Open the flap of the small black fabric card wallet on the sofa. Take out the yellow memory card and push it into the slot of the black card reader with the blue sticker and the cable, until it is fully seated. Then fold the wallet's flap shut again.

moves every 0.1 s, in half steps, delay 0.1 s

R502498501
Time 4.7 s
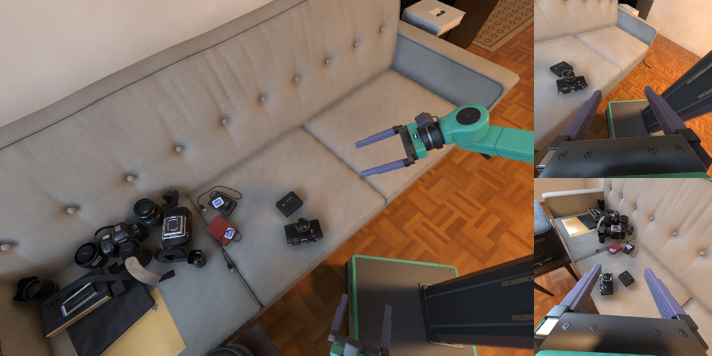C559 R551645348415553501500498600080e656592304 L546666264543547577589464472080e575598187

L500498500
L499496502502504505500
L495494502505508516500
L487490502509512525500
L480486503512518533500
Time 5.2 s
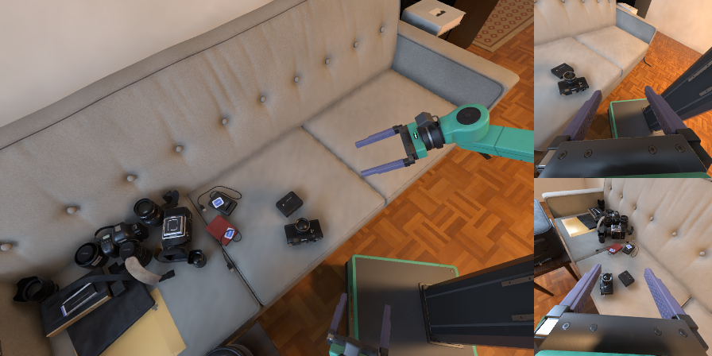C559 R551644348415553501500498600080e656592304 L545665264543547577589467470080e575598187

L475482505513524543500
L469478507516530551500
L465474506518536559500e485490499
L462470507521540568500e482488495
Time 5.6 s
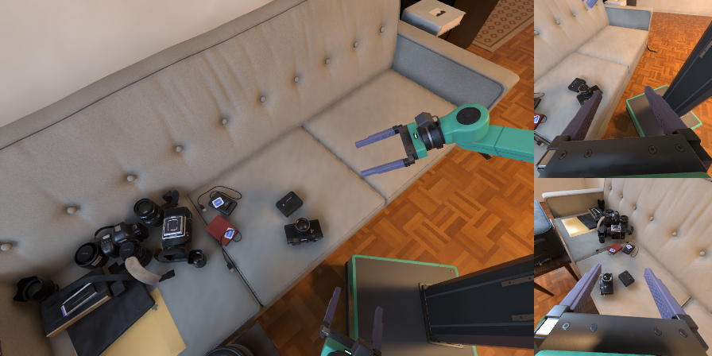C559 R551644348415553501500498600080e656592304 L539662265541553575588500452080e573597187

L458464507523546576500e485486494
L455460508523552580500e484488496
L451456508522556586500e483488498
L450450510522560591500e483486498
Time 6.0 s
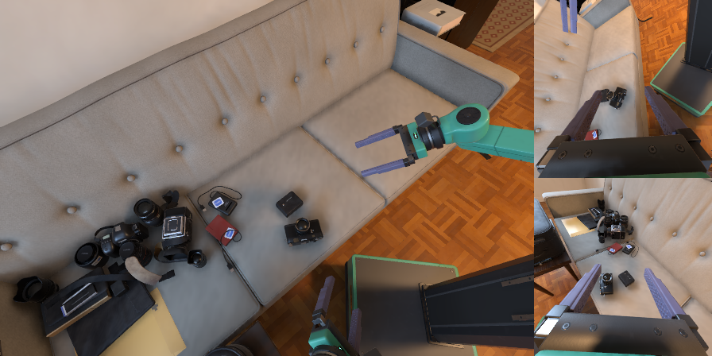C559 R551644348415553501500498600080e656592304 L530654267535561572553550432080e570594187

L449444511521564593500
L449442511518568595500
L447438511517572597500
L450434510514572598500
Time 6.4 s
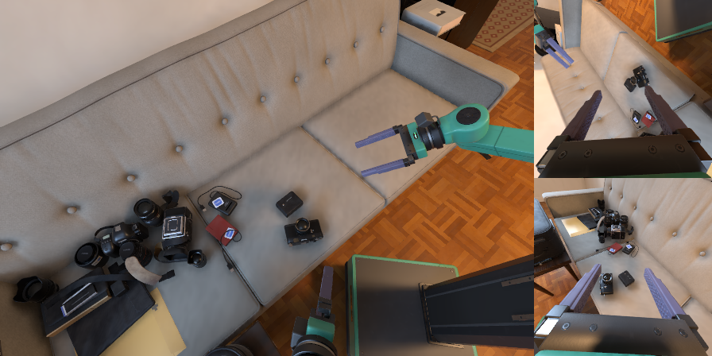C559 R551645348415553501500498600080e656592304 L519643269523569568475572435080e566591186

L454430510510572598500
L456428511506574596500
R503500499 L459428513503572594500
L464428513500570590500
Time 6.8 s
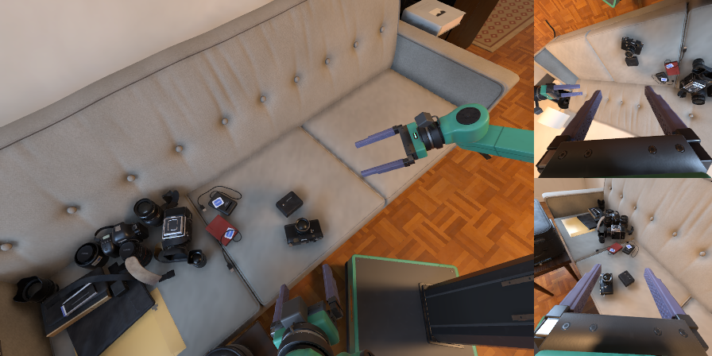C559 R551645348415553501500498600080e656592304 L508629271508575566409532474080e562588186

L468428510497568587500
L473430508493564582500
L477432508491558577500
L482436509490552570500e492490498
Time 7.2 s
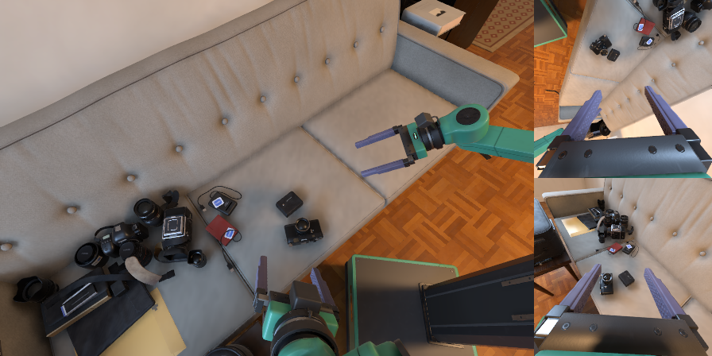C559 R551645348415553501500498600080e656592304 L502616274494576565404476518080e559584185

L485442508492546563500e494492499
L489448508491542556500e495490497
L493454505491536547500e495490497
L494462503491528538500e496494500
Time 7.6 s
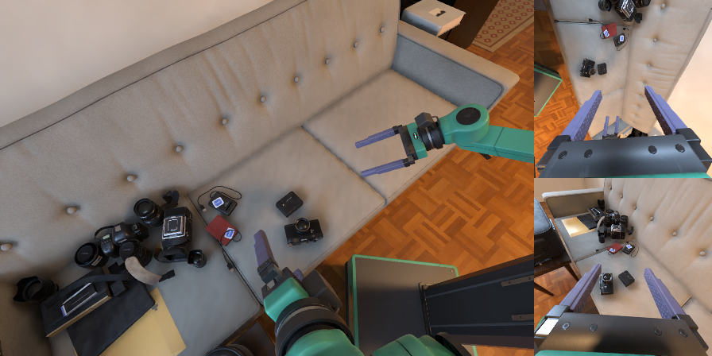C559 R551645348415553501500498600080e656592304 L497601276479573565445436554080e558581184

L496472503493520530500
L499480502495514522500
L502488501496508512500
hold
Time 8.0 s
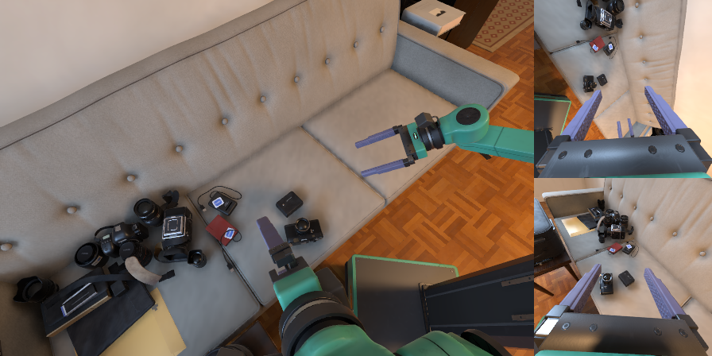C559 R551645348415553501500498600080e656592304 L496595276473571565471429565080e557580184

hold
hold
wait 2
L504498500
hold
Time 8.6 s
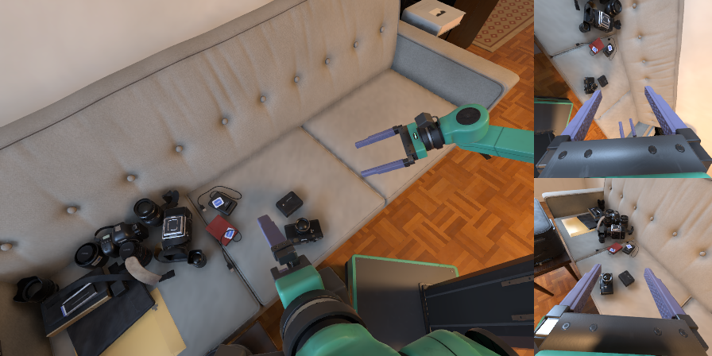C559 R551645348415553501500498600080e656592304 L496595276473571565473430566080e557580184

hold
R497494501500498500500
R479478505501490494500
R459458510505482487500
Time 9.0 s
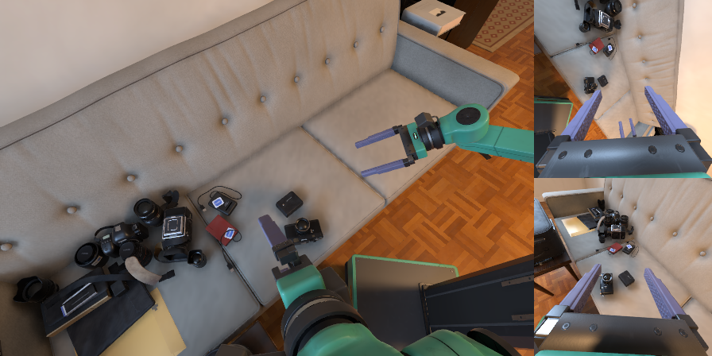C559 R551644348415553501499497600080e656592305 L496595276473571565473430566080e557580184

R442444515505476482500
R434438517507474479500e445542622
R433434519507472479500
R433432519507472479500 L501498498
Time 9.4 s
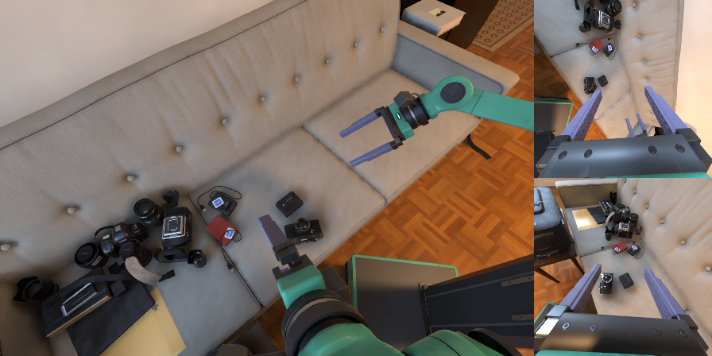C559 R540634350423563490483495598080e651599326 L496595276473571565473430566080e557580184

R433430519508472477500
R434430517508472477500
R434430517507472479500
R436430518507472479500
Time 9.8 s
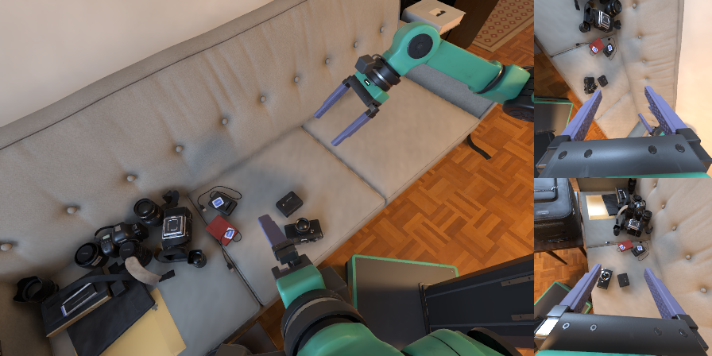C559 R527621354436574480465495593080e628599355 L496595276473571565473430566080e557580184

R438432519508472481500
R441434517508474481500
R451442515506478485500e403434526
R462454512506482489500
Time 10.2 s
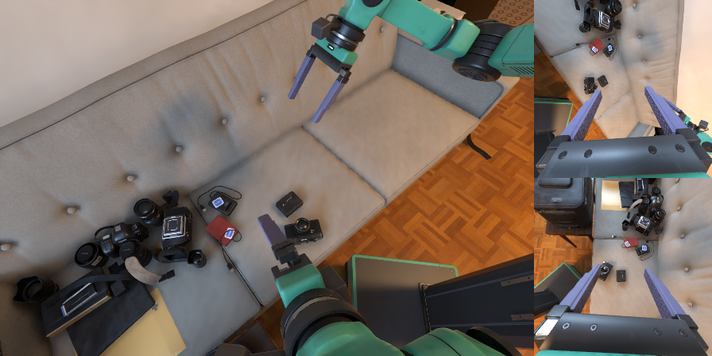C559 R513608359454584472446498584080e603585371 L496595276473571565473430566080e557580184

R478472504
R492488498500496500500
hold
hold
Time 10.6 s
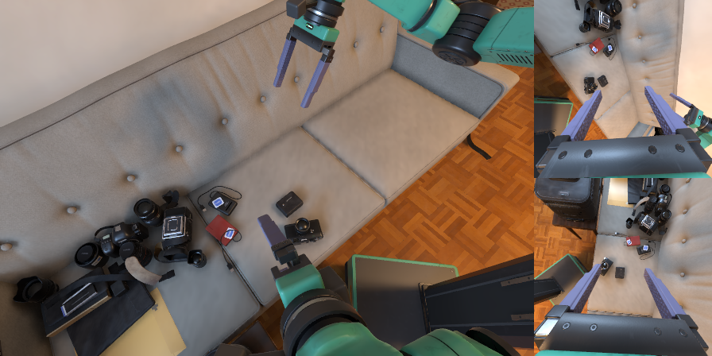C559 R506600361464588470437501578080e592578372 L496595276473571565473430566080e557579184

hold
hold
R502498496
R503498495
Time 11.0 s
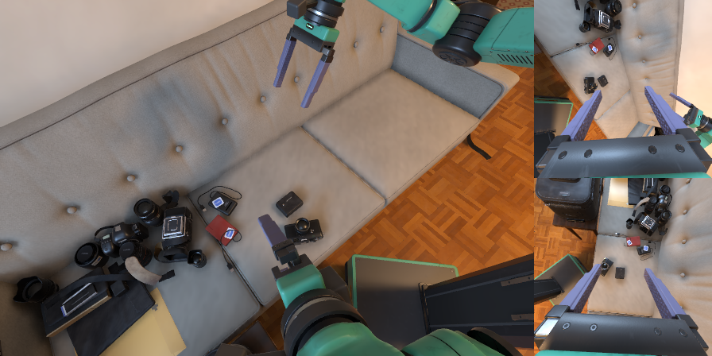C559 R506600361464588470437500578080e592578372 L496595276473571565473430566080e557579184

hold
hold
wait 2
R501502498 L503504499
R503508499e497510501 L503510499e499514502
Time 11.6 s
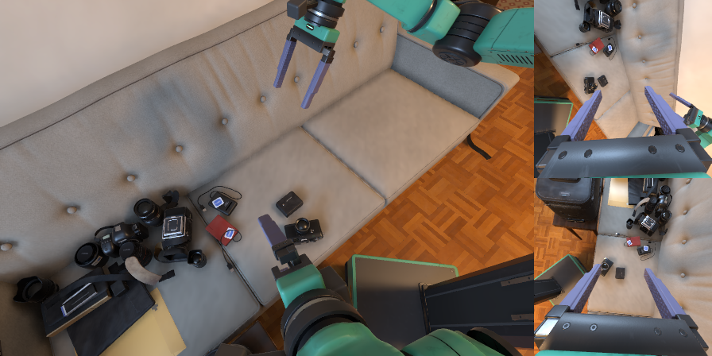C559 R506600361464588470437500578080e592578372 L496595276473571565473430566080e557579184

R504516497e497520501 L501518498e499524502
R503522499e497526501 L501522498e499528502
R501528498e496530498 L501528498e499532502
R501536498e498538499 L503536499e500538500
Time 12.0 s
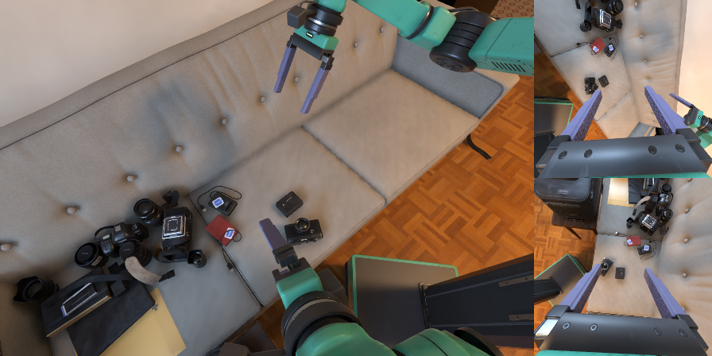C559 R506604361464588470437500578080e592582372 L496599276473571565473430566080e557583184

R504542497e498544499 L503542499e500542500
R503546499e500546500 L501546498e502546501
R503552499e501546498 L502552496e503548499
R501548498e501546498 L501548498e503546499
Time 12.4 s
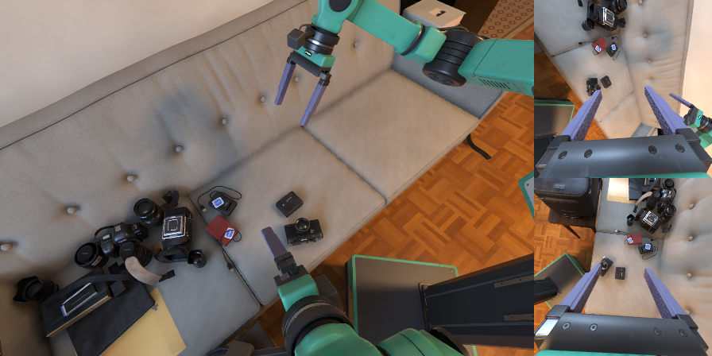C559 R506614361464588470437500578080e593591372 L496609276473571565473430566080e557592184

R501540498e498542499 L503542499e500542500
R501540498e498542499 L503540499e500542500
R503540499e498542499 L503540499e500544500
R503540499e498542499 L501542498e499544502
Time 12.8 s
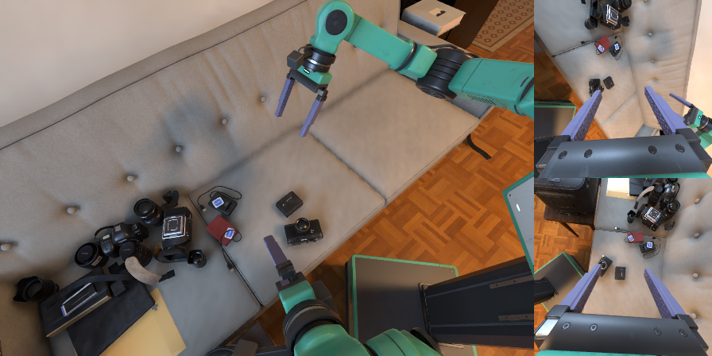C559 R506624361464588470437500578080e593600372 L496619276473571565473430566080e558601184

R503538499e498542499 L501538498e499542502
R501540498e498542499 L503540499e500542500
R502538496e496542498 L503538499e500542500
R503536499e498540499 L501538498e500542500
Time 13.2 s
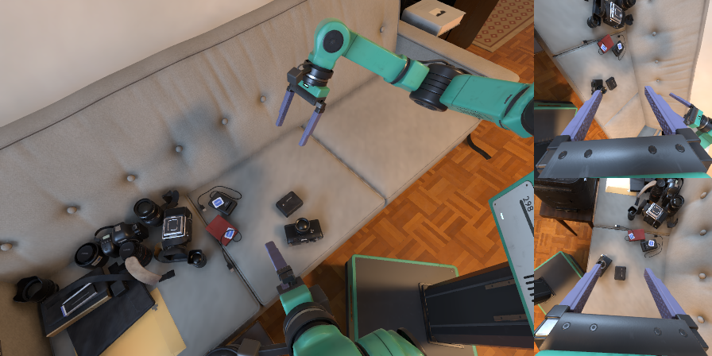C559 R506633361464588470437500578080e593609372 L496628276473571565473430566080e558610184

R503536499e498540499 L501536498e499540502
R503538499e498540499 L503538499e500540500
R501538498e498540499 L503538499e500540500
R501538498e497540501 L501538498e500540500
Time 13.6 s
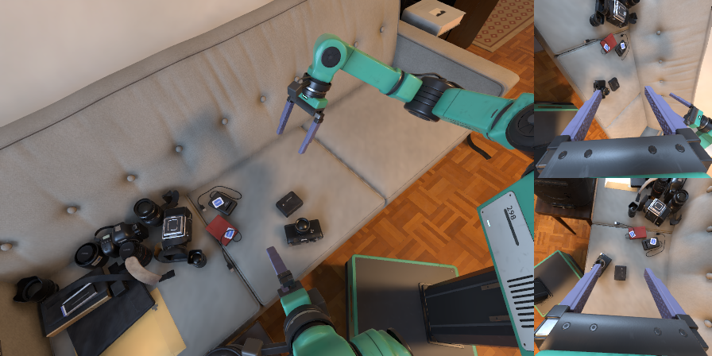C559 R506641361464588470437500578080e593618372 L496636276473571565473430566080e558619184

R501542498e498542499 L501542498e500542500
R503542499e498542499 L501542498e500544500
R503538499e498542499 L503540499e500544500
R503536499e498542499 L503538499e500542500
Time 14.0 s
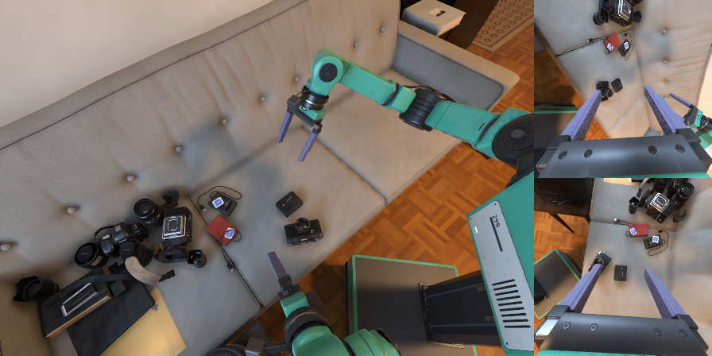C559 R506651361464588470437500578080e593627372 L496645276473571565473430566080e558628184

R501538498e498540499 L501538498e500542500
R501538498e498540499 L501538498e500542500
R501538498e498540499 L503538499e500542500
R503540499e498542499 L503540499e500542500
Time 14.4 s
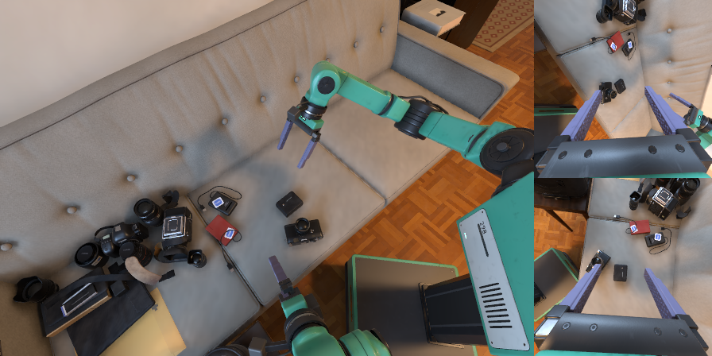C559 R506659361464588470437500578080e593635372 L496654276473571565473430566080e558637184

R503540499e498542499 L501540498e500542500
R503538499e498542499 L501538498e500542500
R501540498e498542499 L501540498e500542500
R501542498e498542499 L503542499e500542500
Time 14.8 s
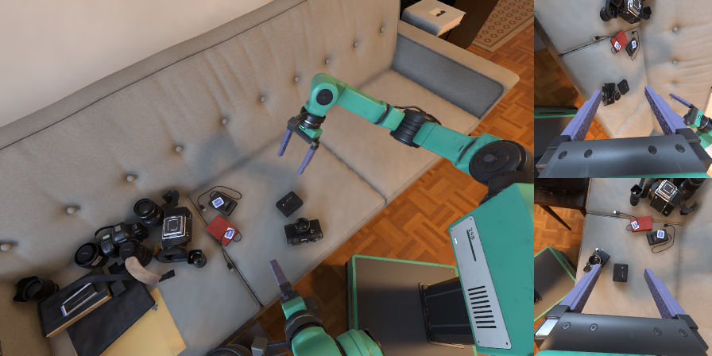C559 R506668361464588470437500578080e593644372 L496663276473571565473430566080e558646184

R501538498e498542499 L501540498e500542500
R503536499e498540499 L501538498e499542502
R503538499e498540499 L501538498e499542502
R503538499e498540499 L503538499e500540500
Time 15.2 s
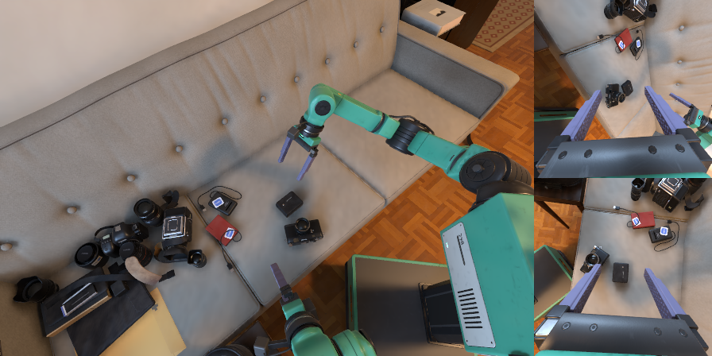C559 R506677361464588470437500578080e593653372 L496671276473571565473430566080e558654184

R501540498e498540499 L503540499e500540500
R501538498e498540499 L501538498e500540500
R501536498e498540499 L501536498e499540502
R501536498e498540499 L500536500e499540502
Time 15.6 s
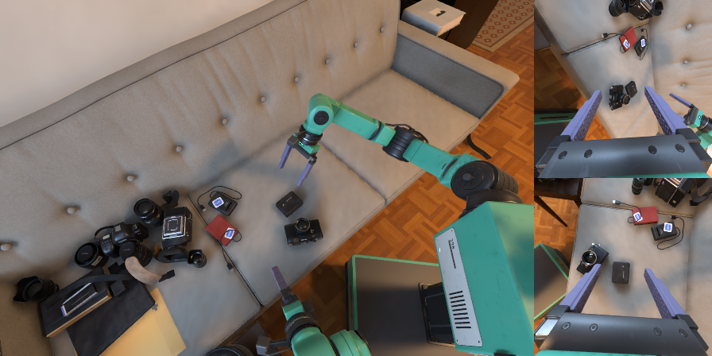C559 R506685361464588470437500578080e593662372 L496680276473571565473430566080e558663184

R503538499e498540499 L502538501e500540500
R503538499e500540500 L503538499e500540500
R501536498e497538501 L501536498e500540500
R500532500e496538500 L501534498e497540501
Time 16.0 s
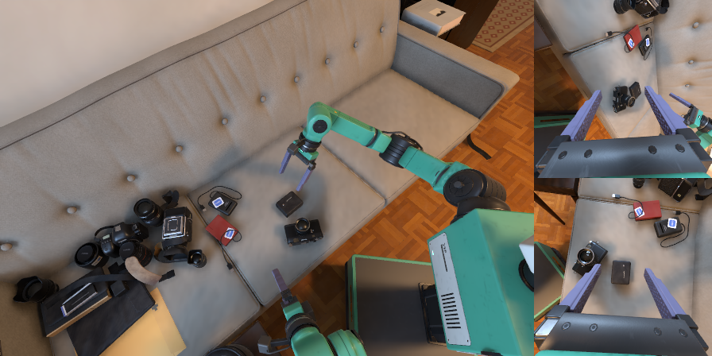C559 R506694360464588470437500578080e593670372 L496688276473571565473430566080e557671184

R502526501e494536499 L501528498e497538501
R503520499e496528500 L503520499e497528501
R501514498e498516499 L503512499e497516501
Re498508499 L501506498e500508500
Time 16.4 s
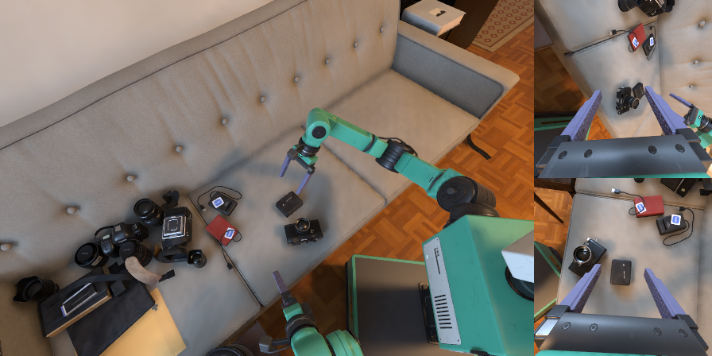C559 R506699361464588470437500578080e592677372 L497694276473571565473430566080e557679184

hold
R503500499
hold
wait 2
R501504498 L502504501
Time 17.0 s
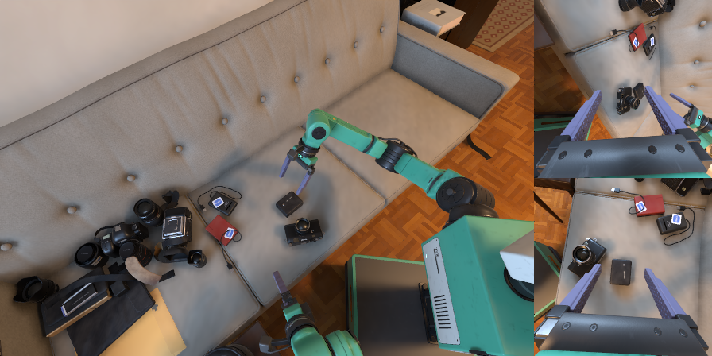C559 R506700361464588470437500578080e592678372 L496694276473571565473430566080e557680184

R501516498e498516499 L502516501e500518500
R501532498e498534499 L501532498e500534500
R501546498e500544500 L501546498e503546499
R501550498e503546499 L501550498e503546499
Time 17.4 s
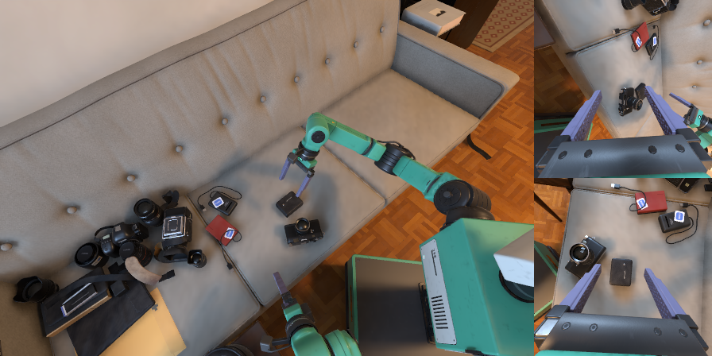C559 R506705360464588470437500578080e592682372 L496700276473571565473430566080e557683184

R502546501e501544498 L501546498e503544499
R502538501e498542499 L501540498e500540500
R501538498e498540499 L500540500e500542500
R501536498e497540501 L500538500e499542502
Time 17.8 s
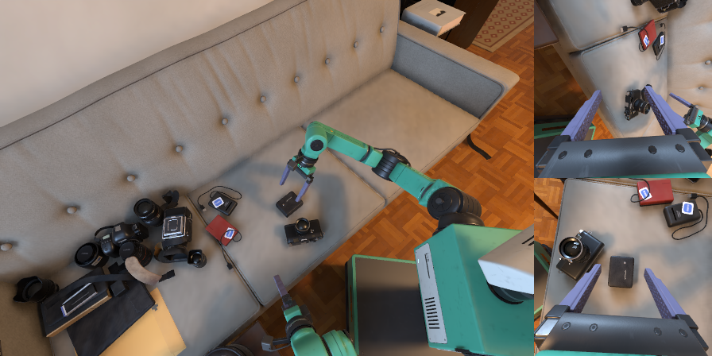C559 R506715361464588470437501578080e593691372 L496710276473571565473430566080e558692184

R501524498e495536502 L503526499e496538503
Re496520500 L503508499
R503500499
hold
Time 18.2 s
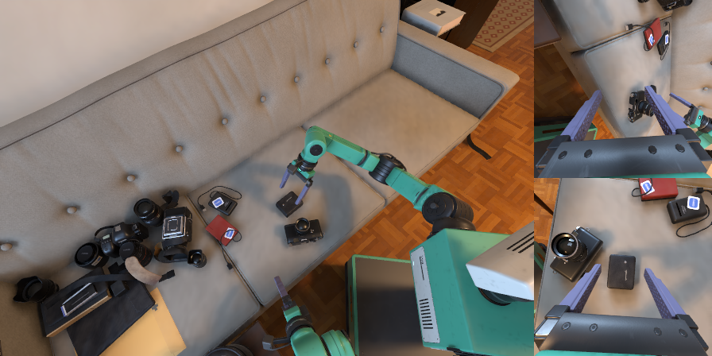C559 R506719360464588470437500578080e592698372 L496714276473571565473430566080e557700184

hold
R500500500
R500508500 L501502498
R501534498502500501500 L501510498502500501500
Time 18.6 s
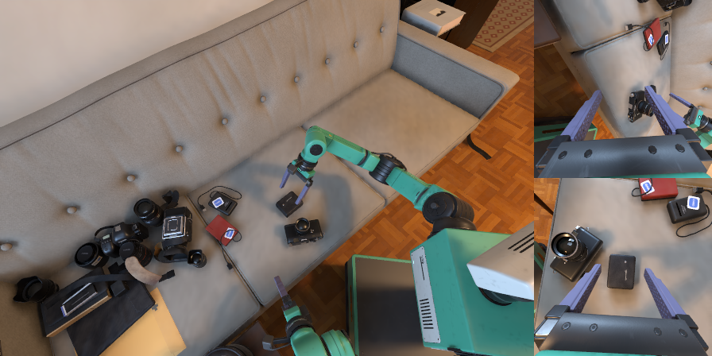C559 R506720361464588470437500578080e592698372 L496714276473571565473430566080e557699184

R502556496 L501516498
R501548498 L500514500
R501528498 L500508500
R501512498
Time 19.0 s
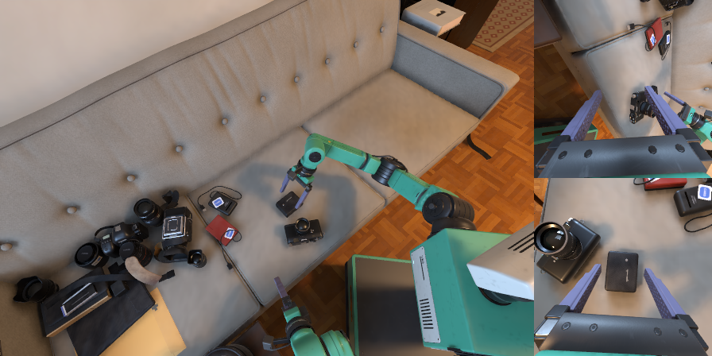C559 R506729360463588471437500578080e595701371 L496717276473571565473429565080e558700184

L501500498
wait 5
R500498500
hold
R502498501
hold
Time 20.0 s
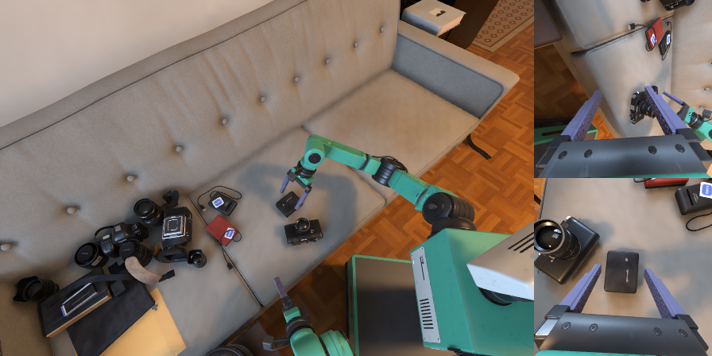C559 R506730360463588471437500578080e595701371 L496717276473571565473429565080e558700184

hold
R502514501
R504530502
R502528501
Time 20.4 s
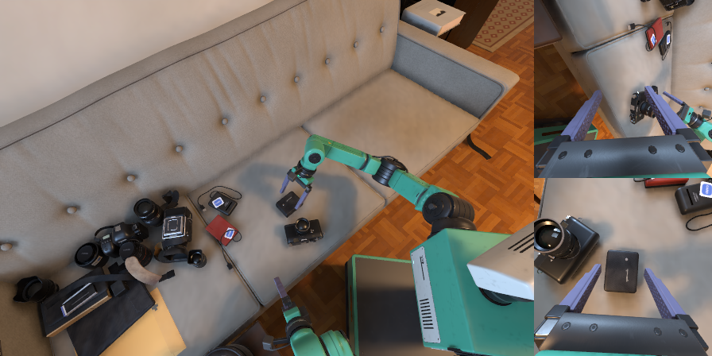C559 R506731361463588471437500578080e596701371 L496717276473571565473429565080e558700184

R499516497
R499508497
R501502498
hold
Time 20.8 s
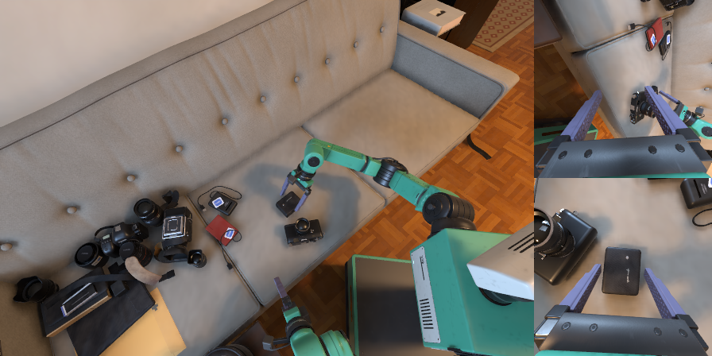C559 R506736361463588471437500578080e597703371 L496717276473571565473429565080e558700184

R501498498500500500475
hold
hold
hold
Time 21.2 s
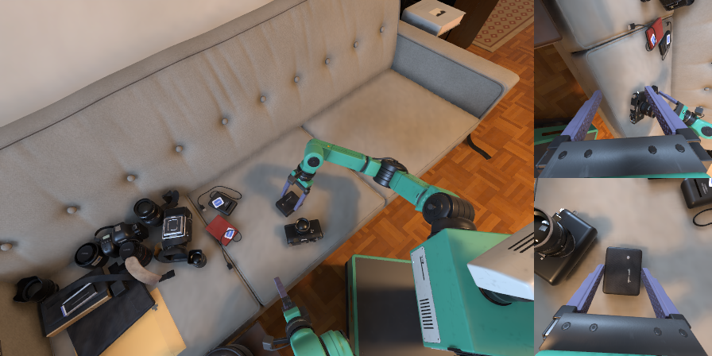C559 R506736361463588471437500578069e596703370 L496717276473571565473429565080e558700184

hold
hold
R501476498
R500450496
R499422488500502500500e476482503
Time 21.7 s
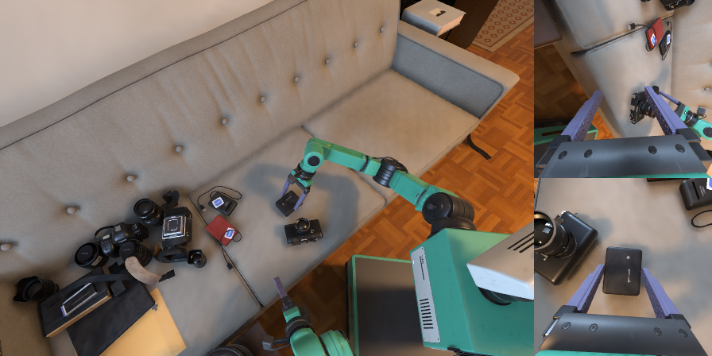C559 R506733360464588471437500578068e596702371 L496717276473571565473429565080e558700184

R499406481500504500500e468478501
R494402465500504500500e461476497
R489408447500506500500e455478492
R485424429500510500500e455476490
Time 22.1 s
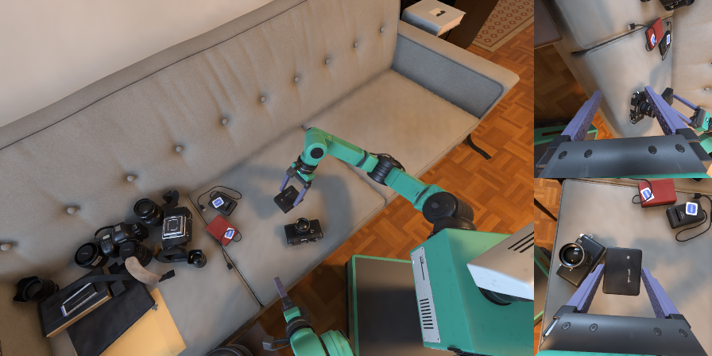C559 R504714355463588472439500579068e590698371 L496717276473571565473429565080e558700184

R483442416500512500500e456476488
R481464407499512502500
R480482401499512502500
R479494398499512502500
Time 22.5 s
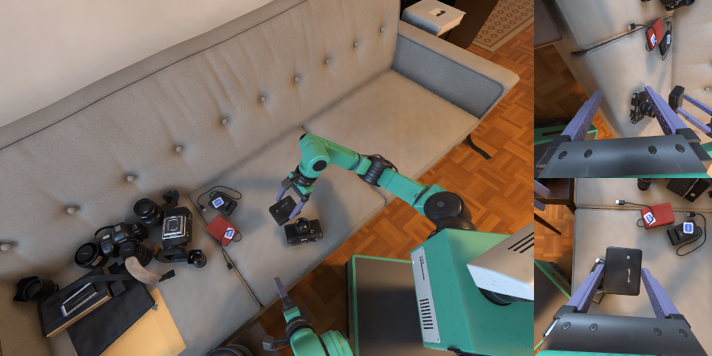C559 R500704337461589476447500585068e581693368 L496717276473571565473429565080e558701184

R479502398499514502500
R481520402499514502500
R482540409499512502500
R485560422499510502500e484534458
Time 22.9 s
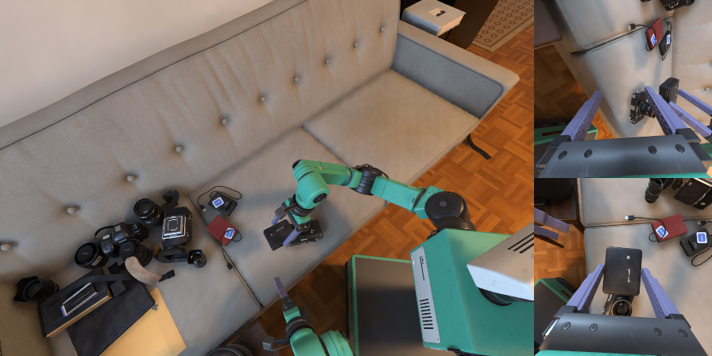C559 R495707316458589480455499590068e571695360 L496717276473571565473429565080e558700184

R489576435500508500500
R492588451500506500500
R495592463499506502500 L500502504
R498580478 L491518525496500498500
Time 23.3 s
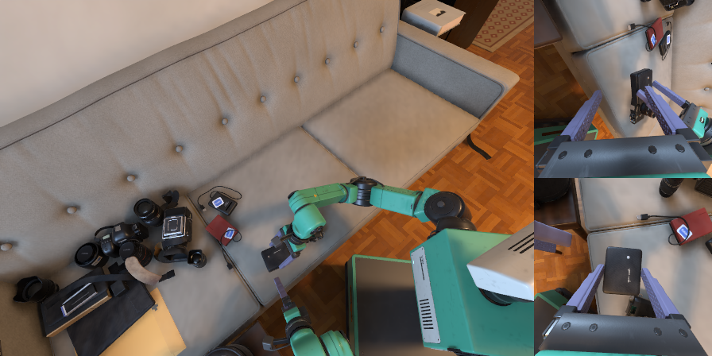C559 R493721304457589482460499592068e569702353 L496717276473571565473429565080e558700184

R499560493 L483536545491500495500
R500538500 L477546556489500494500
R502522501 L476548558490500497500
R502508501 L477550556
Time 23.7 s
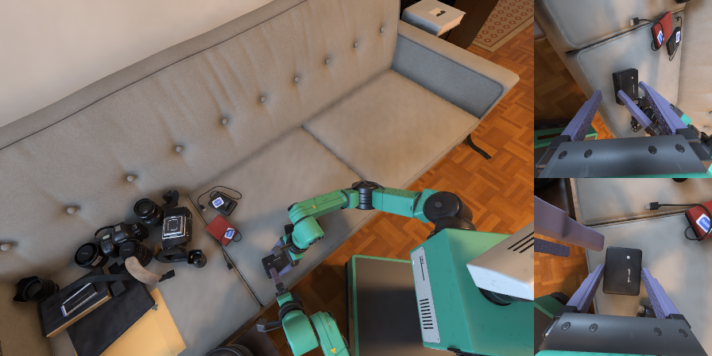C559 R492735301456588482462500592068e573707352 L492725286476575561471434569080e553702192

L479548552497500501500
L484534539
L490514524
L497502510
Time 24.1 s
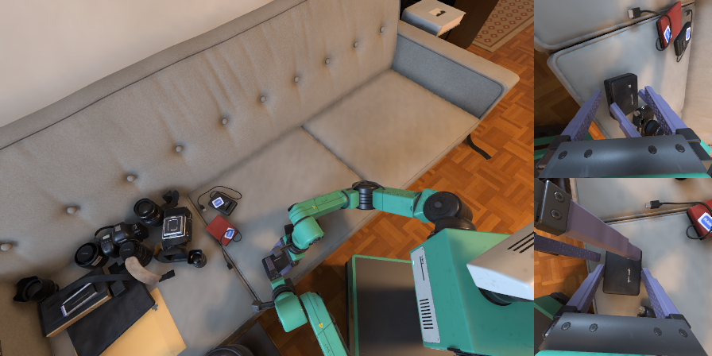C559 R492736301456588482462500592068e573707352 L489734295476577560471436571080e549705203

hold
hold
L500498500
L499498502
L496498512
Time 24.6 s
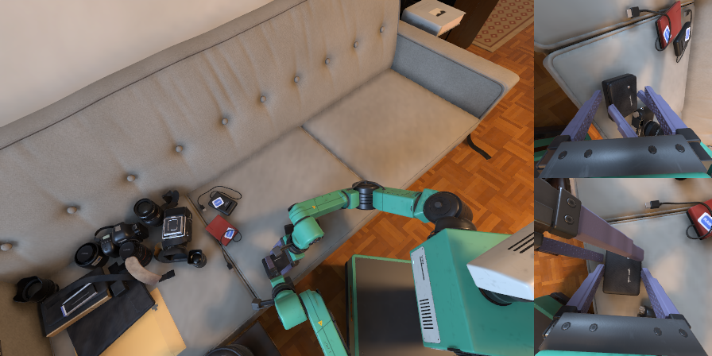C559 R492736301456588482462500592068e573707352 L488734296476576560471435571080e549705205

L492498520
R500500500498500499500 L492498520
R502498496495498497500 L495496518
R505496491488496493500 L497496514
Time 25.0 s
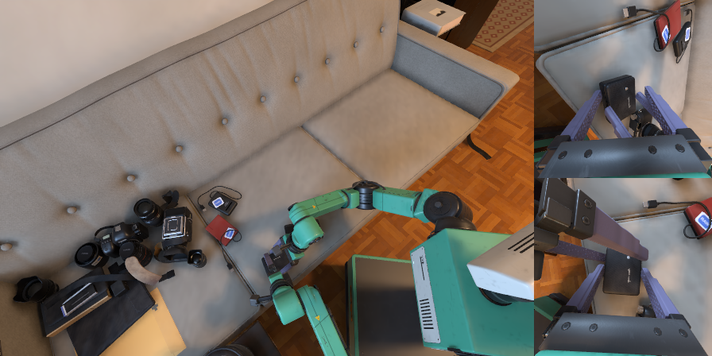C559 R492736302456588483463499593068e573707352 L487735299476577559470436571080e548704208

R506492489480496492500
R507490488472496490500
R507490488470496489500
R507492488478496491500
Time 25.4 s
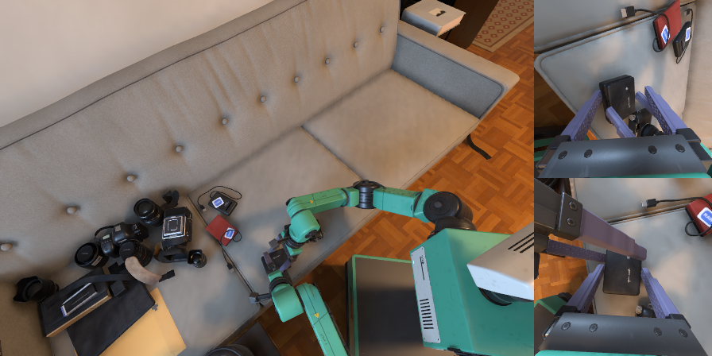C559 R491735303460588474463510592068e574707353 L486734299476578558470437572080e547704209

hold
hold
hold
R506498489488496493500 L504494497
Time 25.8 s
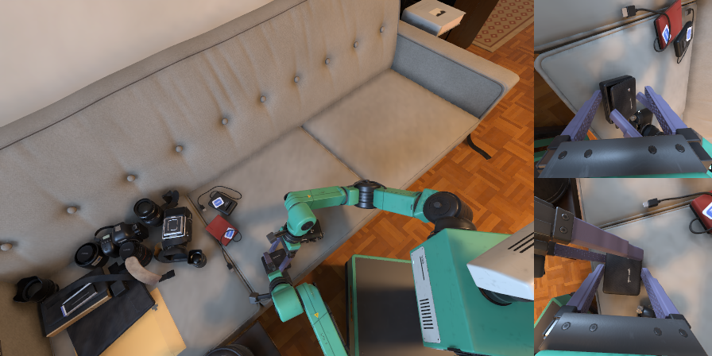C559 R491734303462587468464519591068e574707353 L486735299476578558470437572080e547704209

R506494489478496491500 L508492484507500504500
R503492495473498488500 L511482479512500507500
R500490500471498487500 L511472479519500508500
R498490504469500486500 L505462491522500509500
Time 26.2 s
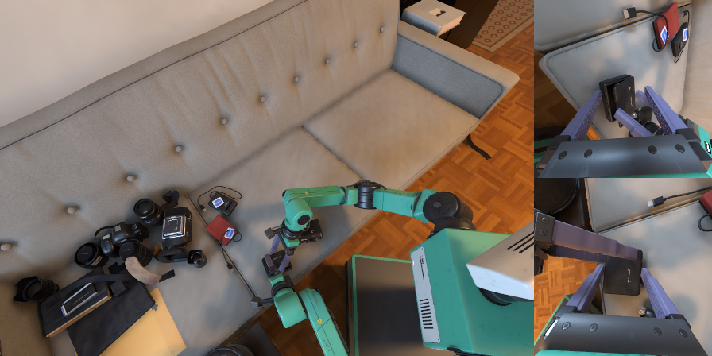C559 R492733302467584456464532588068e575708352 L488733297475575561472434569080e549705204

R498490504471502487500 L495458509522500509500
R500492504473502488500 L489462526517500507500
R500494504476500490511e496506486 L486466535512500504500
R500496504485500494500 L490478527
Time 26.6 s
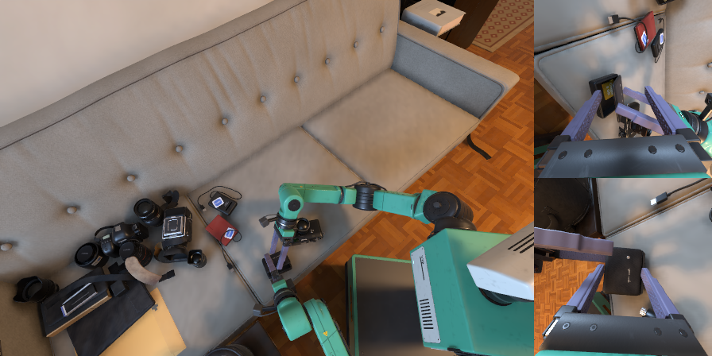C559 R491731303475574438468554578068e574709351 L487725298471563572476423559080e552706201

hold
hold
R503492504
R511466531 L500492504
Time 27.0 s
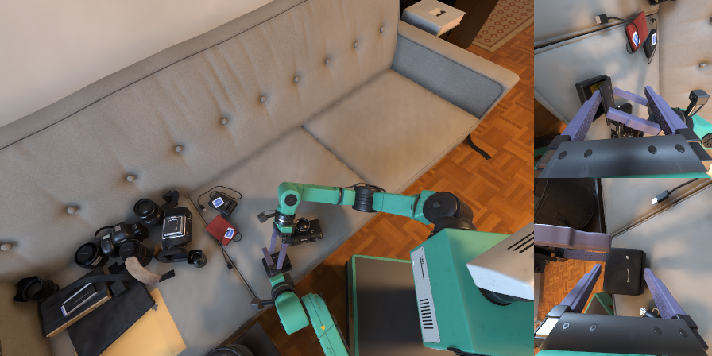C559 R491731303477570433469560573079e574710350 L486722301470562573476421557080e550706203

R519436558503502499476 L497484510
R522426566502504496500 L492474519
R517434559502508492500 L490472524
R504456536504518484500 L488474532
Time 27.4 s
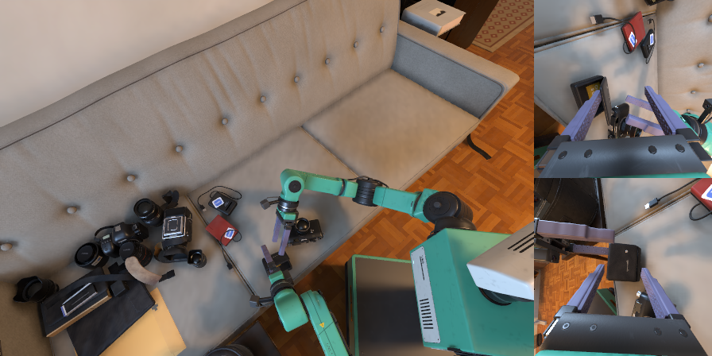C559 R494721313476571434471560575055e575706355 L485720304470562573476421557080e549705206

R494476515508526477500 L485480537
R489488503509528475500 L484488539
R490490502506528476500 L485494537
R490490502508528477500 L487502534
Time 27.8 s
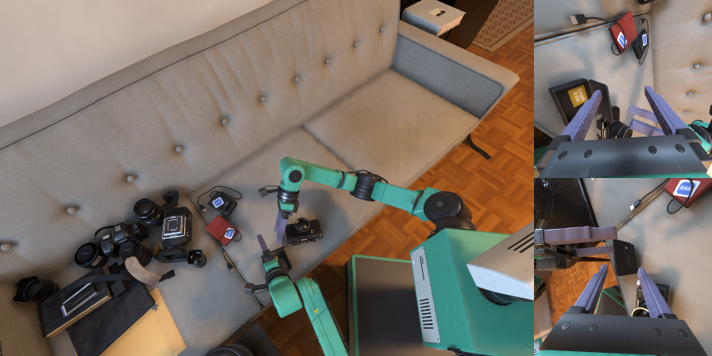C559 R494714318477577441493559580055e572700357 L482716311471562573476421557080e545702213

R490488502509528475500 L487504529
R490488502509530475500 L491508522
R492490503508530477500
R492492503508528477500 L513488471
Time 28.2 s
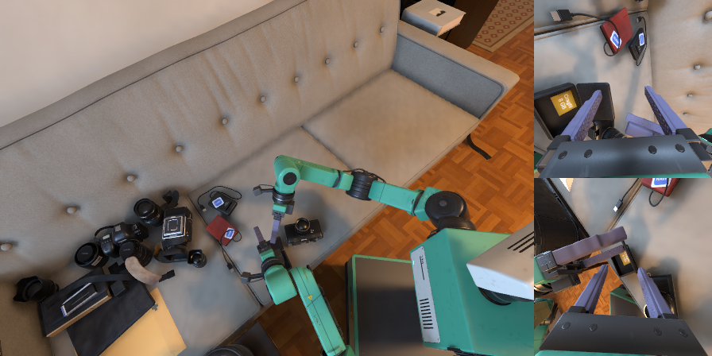C559 R492713319480584449521554582055e567695355 L479717318471562573476421557080e544700220

R492494498508528477500 L531470428498500499500
R495500493508530477500 L542464402495500497500
R499512488509530475500 L545470397493500496500
R499520486509528475500 L545482397493500496500
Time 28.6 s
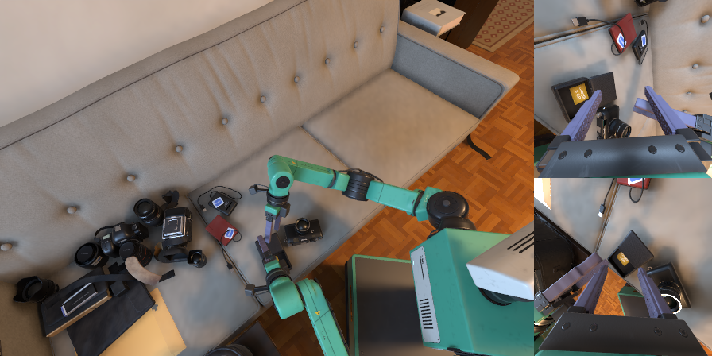C559 R490712318486589457547544577055e562690352 L484713306470563572476422558080e546701209

R500526482508528477500 L545490397493502496500
R500526482508528477500 L546494395493502496500
R502526483508530477500 L547498398491502495500
R501526480508530477500 L538500414493502496500
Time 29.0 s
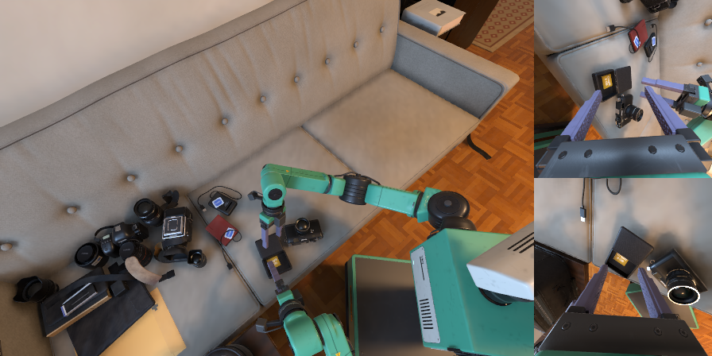C559 R489717315495593464569529566055e559688348 L493710284471567569474425561080e553700190

R502526483508528477500 L530498434495502497500
R502526483508528477500 L521498457495502497500
R502524483508528477500 L515500472
R501520485506522480500 L507500486
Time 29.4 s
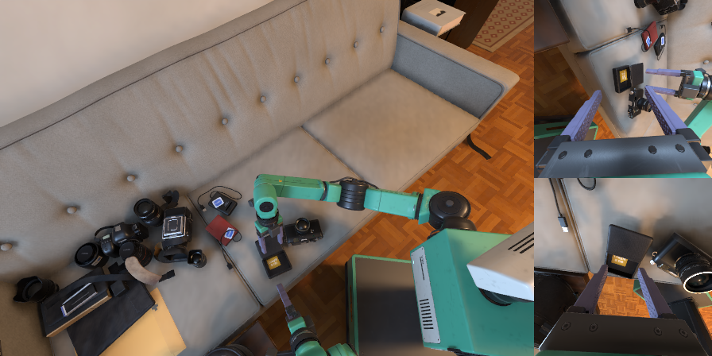C559 R490723311505595470585512551055e555686342 L499710270472570566473428564080e561697179

R502514488505516487500
R501508494504510493500 L503498499
R501502498502506496500
hold
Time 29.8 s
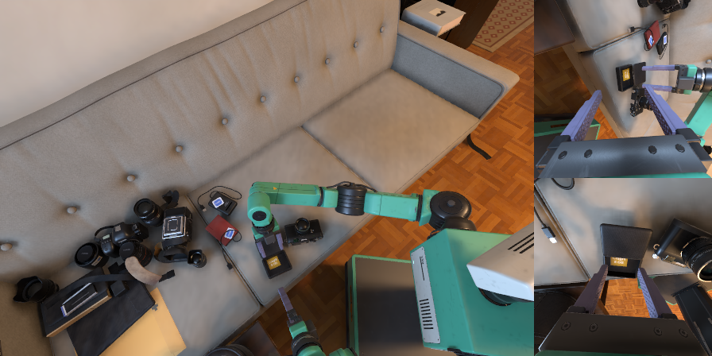C559 R489727309512595472592500539055e553683337 L500710268473570566473429565080e562696177

R503498499
hold
hold
hold
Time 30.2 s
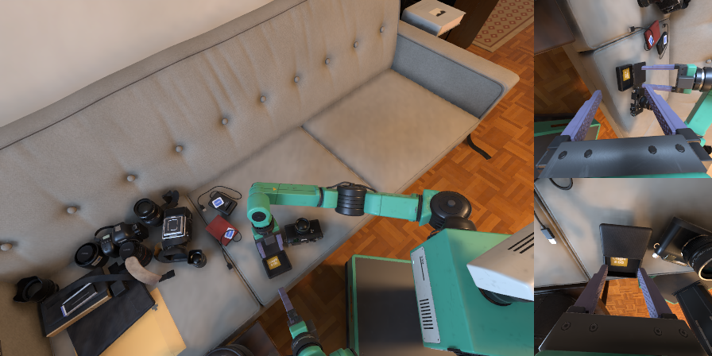C559 R489727309512595472592500538055e553683336 L500710268473570566473429565080e562696177

hold
hold
R504500502
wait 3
R499532484500500500468
R499562472500498500500
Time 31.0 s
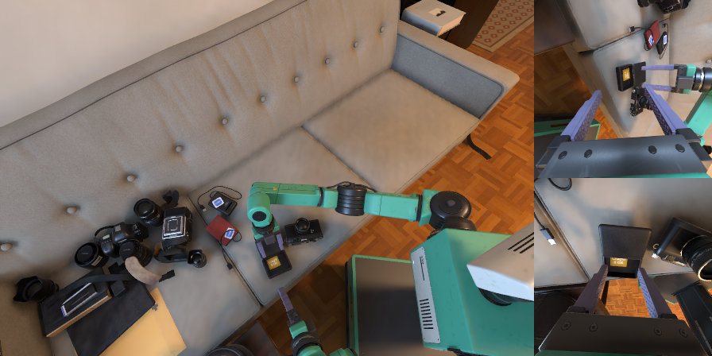C559 R490727309512595472592500538055e553683337 L500710268473570566473429565080e562696177

R501566473
R504546484
R505528491
R505514496
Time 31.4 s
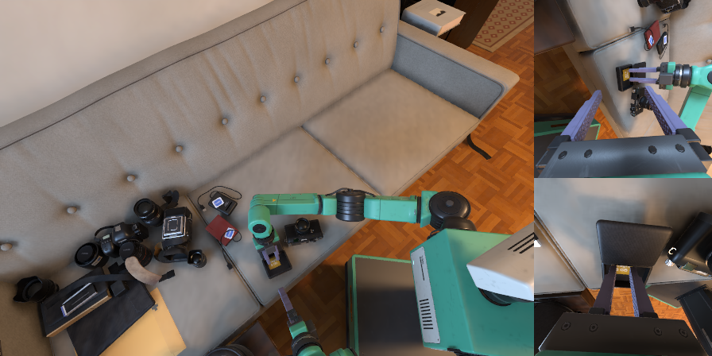C559 R490739304513595472592499539023e553687333 L500710268473570566473429565080e562696177

R508506497
R515504497
R521504495
R522504493
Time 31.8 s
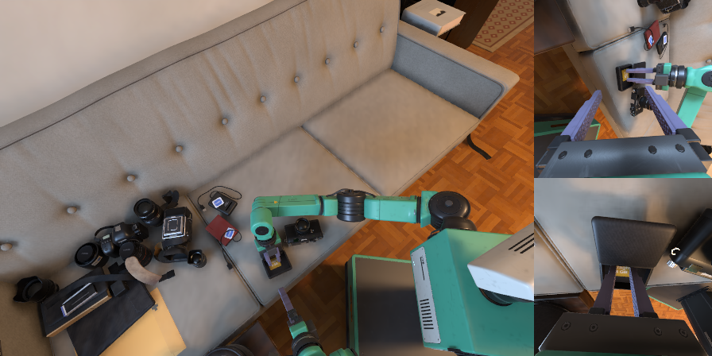C559 R490741303512595472592500539024e554690335 L500710268473570566473429565080e562696177

R515498497
R506492501
R497488510
R492486516500500500529
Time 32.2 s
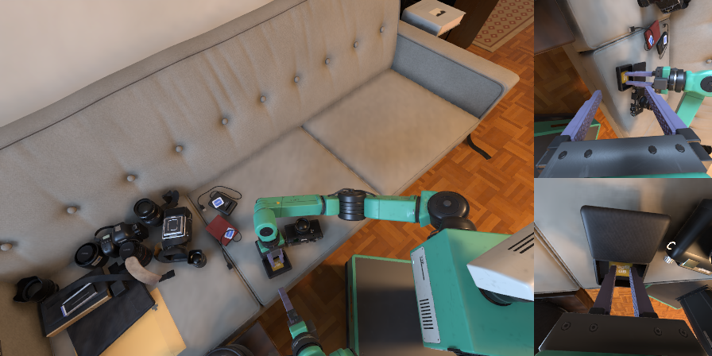C559 R493741302512595472592500539023e556692336 L500710268473570566473429565080e562696177

R493490512
hold
hold
hold
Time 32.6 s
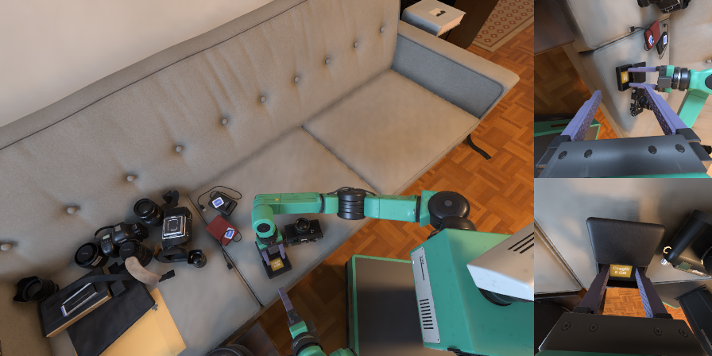C559 R492739305512595472592499539053e555690336 L500710268473570566473429565080e562696177

hold
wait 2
R500506500
R498512499
R501514498
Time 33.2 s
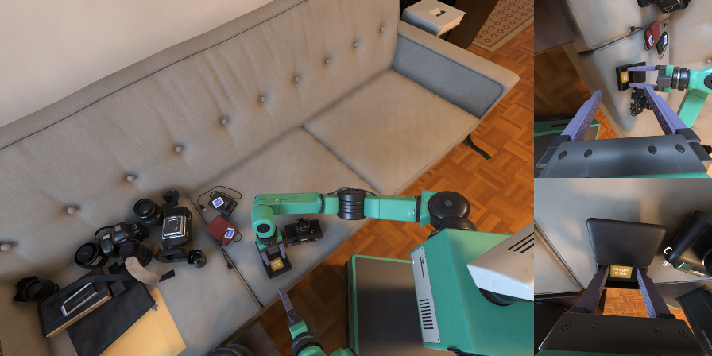C559 R492739305512595472592500539052e555690336 L500710268473570566473429565080e562696177

R503510499
R503506499
hold
hold
R503502499500500500477
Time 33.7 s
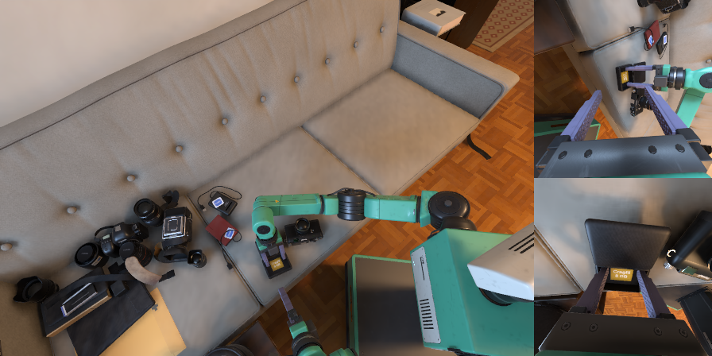C559 R491742304512595472592500539052e555691336 L500710268473570566473429565080e562696177

hold
hold
hold
hold
hold
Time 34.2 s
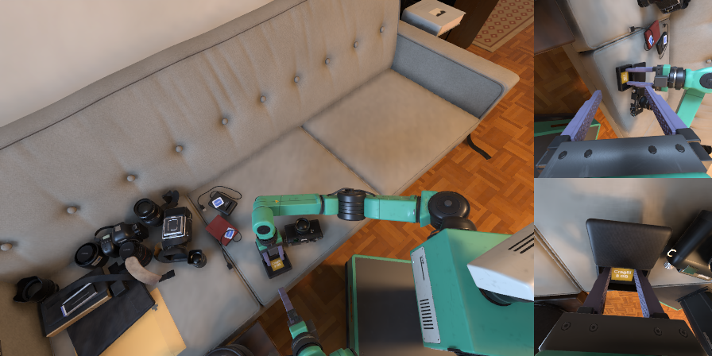C559 R491741304512595472592500539041e555691336 L500710268473570566473429565080e562696177

R502474501
R500448504502500501500
R489432517509496509500
R475434530517490516500
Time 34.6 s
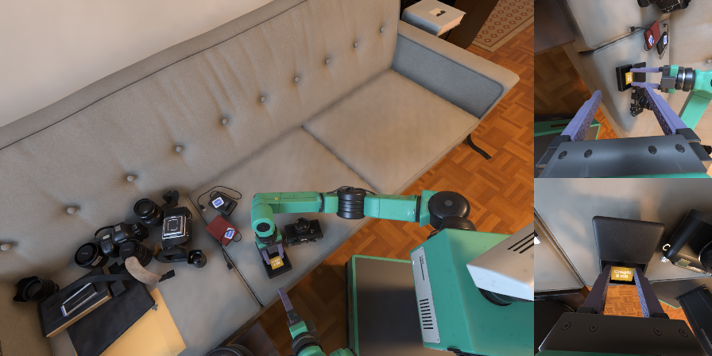C559 R491735305511596474592500539041e554689336 L500710268473570566473429565080e562696177

R464442542524488519500
R462452546527488521500
R461456548528486524500
R460458549528486524500
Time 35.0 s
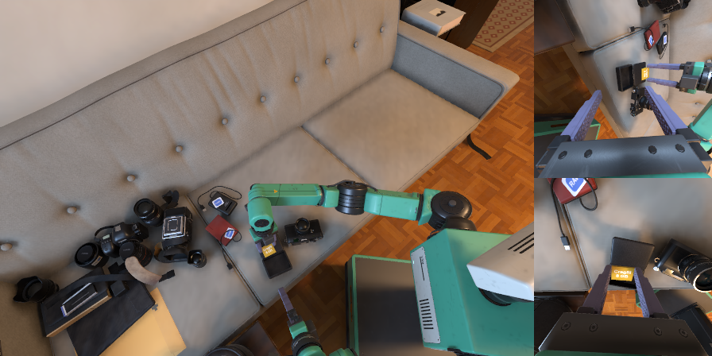C559 R484723314499600491588505548041e553681337 L500710268473570566473429565080e562696177

R460460549528488524500
R461464548526488523500
R460472547525486525500
R460482547528486524500
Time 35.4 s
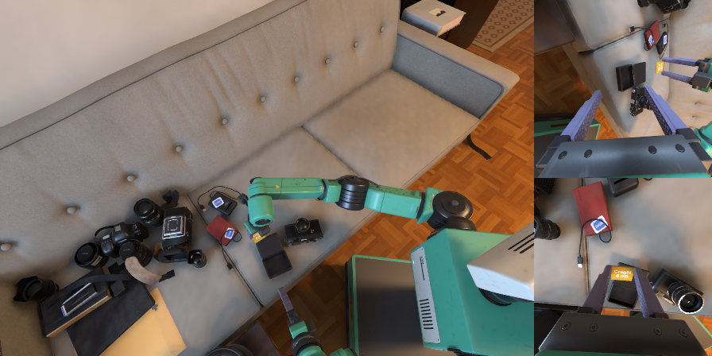C559 R475716324482598510581509558041e552676339 L500710268473570566473429565080e562696177

R461490545528486524500
R461496545526488523500
R461500545525488525500
R460498547527486526500
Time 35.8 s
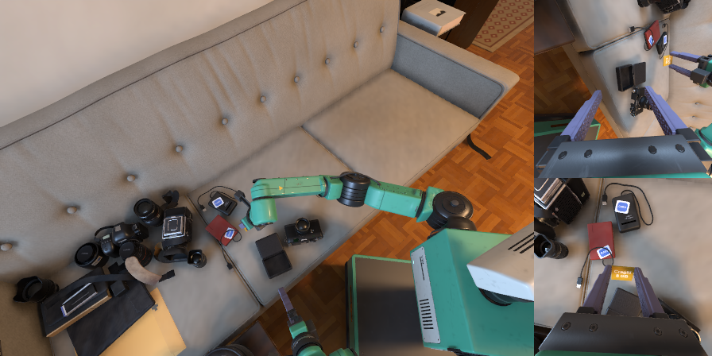C559 R466714334465590527574509567041e554676342 L500710268473570566473429565080e562696177

R462496546528486524500
R462498543526486523500
R462502543526486523500e509500521
R462506543525486525500e508500520
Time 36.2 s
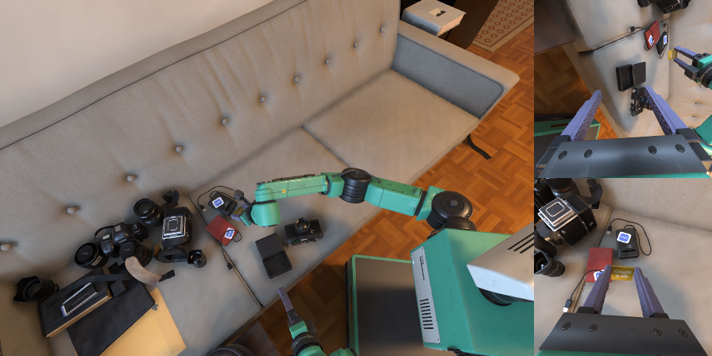C559 R457714344447575539565506576041e556678347 L500710268473570566473429565080e562696177

R462514543525486525500e509500518
R462524543526486523500e509498514
R462526543528488524500e504502505
R464526542525488525500e497504496
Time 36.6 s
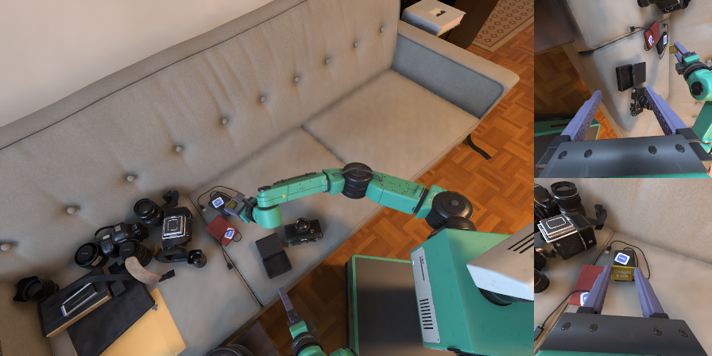C559 R449718353432556546556500583041e558678350 L500710268473570566473429565080e562696177

R472522533521488520500e495500493
R481516524515492515500e494498490
R488508514509496509500e496502491
R494502508504498505500e494498490
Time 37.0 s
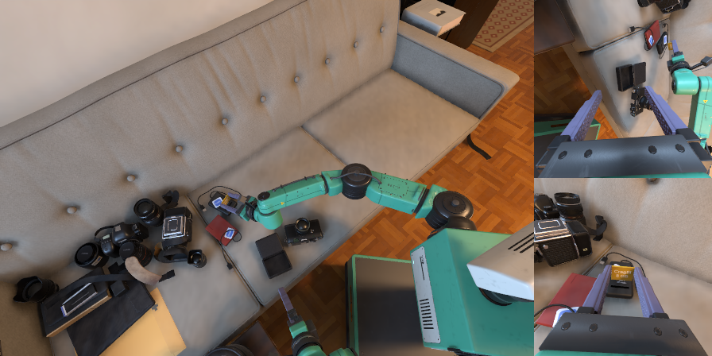C559 R443723359422540548551495586041e557678350 L500710268473570566473429565080e562696177

hold
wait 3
R502498501
hold
hold
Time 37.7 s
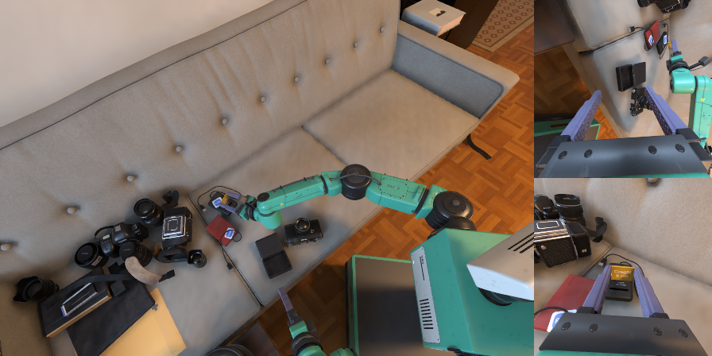C559 R442723360422539548550495586041e557677349 L500710268473570566473429565080e562696177

R507516495505502491500
R511530492508502484500e485500472
R508530493508502489500e489500474
R504516497e493500483
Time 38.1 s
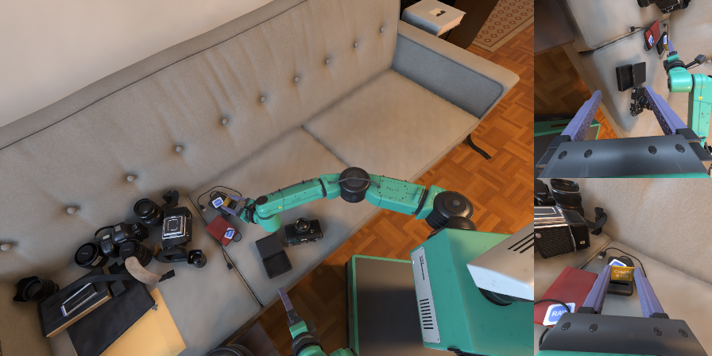C559 R443727359425542551551488585041e556678346 L500710268473570566473429565080e562696177

R503512499501500498500e497502489
R502506501e493498487
R499504502
R497502501
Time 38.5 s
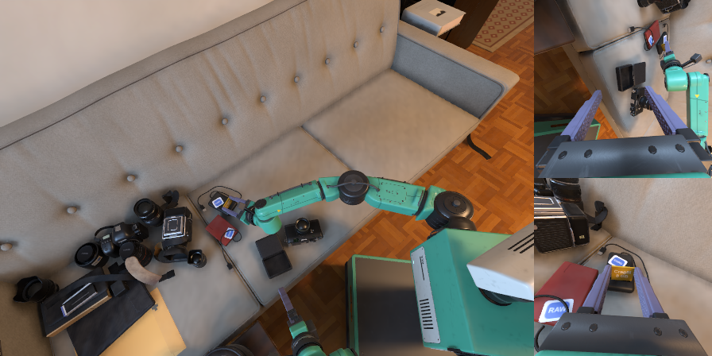C559 R444730359425543551551486585041e554677344 L500710268473570566473429565080e562696177

R497502496500500504500
R498500495499500511500e497500492
R504502497495498518500
R508504502492498523500e503494511
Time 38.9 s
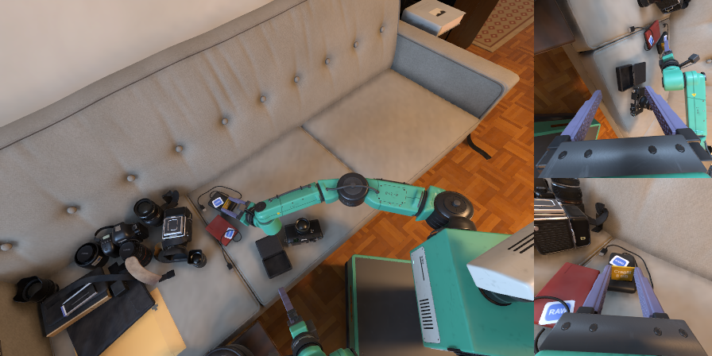C559 R443731358423539551551489585041e554677342 L500710268473570566473429565080e562696177

R507506504494500515500
R503500499497500505500
hold
hold
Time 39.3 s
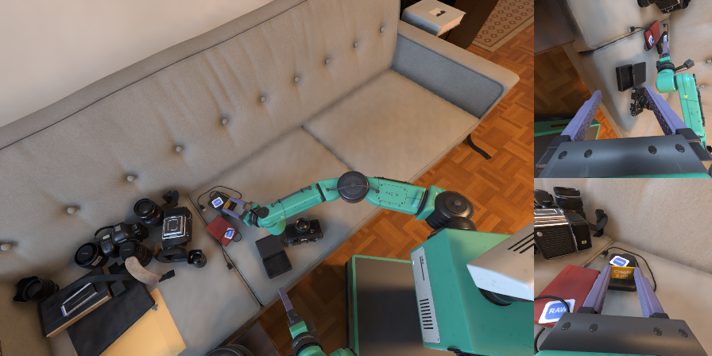C559 R444732359420534549551497586041e554677344 L500710268473570566473429565080e562696177

R504502502499500506500
R507508504497500510500e497506496
R507512504498500508500e498504495
R504510500e495504488
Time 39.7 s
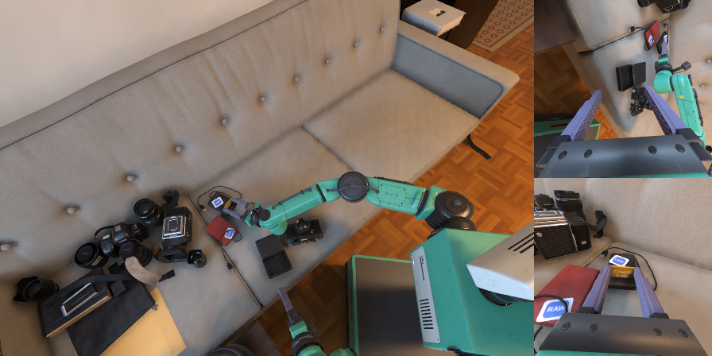C559 R444733359418531548551500586041e554677344 L500710268473570566473429565080e562696177

R503510499e496504486
R502506501e497502489
R504504502
hold
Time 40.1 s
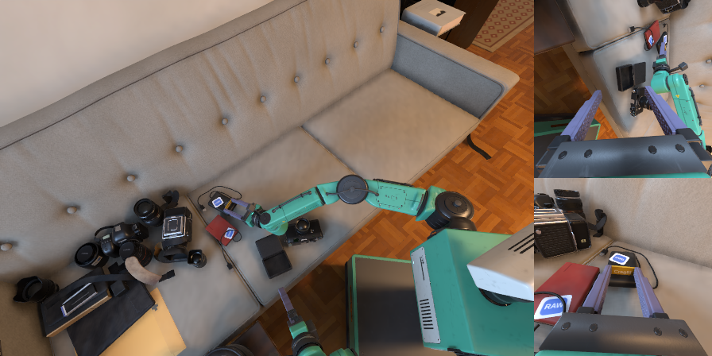C559 R444735359418530548551501586041e554677342 L500710268473570566473429565080e562696177

hold
R502504501498500499517
hold
hold
R503500499
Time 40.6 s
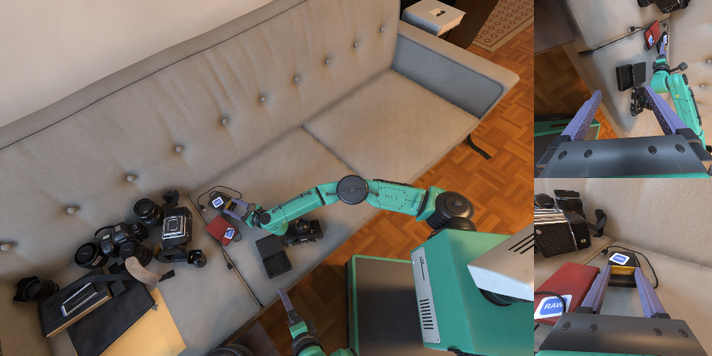C559 R444736359418530548551501586058e554677342 L500710268473570566473429565080e562696177

hold
hold
hold
R514468494
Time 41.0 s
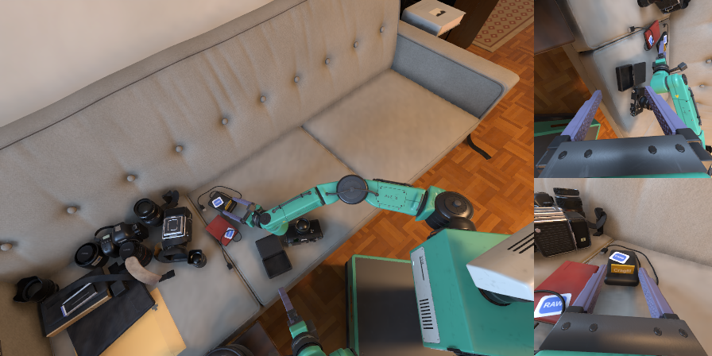C559 R444736359418531548551501586058e554677342 L500710268473570566473429565080e562696177

R529438484501500498522
R538424475498494495500
R541434470498486487500
R537452468494480481500
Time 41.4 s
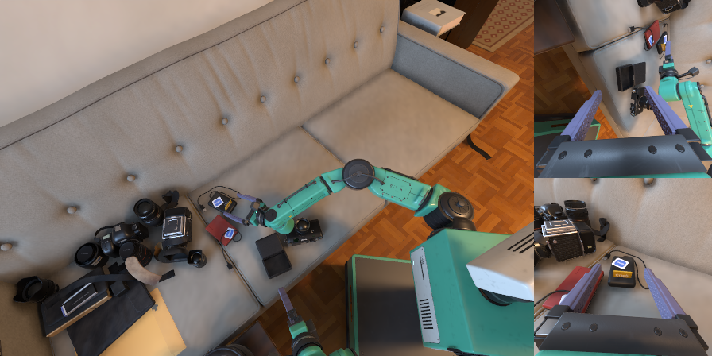C559 R450724355417533545548500588080e557668350 L500710268473570566473429565080e562696177

R531468467493476478500
R528476465492474476500e530462529
R529478466492472476500e530462525
R529476466492472476500e530472525
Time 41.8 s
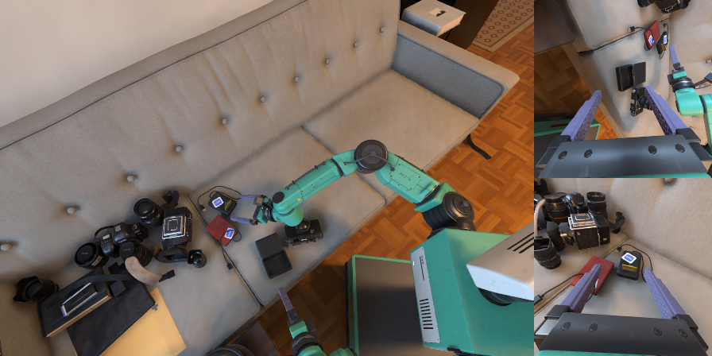C559 R456718349417546531534498594080e564659359 L500710268473570566473429565080e562696177

R530476464492472476500
R530478464492472476500
R532482465492472476500
R532488465492472477500
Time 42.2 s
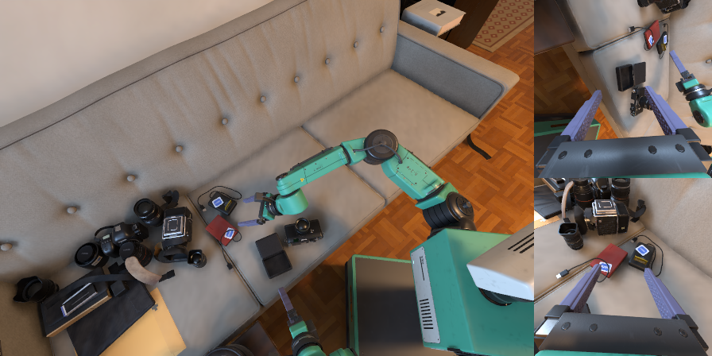C559 R463714340423563510513499599080e571654364 L500710268473570566473429565080e562696177

R531498467492472477500
R531508467492472476500
R534514466492472476500
R534516466492472476500
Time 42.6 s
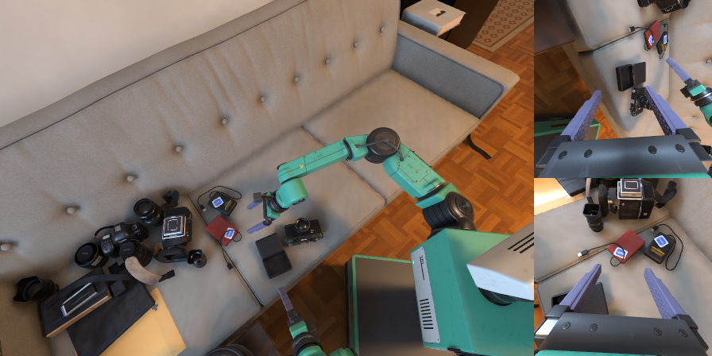C559 R470714333435576493493504600080e573656367 L500710268473570566473429565080e562696177

R533516468492474477500
R534518466492474477500
R536518467492474476500
R536520467492472476500
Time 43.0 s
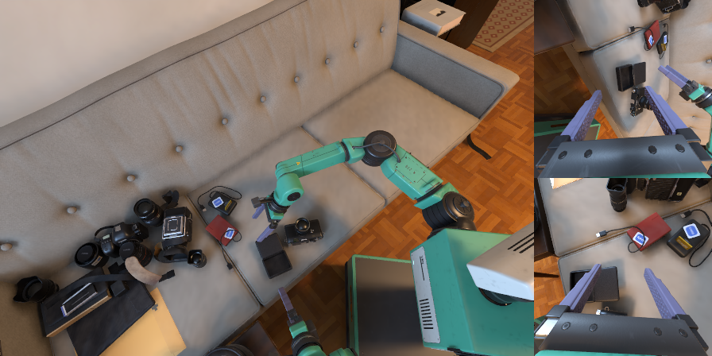C559 R477718326452585477475512596080e572660367 L500710268473570566473429565080e562696177

R536526467492474477500
R530554468493480483500
R521576473497488489500
R515568481
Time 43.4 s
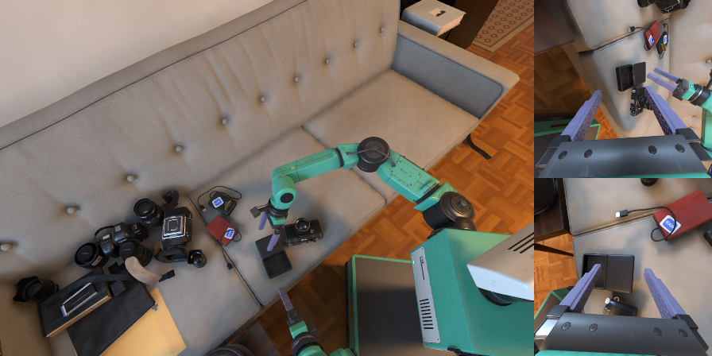C559 R483727319470589466462522590080e569664365 L500710268473570566473429565080e562696177

R510542485
R506518492
hold
hold
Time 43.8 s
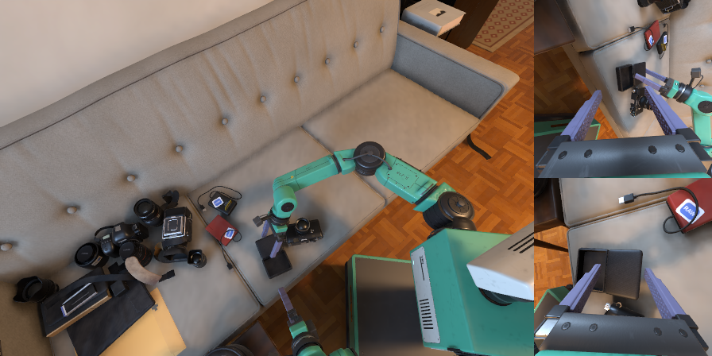C559 R484736317471589466462522590080e568668364 L500710268473570566473429565080e562696177

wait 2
R504498493
R506496489
R506488489
R505476491
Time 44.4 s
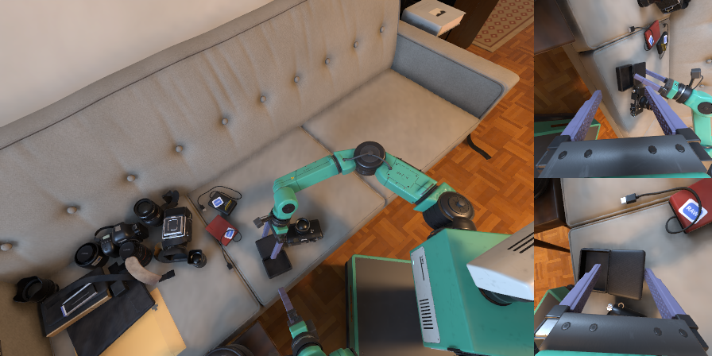C559 R485735315471589466462522590080e568668364 L500710268473570566473429565080e562696177

R506468489e499478497
R508462484e501476498
R512460477
R515460472
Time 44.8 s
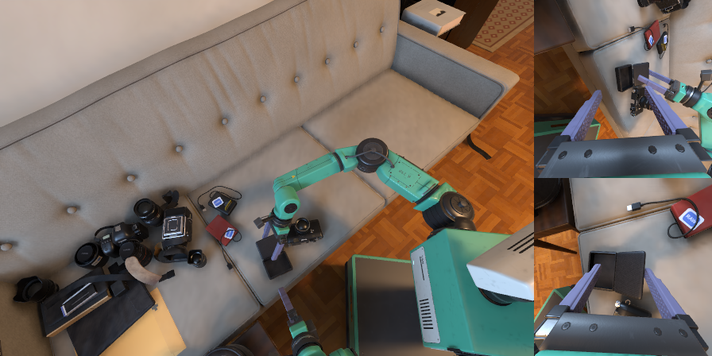C559 R486728312471589466462522590080e568664364 L500710268473570566473429565080e562696177

R517462464
R521468457
R523480451504500502500
R523492449507500504500
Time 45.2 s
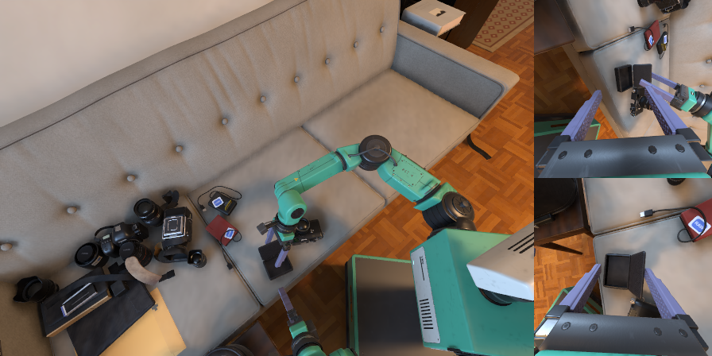C559 R490721304470589466462522590080e568660363 L500710268473570566473429565080e562696177

R522506450509500505500
R522520455512500504500
R520530461513498505500
R516536465512498507500
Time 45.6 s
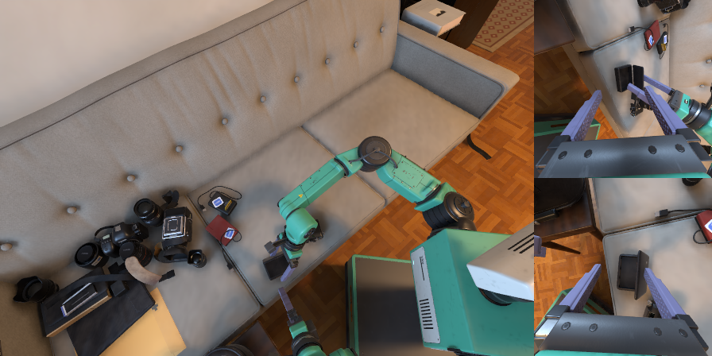C559 R494724294468591473461513591080e566656359 L500710268473570566473429565080e562696177

R512540477512500507500
R508540484512500507500
R506534492511500506500
R504522497509500505500e490492481
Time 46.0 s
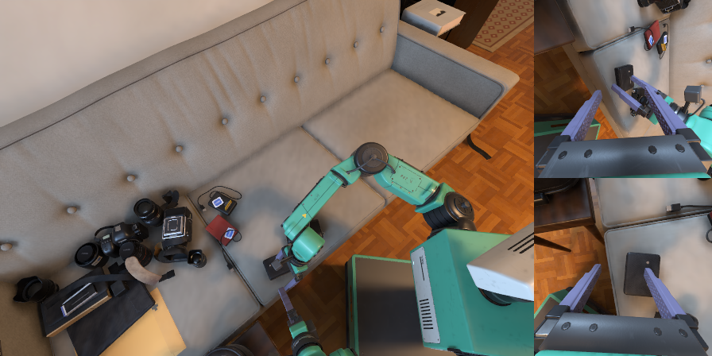C559 R496733289464591481461503592080e562655354 L500710268473570566473429565080e562696177

R503492508
R501462519
R500464547
R500478568499500502500
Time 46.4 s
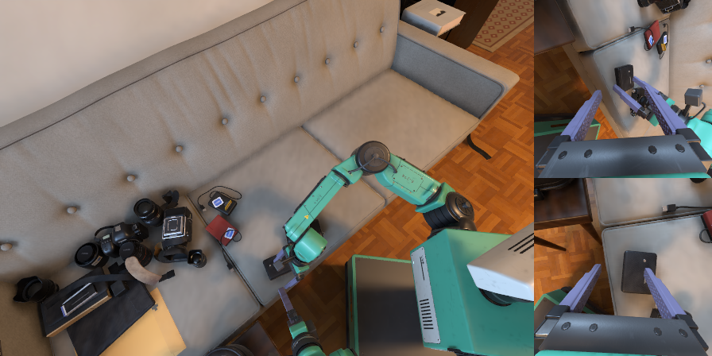C559 R496730292462591484461500592080e562653353 L500710268473570566473429565080e562696177

R502490560499500502500
R500494538
R501498516
hold
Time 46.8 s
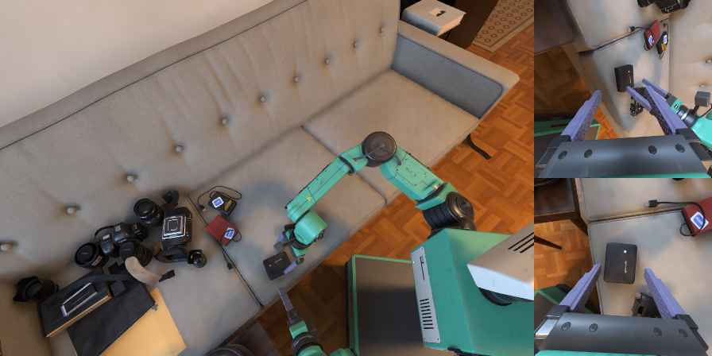C559 R496728303461591484461500592080e568654361 L500710268473570566473429565080e562696177

hold
R500498500
hold
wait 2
R492522489
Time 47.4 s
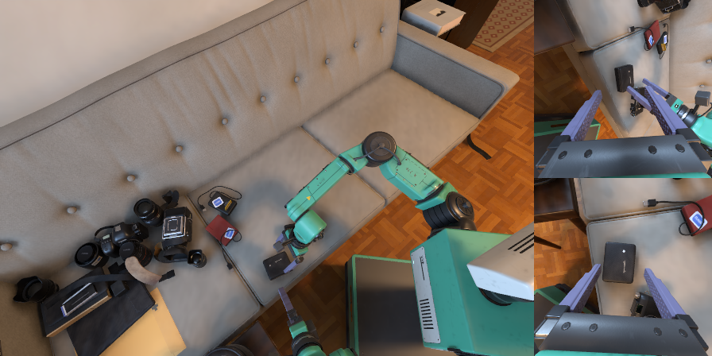C559 R496728303461591484461500592080e568654362 L500710268473570566473429565080e562696177

R483544480
R482550484
R483540489
R489528494
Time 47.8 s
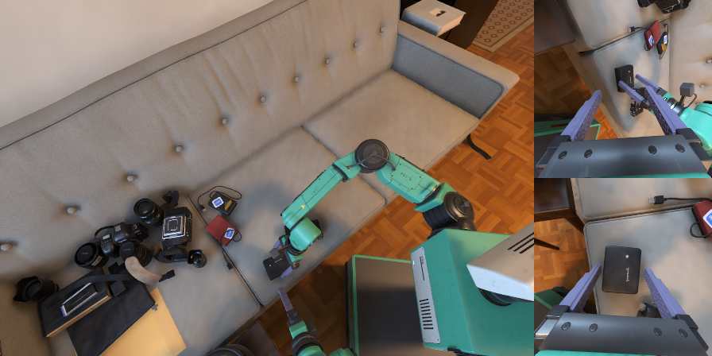C559 R493737300462591484461500592080e564657358 L500710268473570566473429565080e562696177

R495516497
hold
R500500500
R500498500499500502480
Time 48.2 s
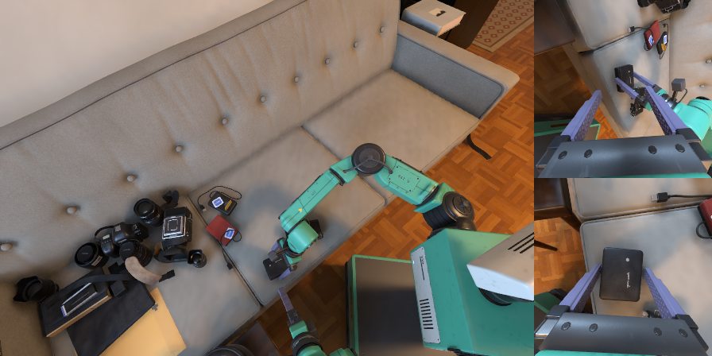C559 R491740300462591484461500592080e562659356 L500710268473570566473429565080e562696177

hold
hold
hold
hold
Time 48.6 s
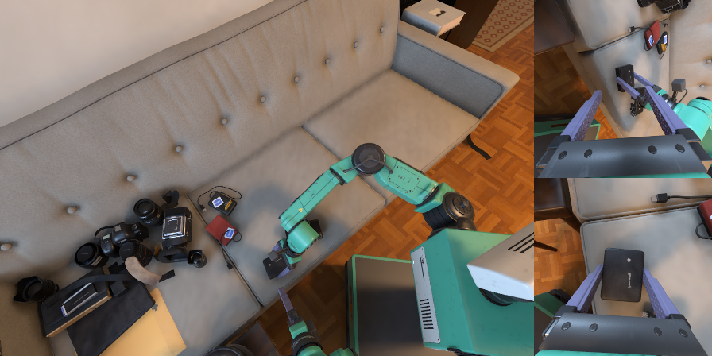C559 R491740299461591484461500592069e562659356 L500710268473570566473429565080e562696177

hold
R502476501
R503452504e511476506
R503422511
R506406519501498498500
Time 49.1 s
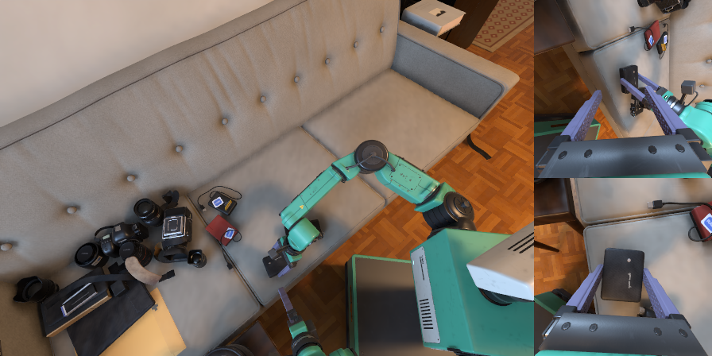C559 R491735300461590483461500592069e564657357 L500710268473570566473429565080e562696177

R510402532501496498500
R512408549500492500500
R516424569500490500500
R517442584500490500500
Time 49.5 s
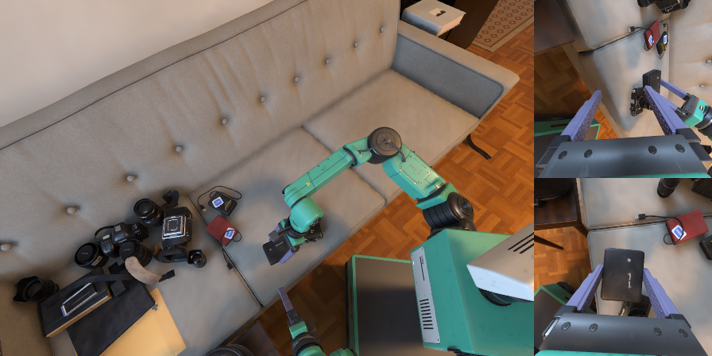C559 R494714308461590482457499590069e571651363 L500710268473570566473429565080e562696177

R520464594500488500500
R522482600501486498500
R522494604501486498500e552520534
R522502604501486498500
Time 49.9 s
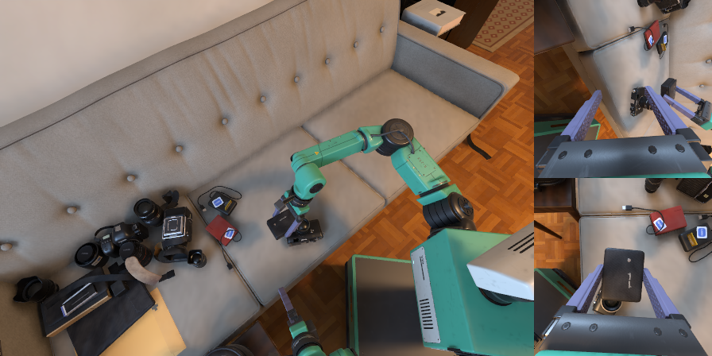C559 R498707328463591479449500586069e583654373 L500710268473570566473429565080e562696177

R523520598500488500500
R521540593500488500500
R517560579500490500500
R515576567503492499500
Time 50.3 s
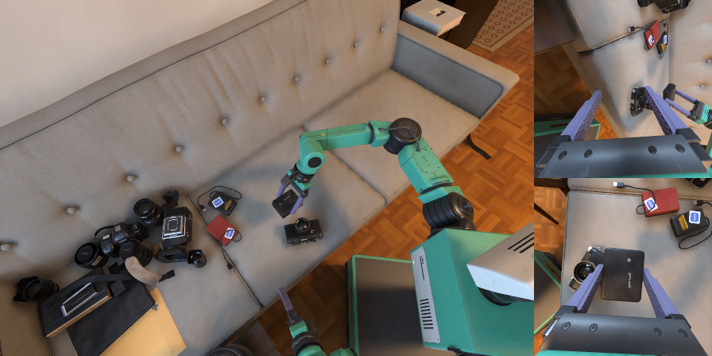C559 R502713349466590475441500581069e593660378 L500710268473570566473429565080e562696177

R513588552503494499500
R509590539502496501500
R506578523
R503558511
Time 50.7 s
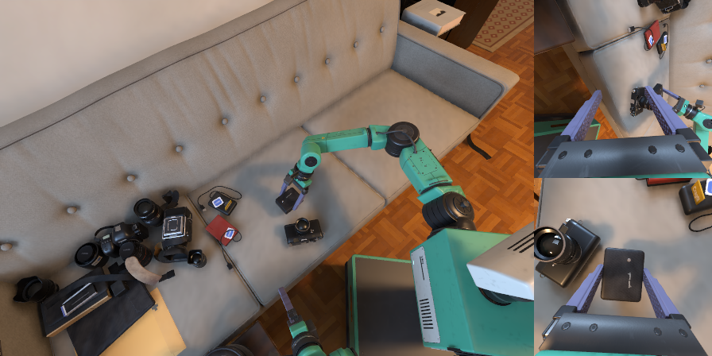C559 R505732359467591474437500578069e596666380 L500710268473570566473429565080e562696177

R504534502500500500500
R502518501500498500511
R500508500
hold
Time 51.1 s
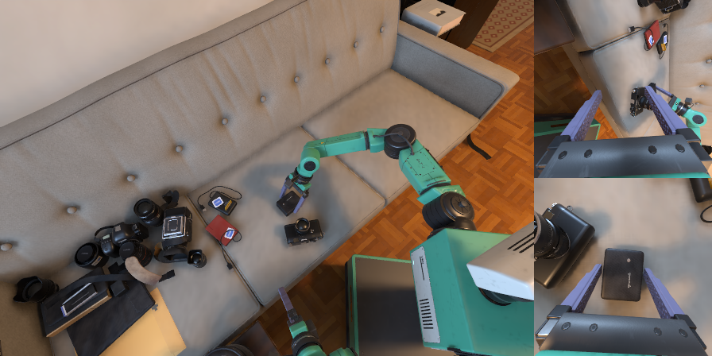C559 R505739360467591474437500578080e595669380 L500710268473570566473429565080e562696177

hold
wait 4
R501496498
hold
hold
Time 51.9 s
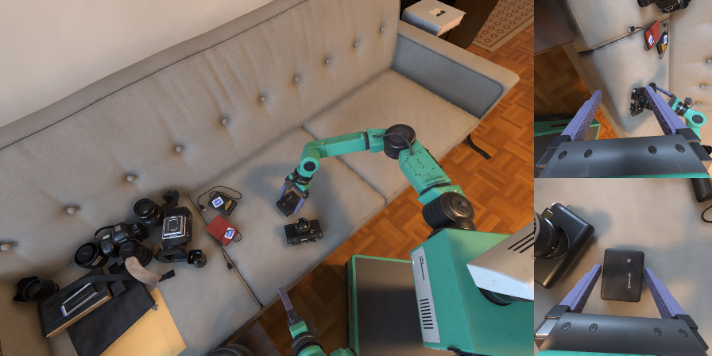C559 R505739360467591474437500578080e595669380 L500710268473570566473429565080e562696177

hold
R515468506
R528438510
R540424510
R545426505
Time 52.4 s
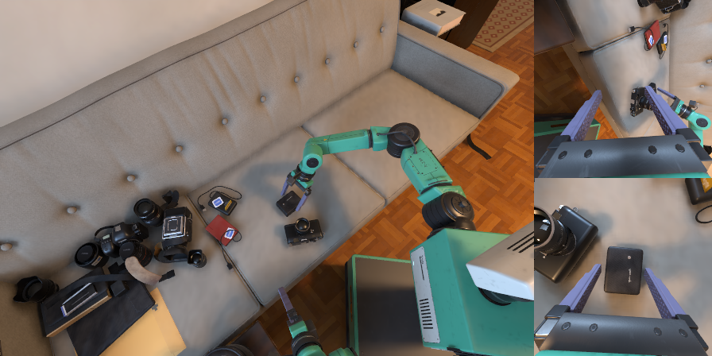C559 R507735361467591474437500578080e599668381 L500710268473570566473429565080e562696177

R546428502
R545432501
R536448501
R524466501
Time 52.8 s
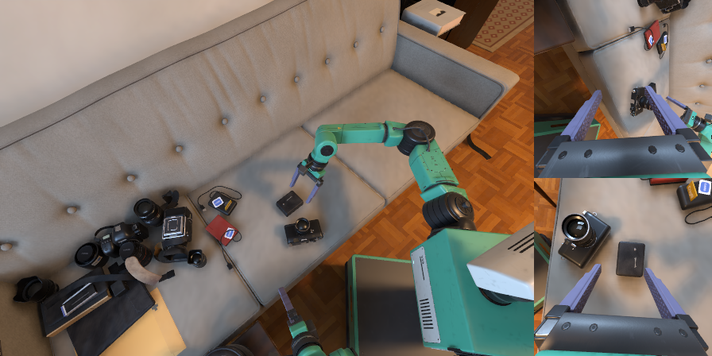C559 R517719362467591474437499578080e609668382 L500710268473570566473429565080e562696177

R512482499
hold
hold
hold
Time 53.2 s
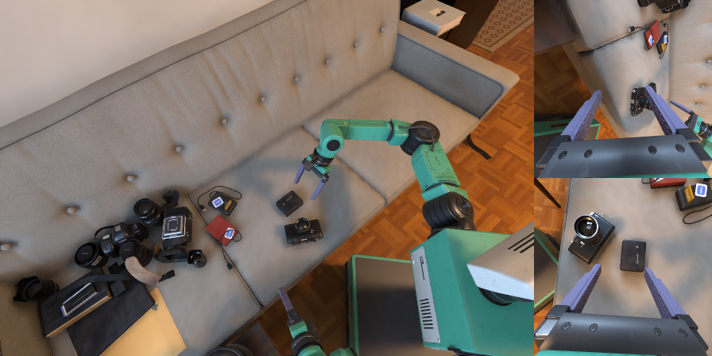C559 R520714362467591474437499578080e611669382 L500710268473570566473429565080e562696177

hold
hold
hold
hold
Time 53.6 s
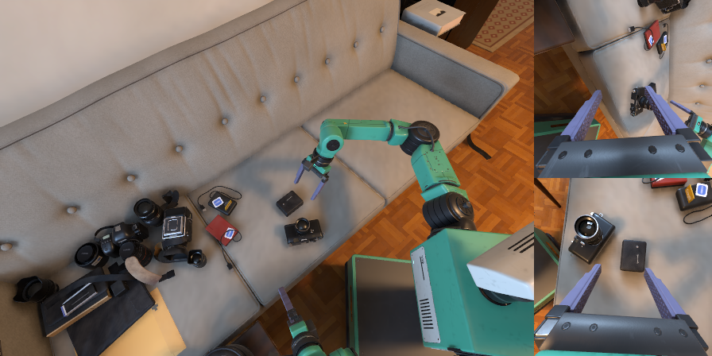C559 R520714362467591474437500578080e611669382 L500710268473570566473429565080e562696177

hold
hold
hold
hold
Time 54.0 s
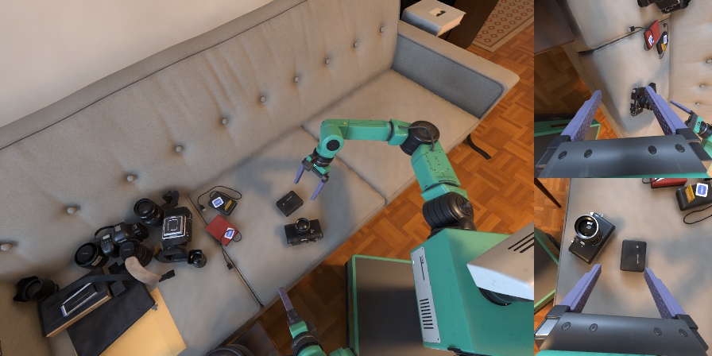C559 R520714362467591474437500578080e611669382 L500710268473570566473429565080e562696177

done
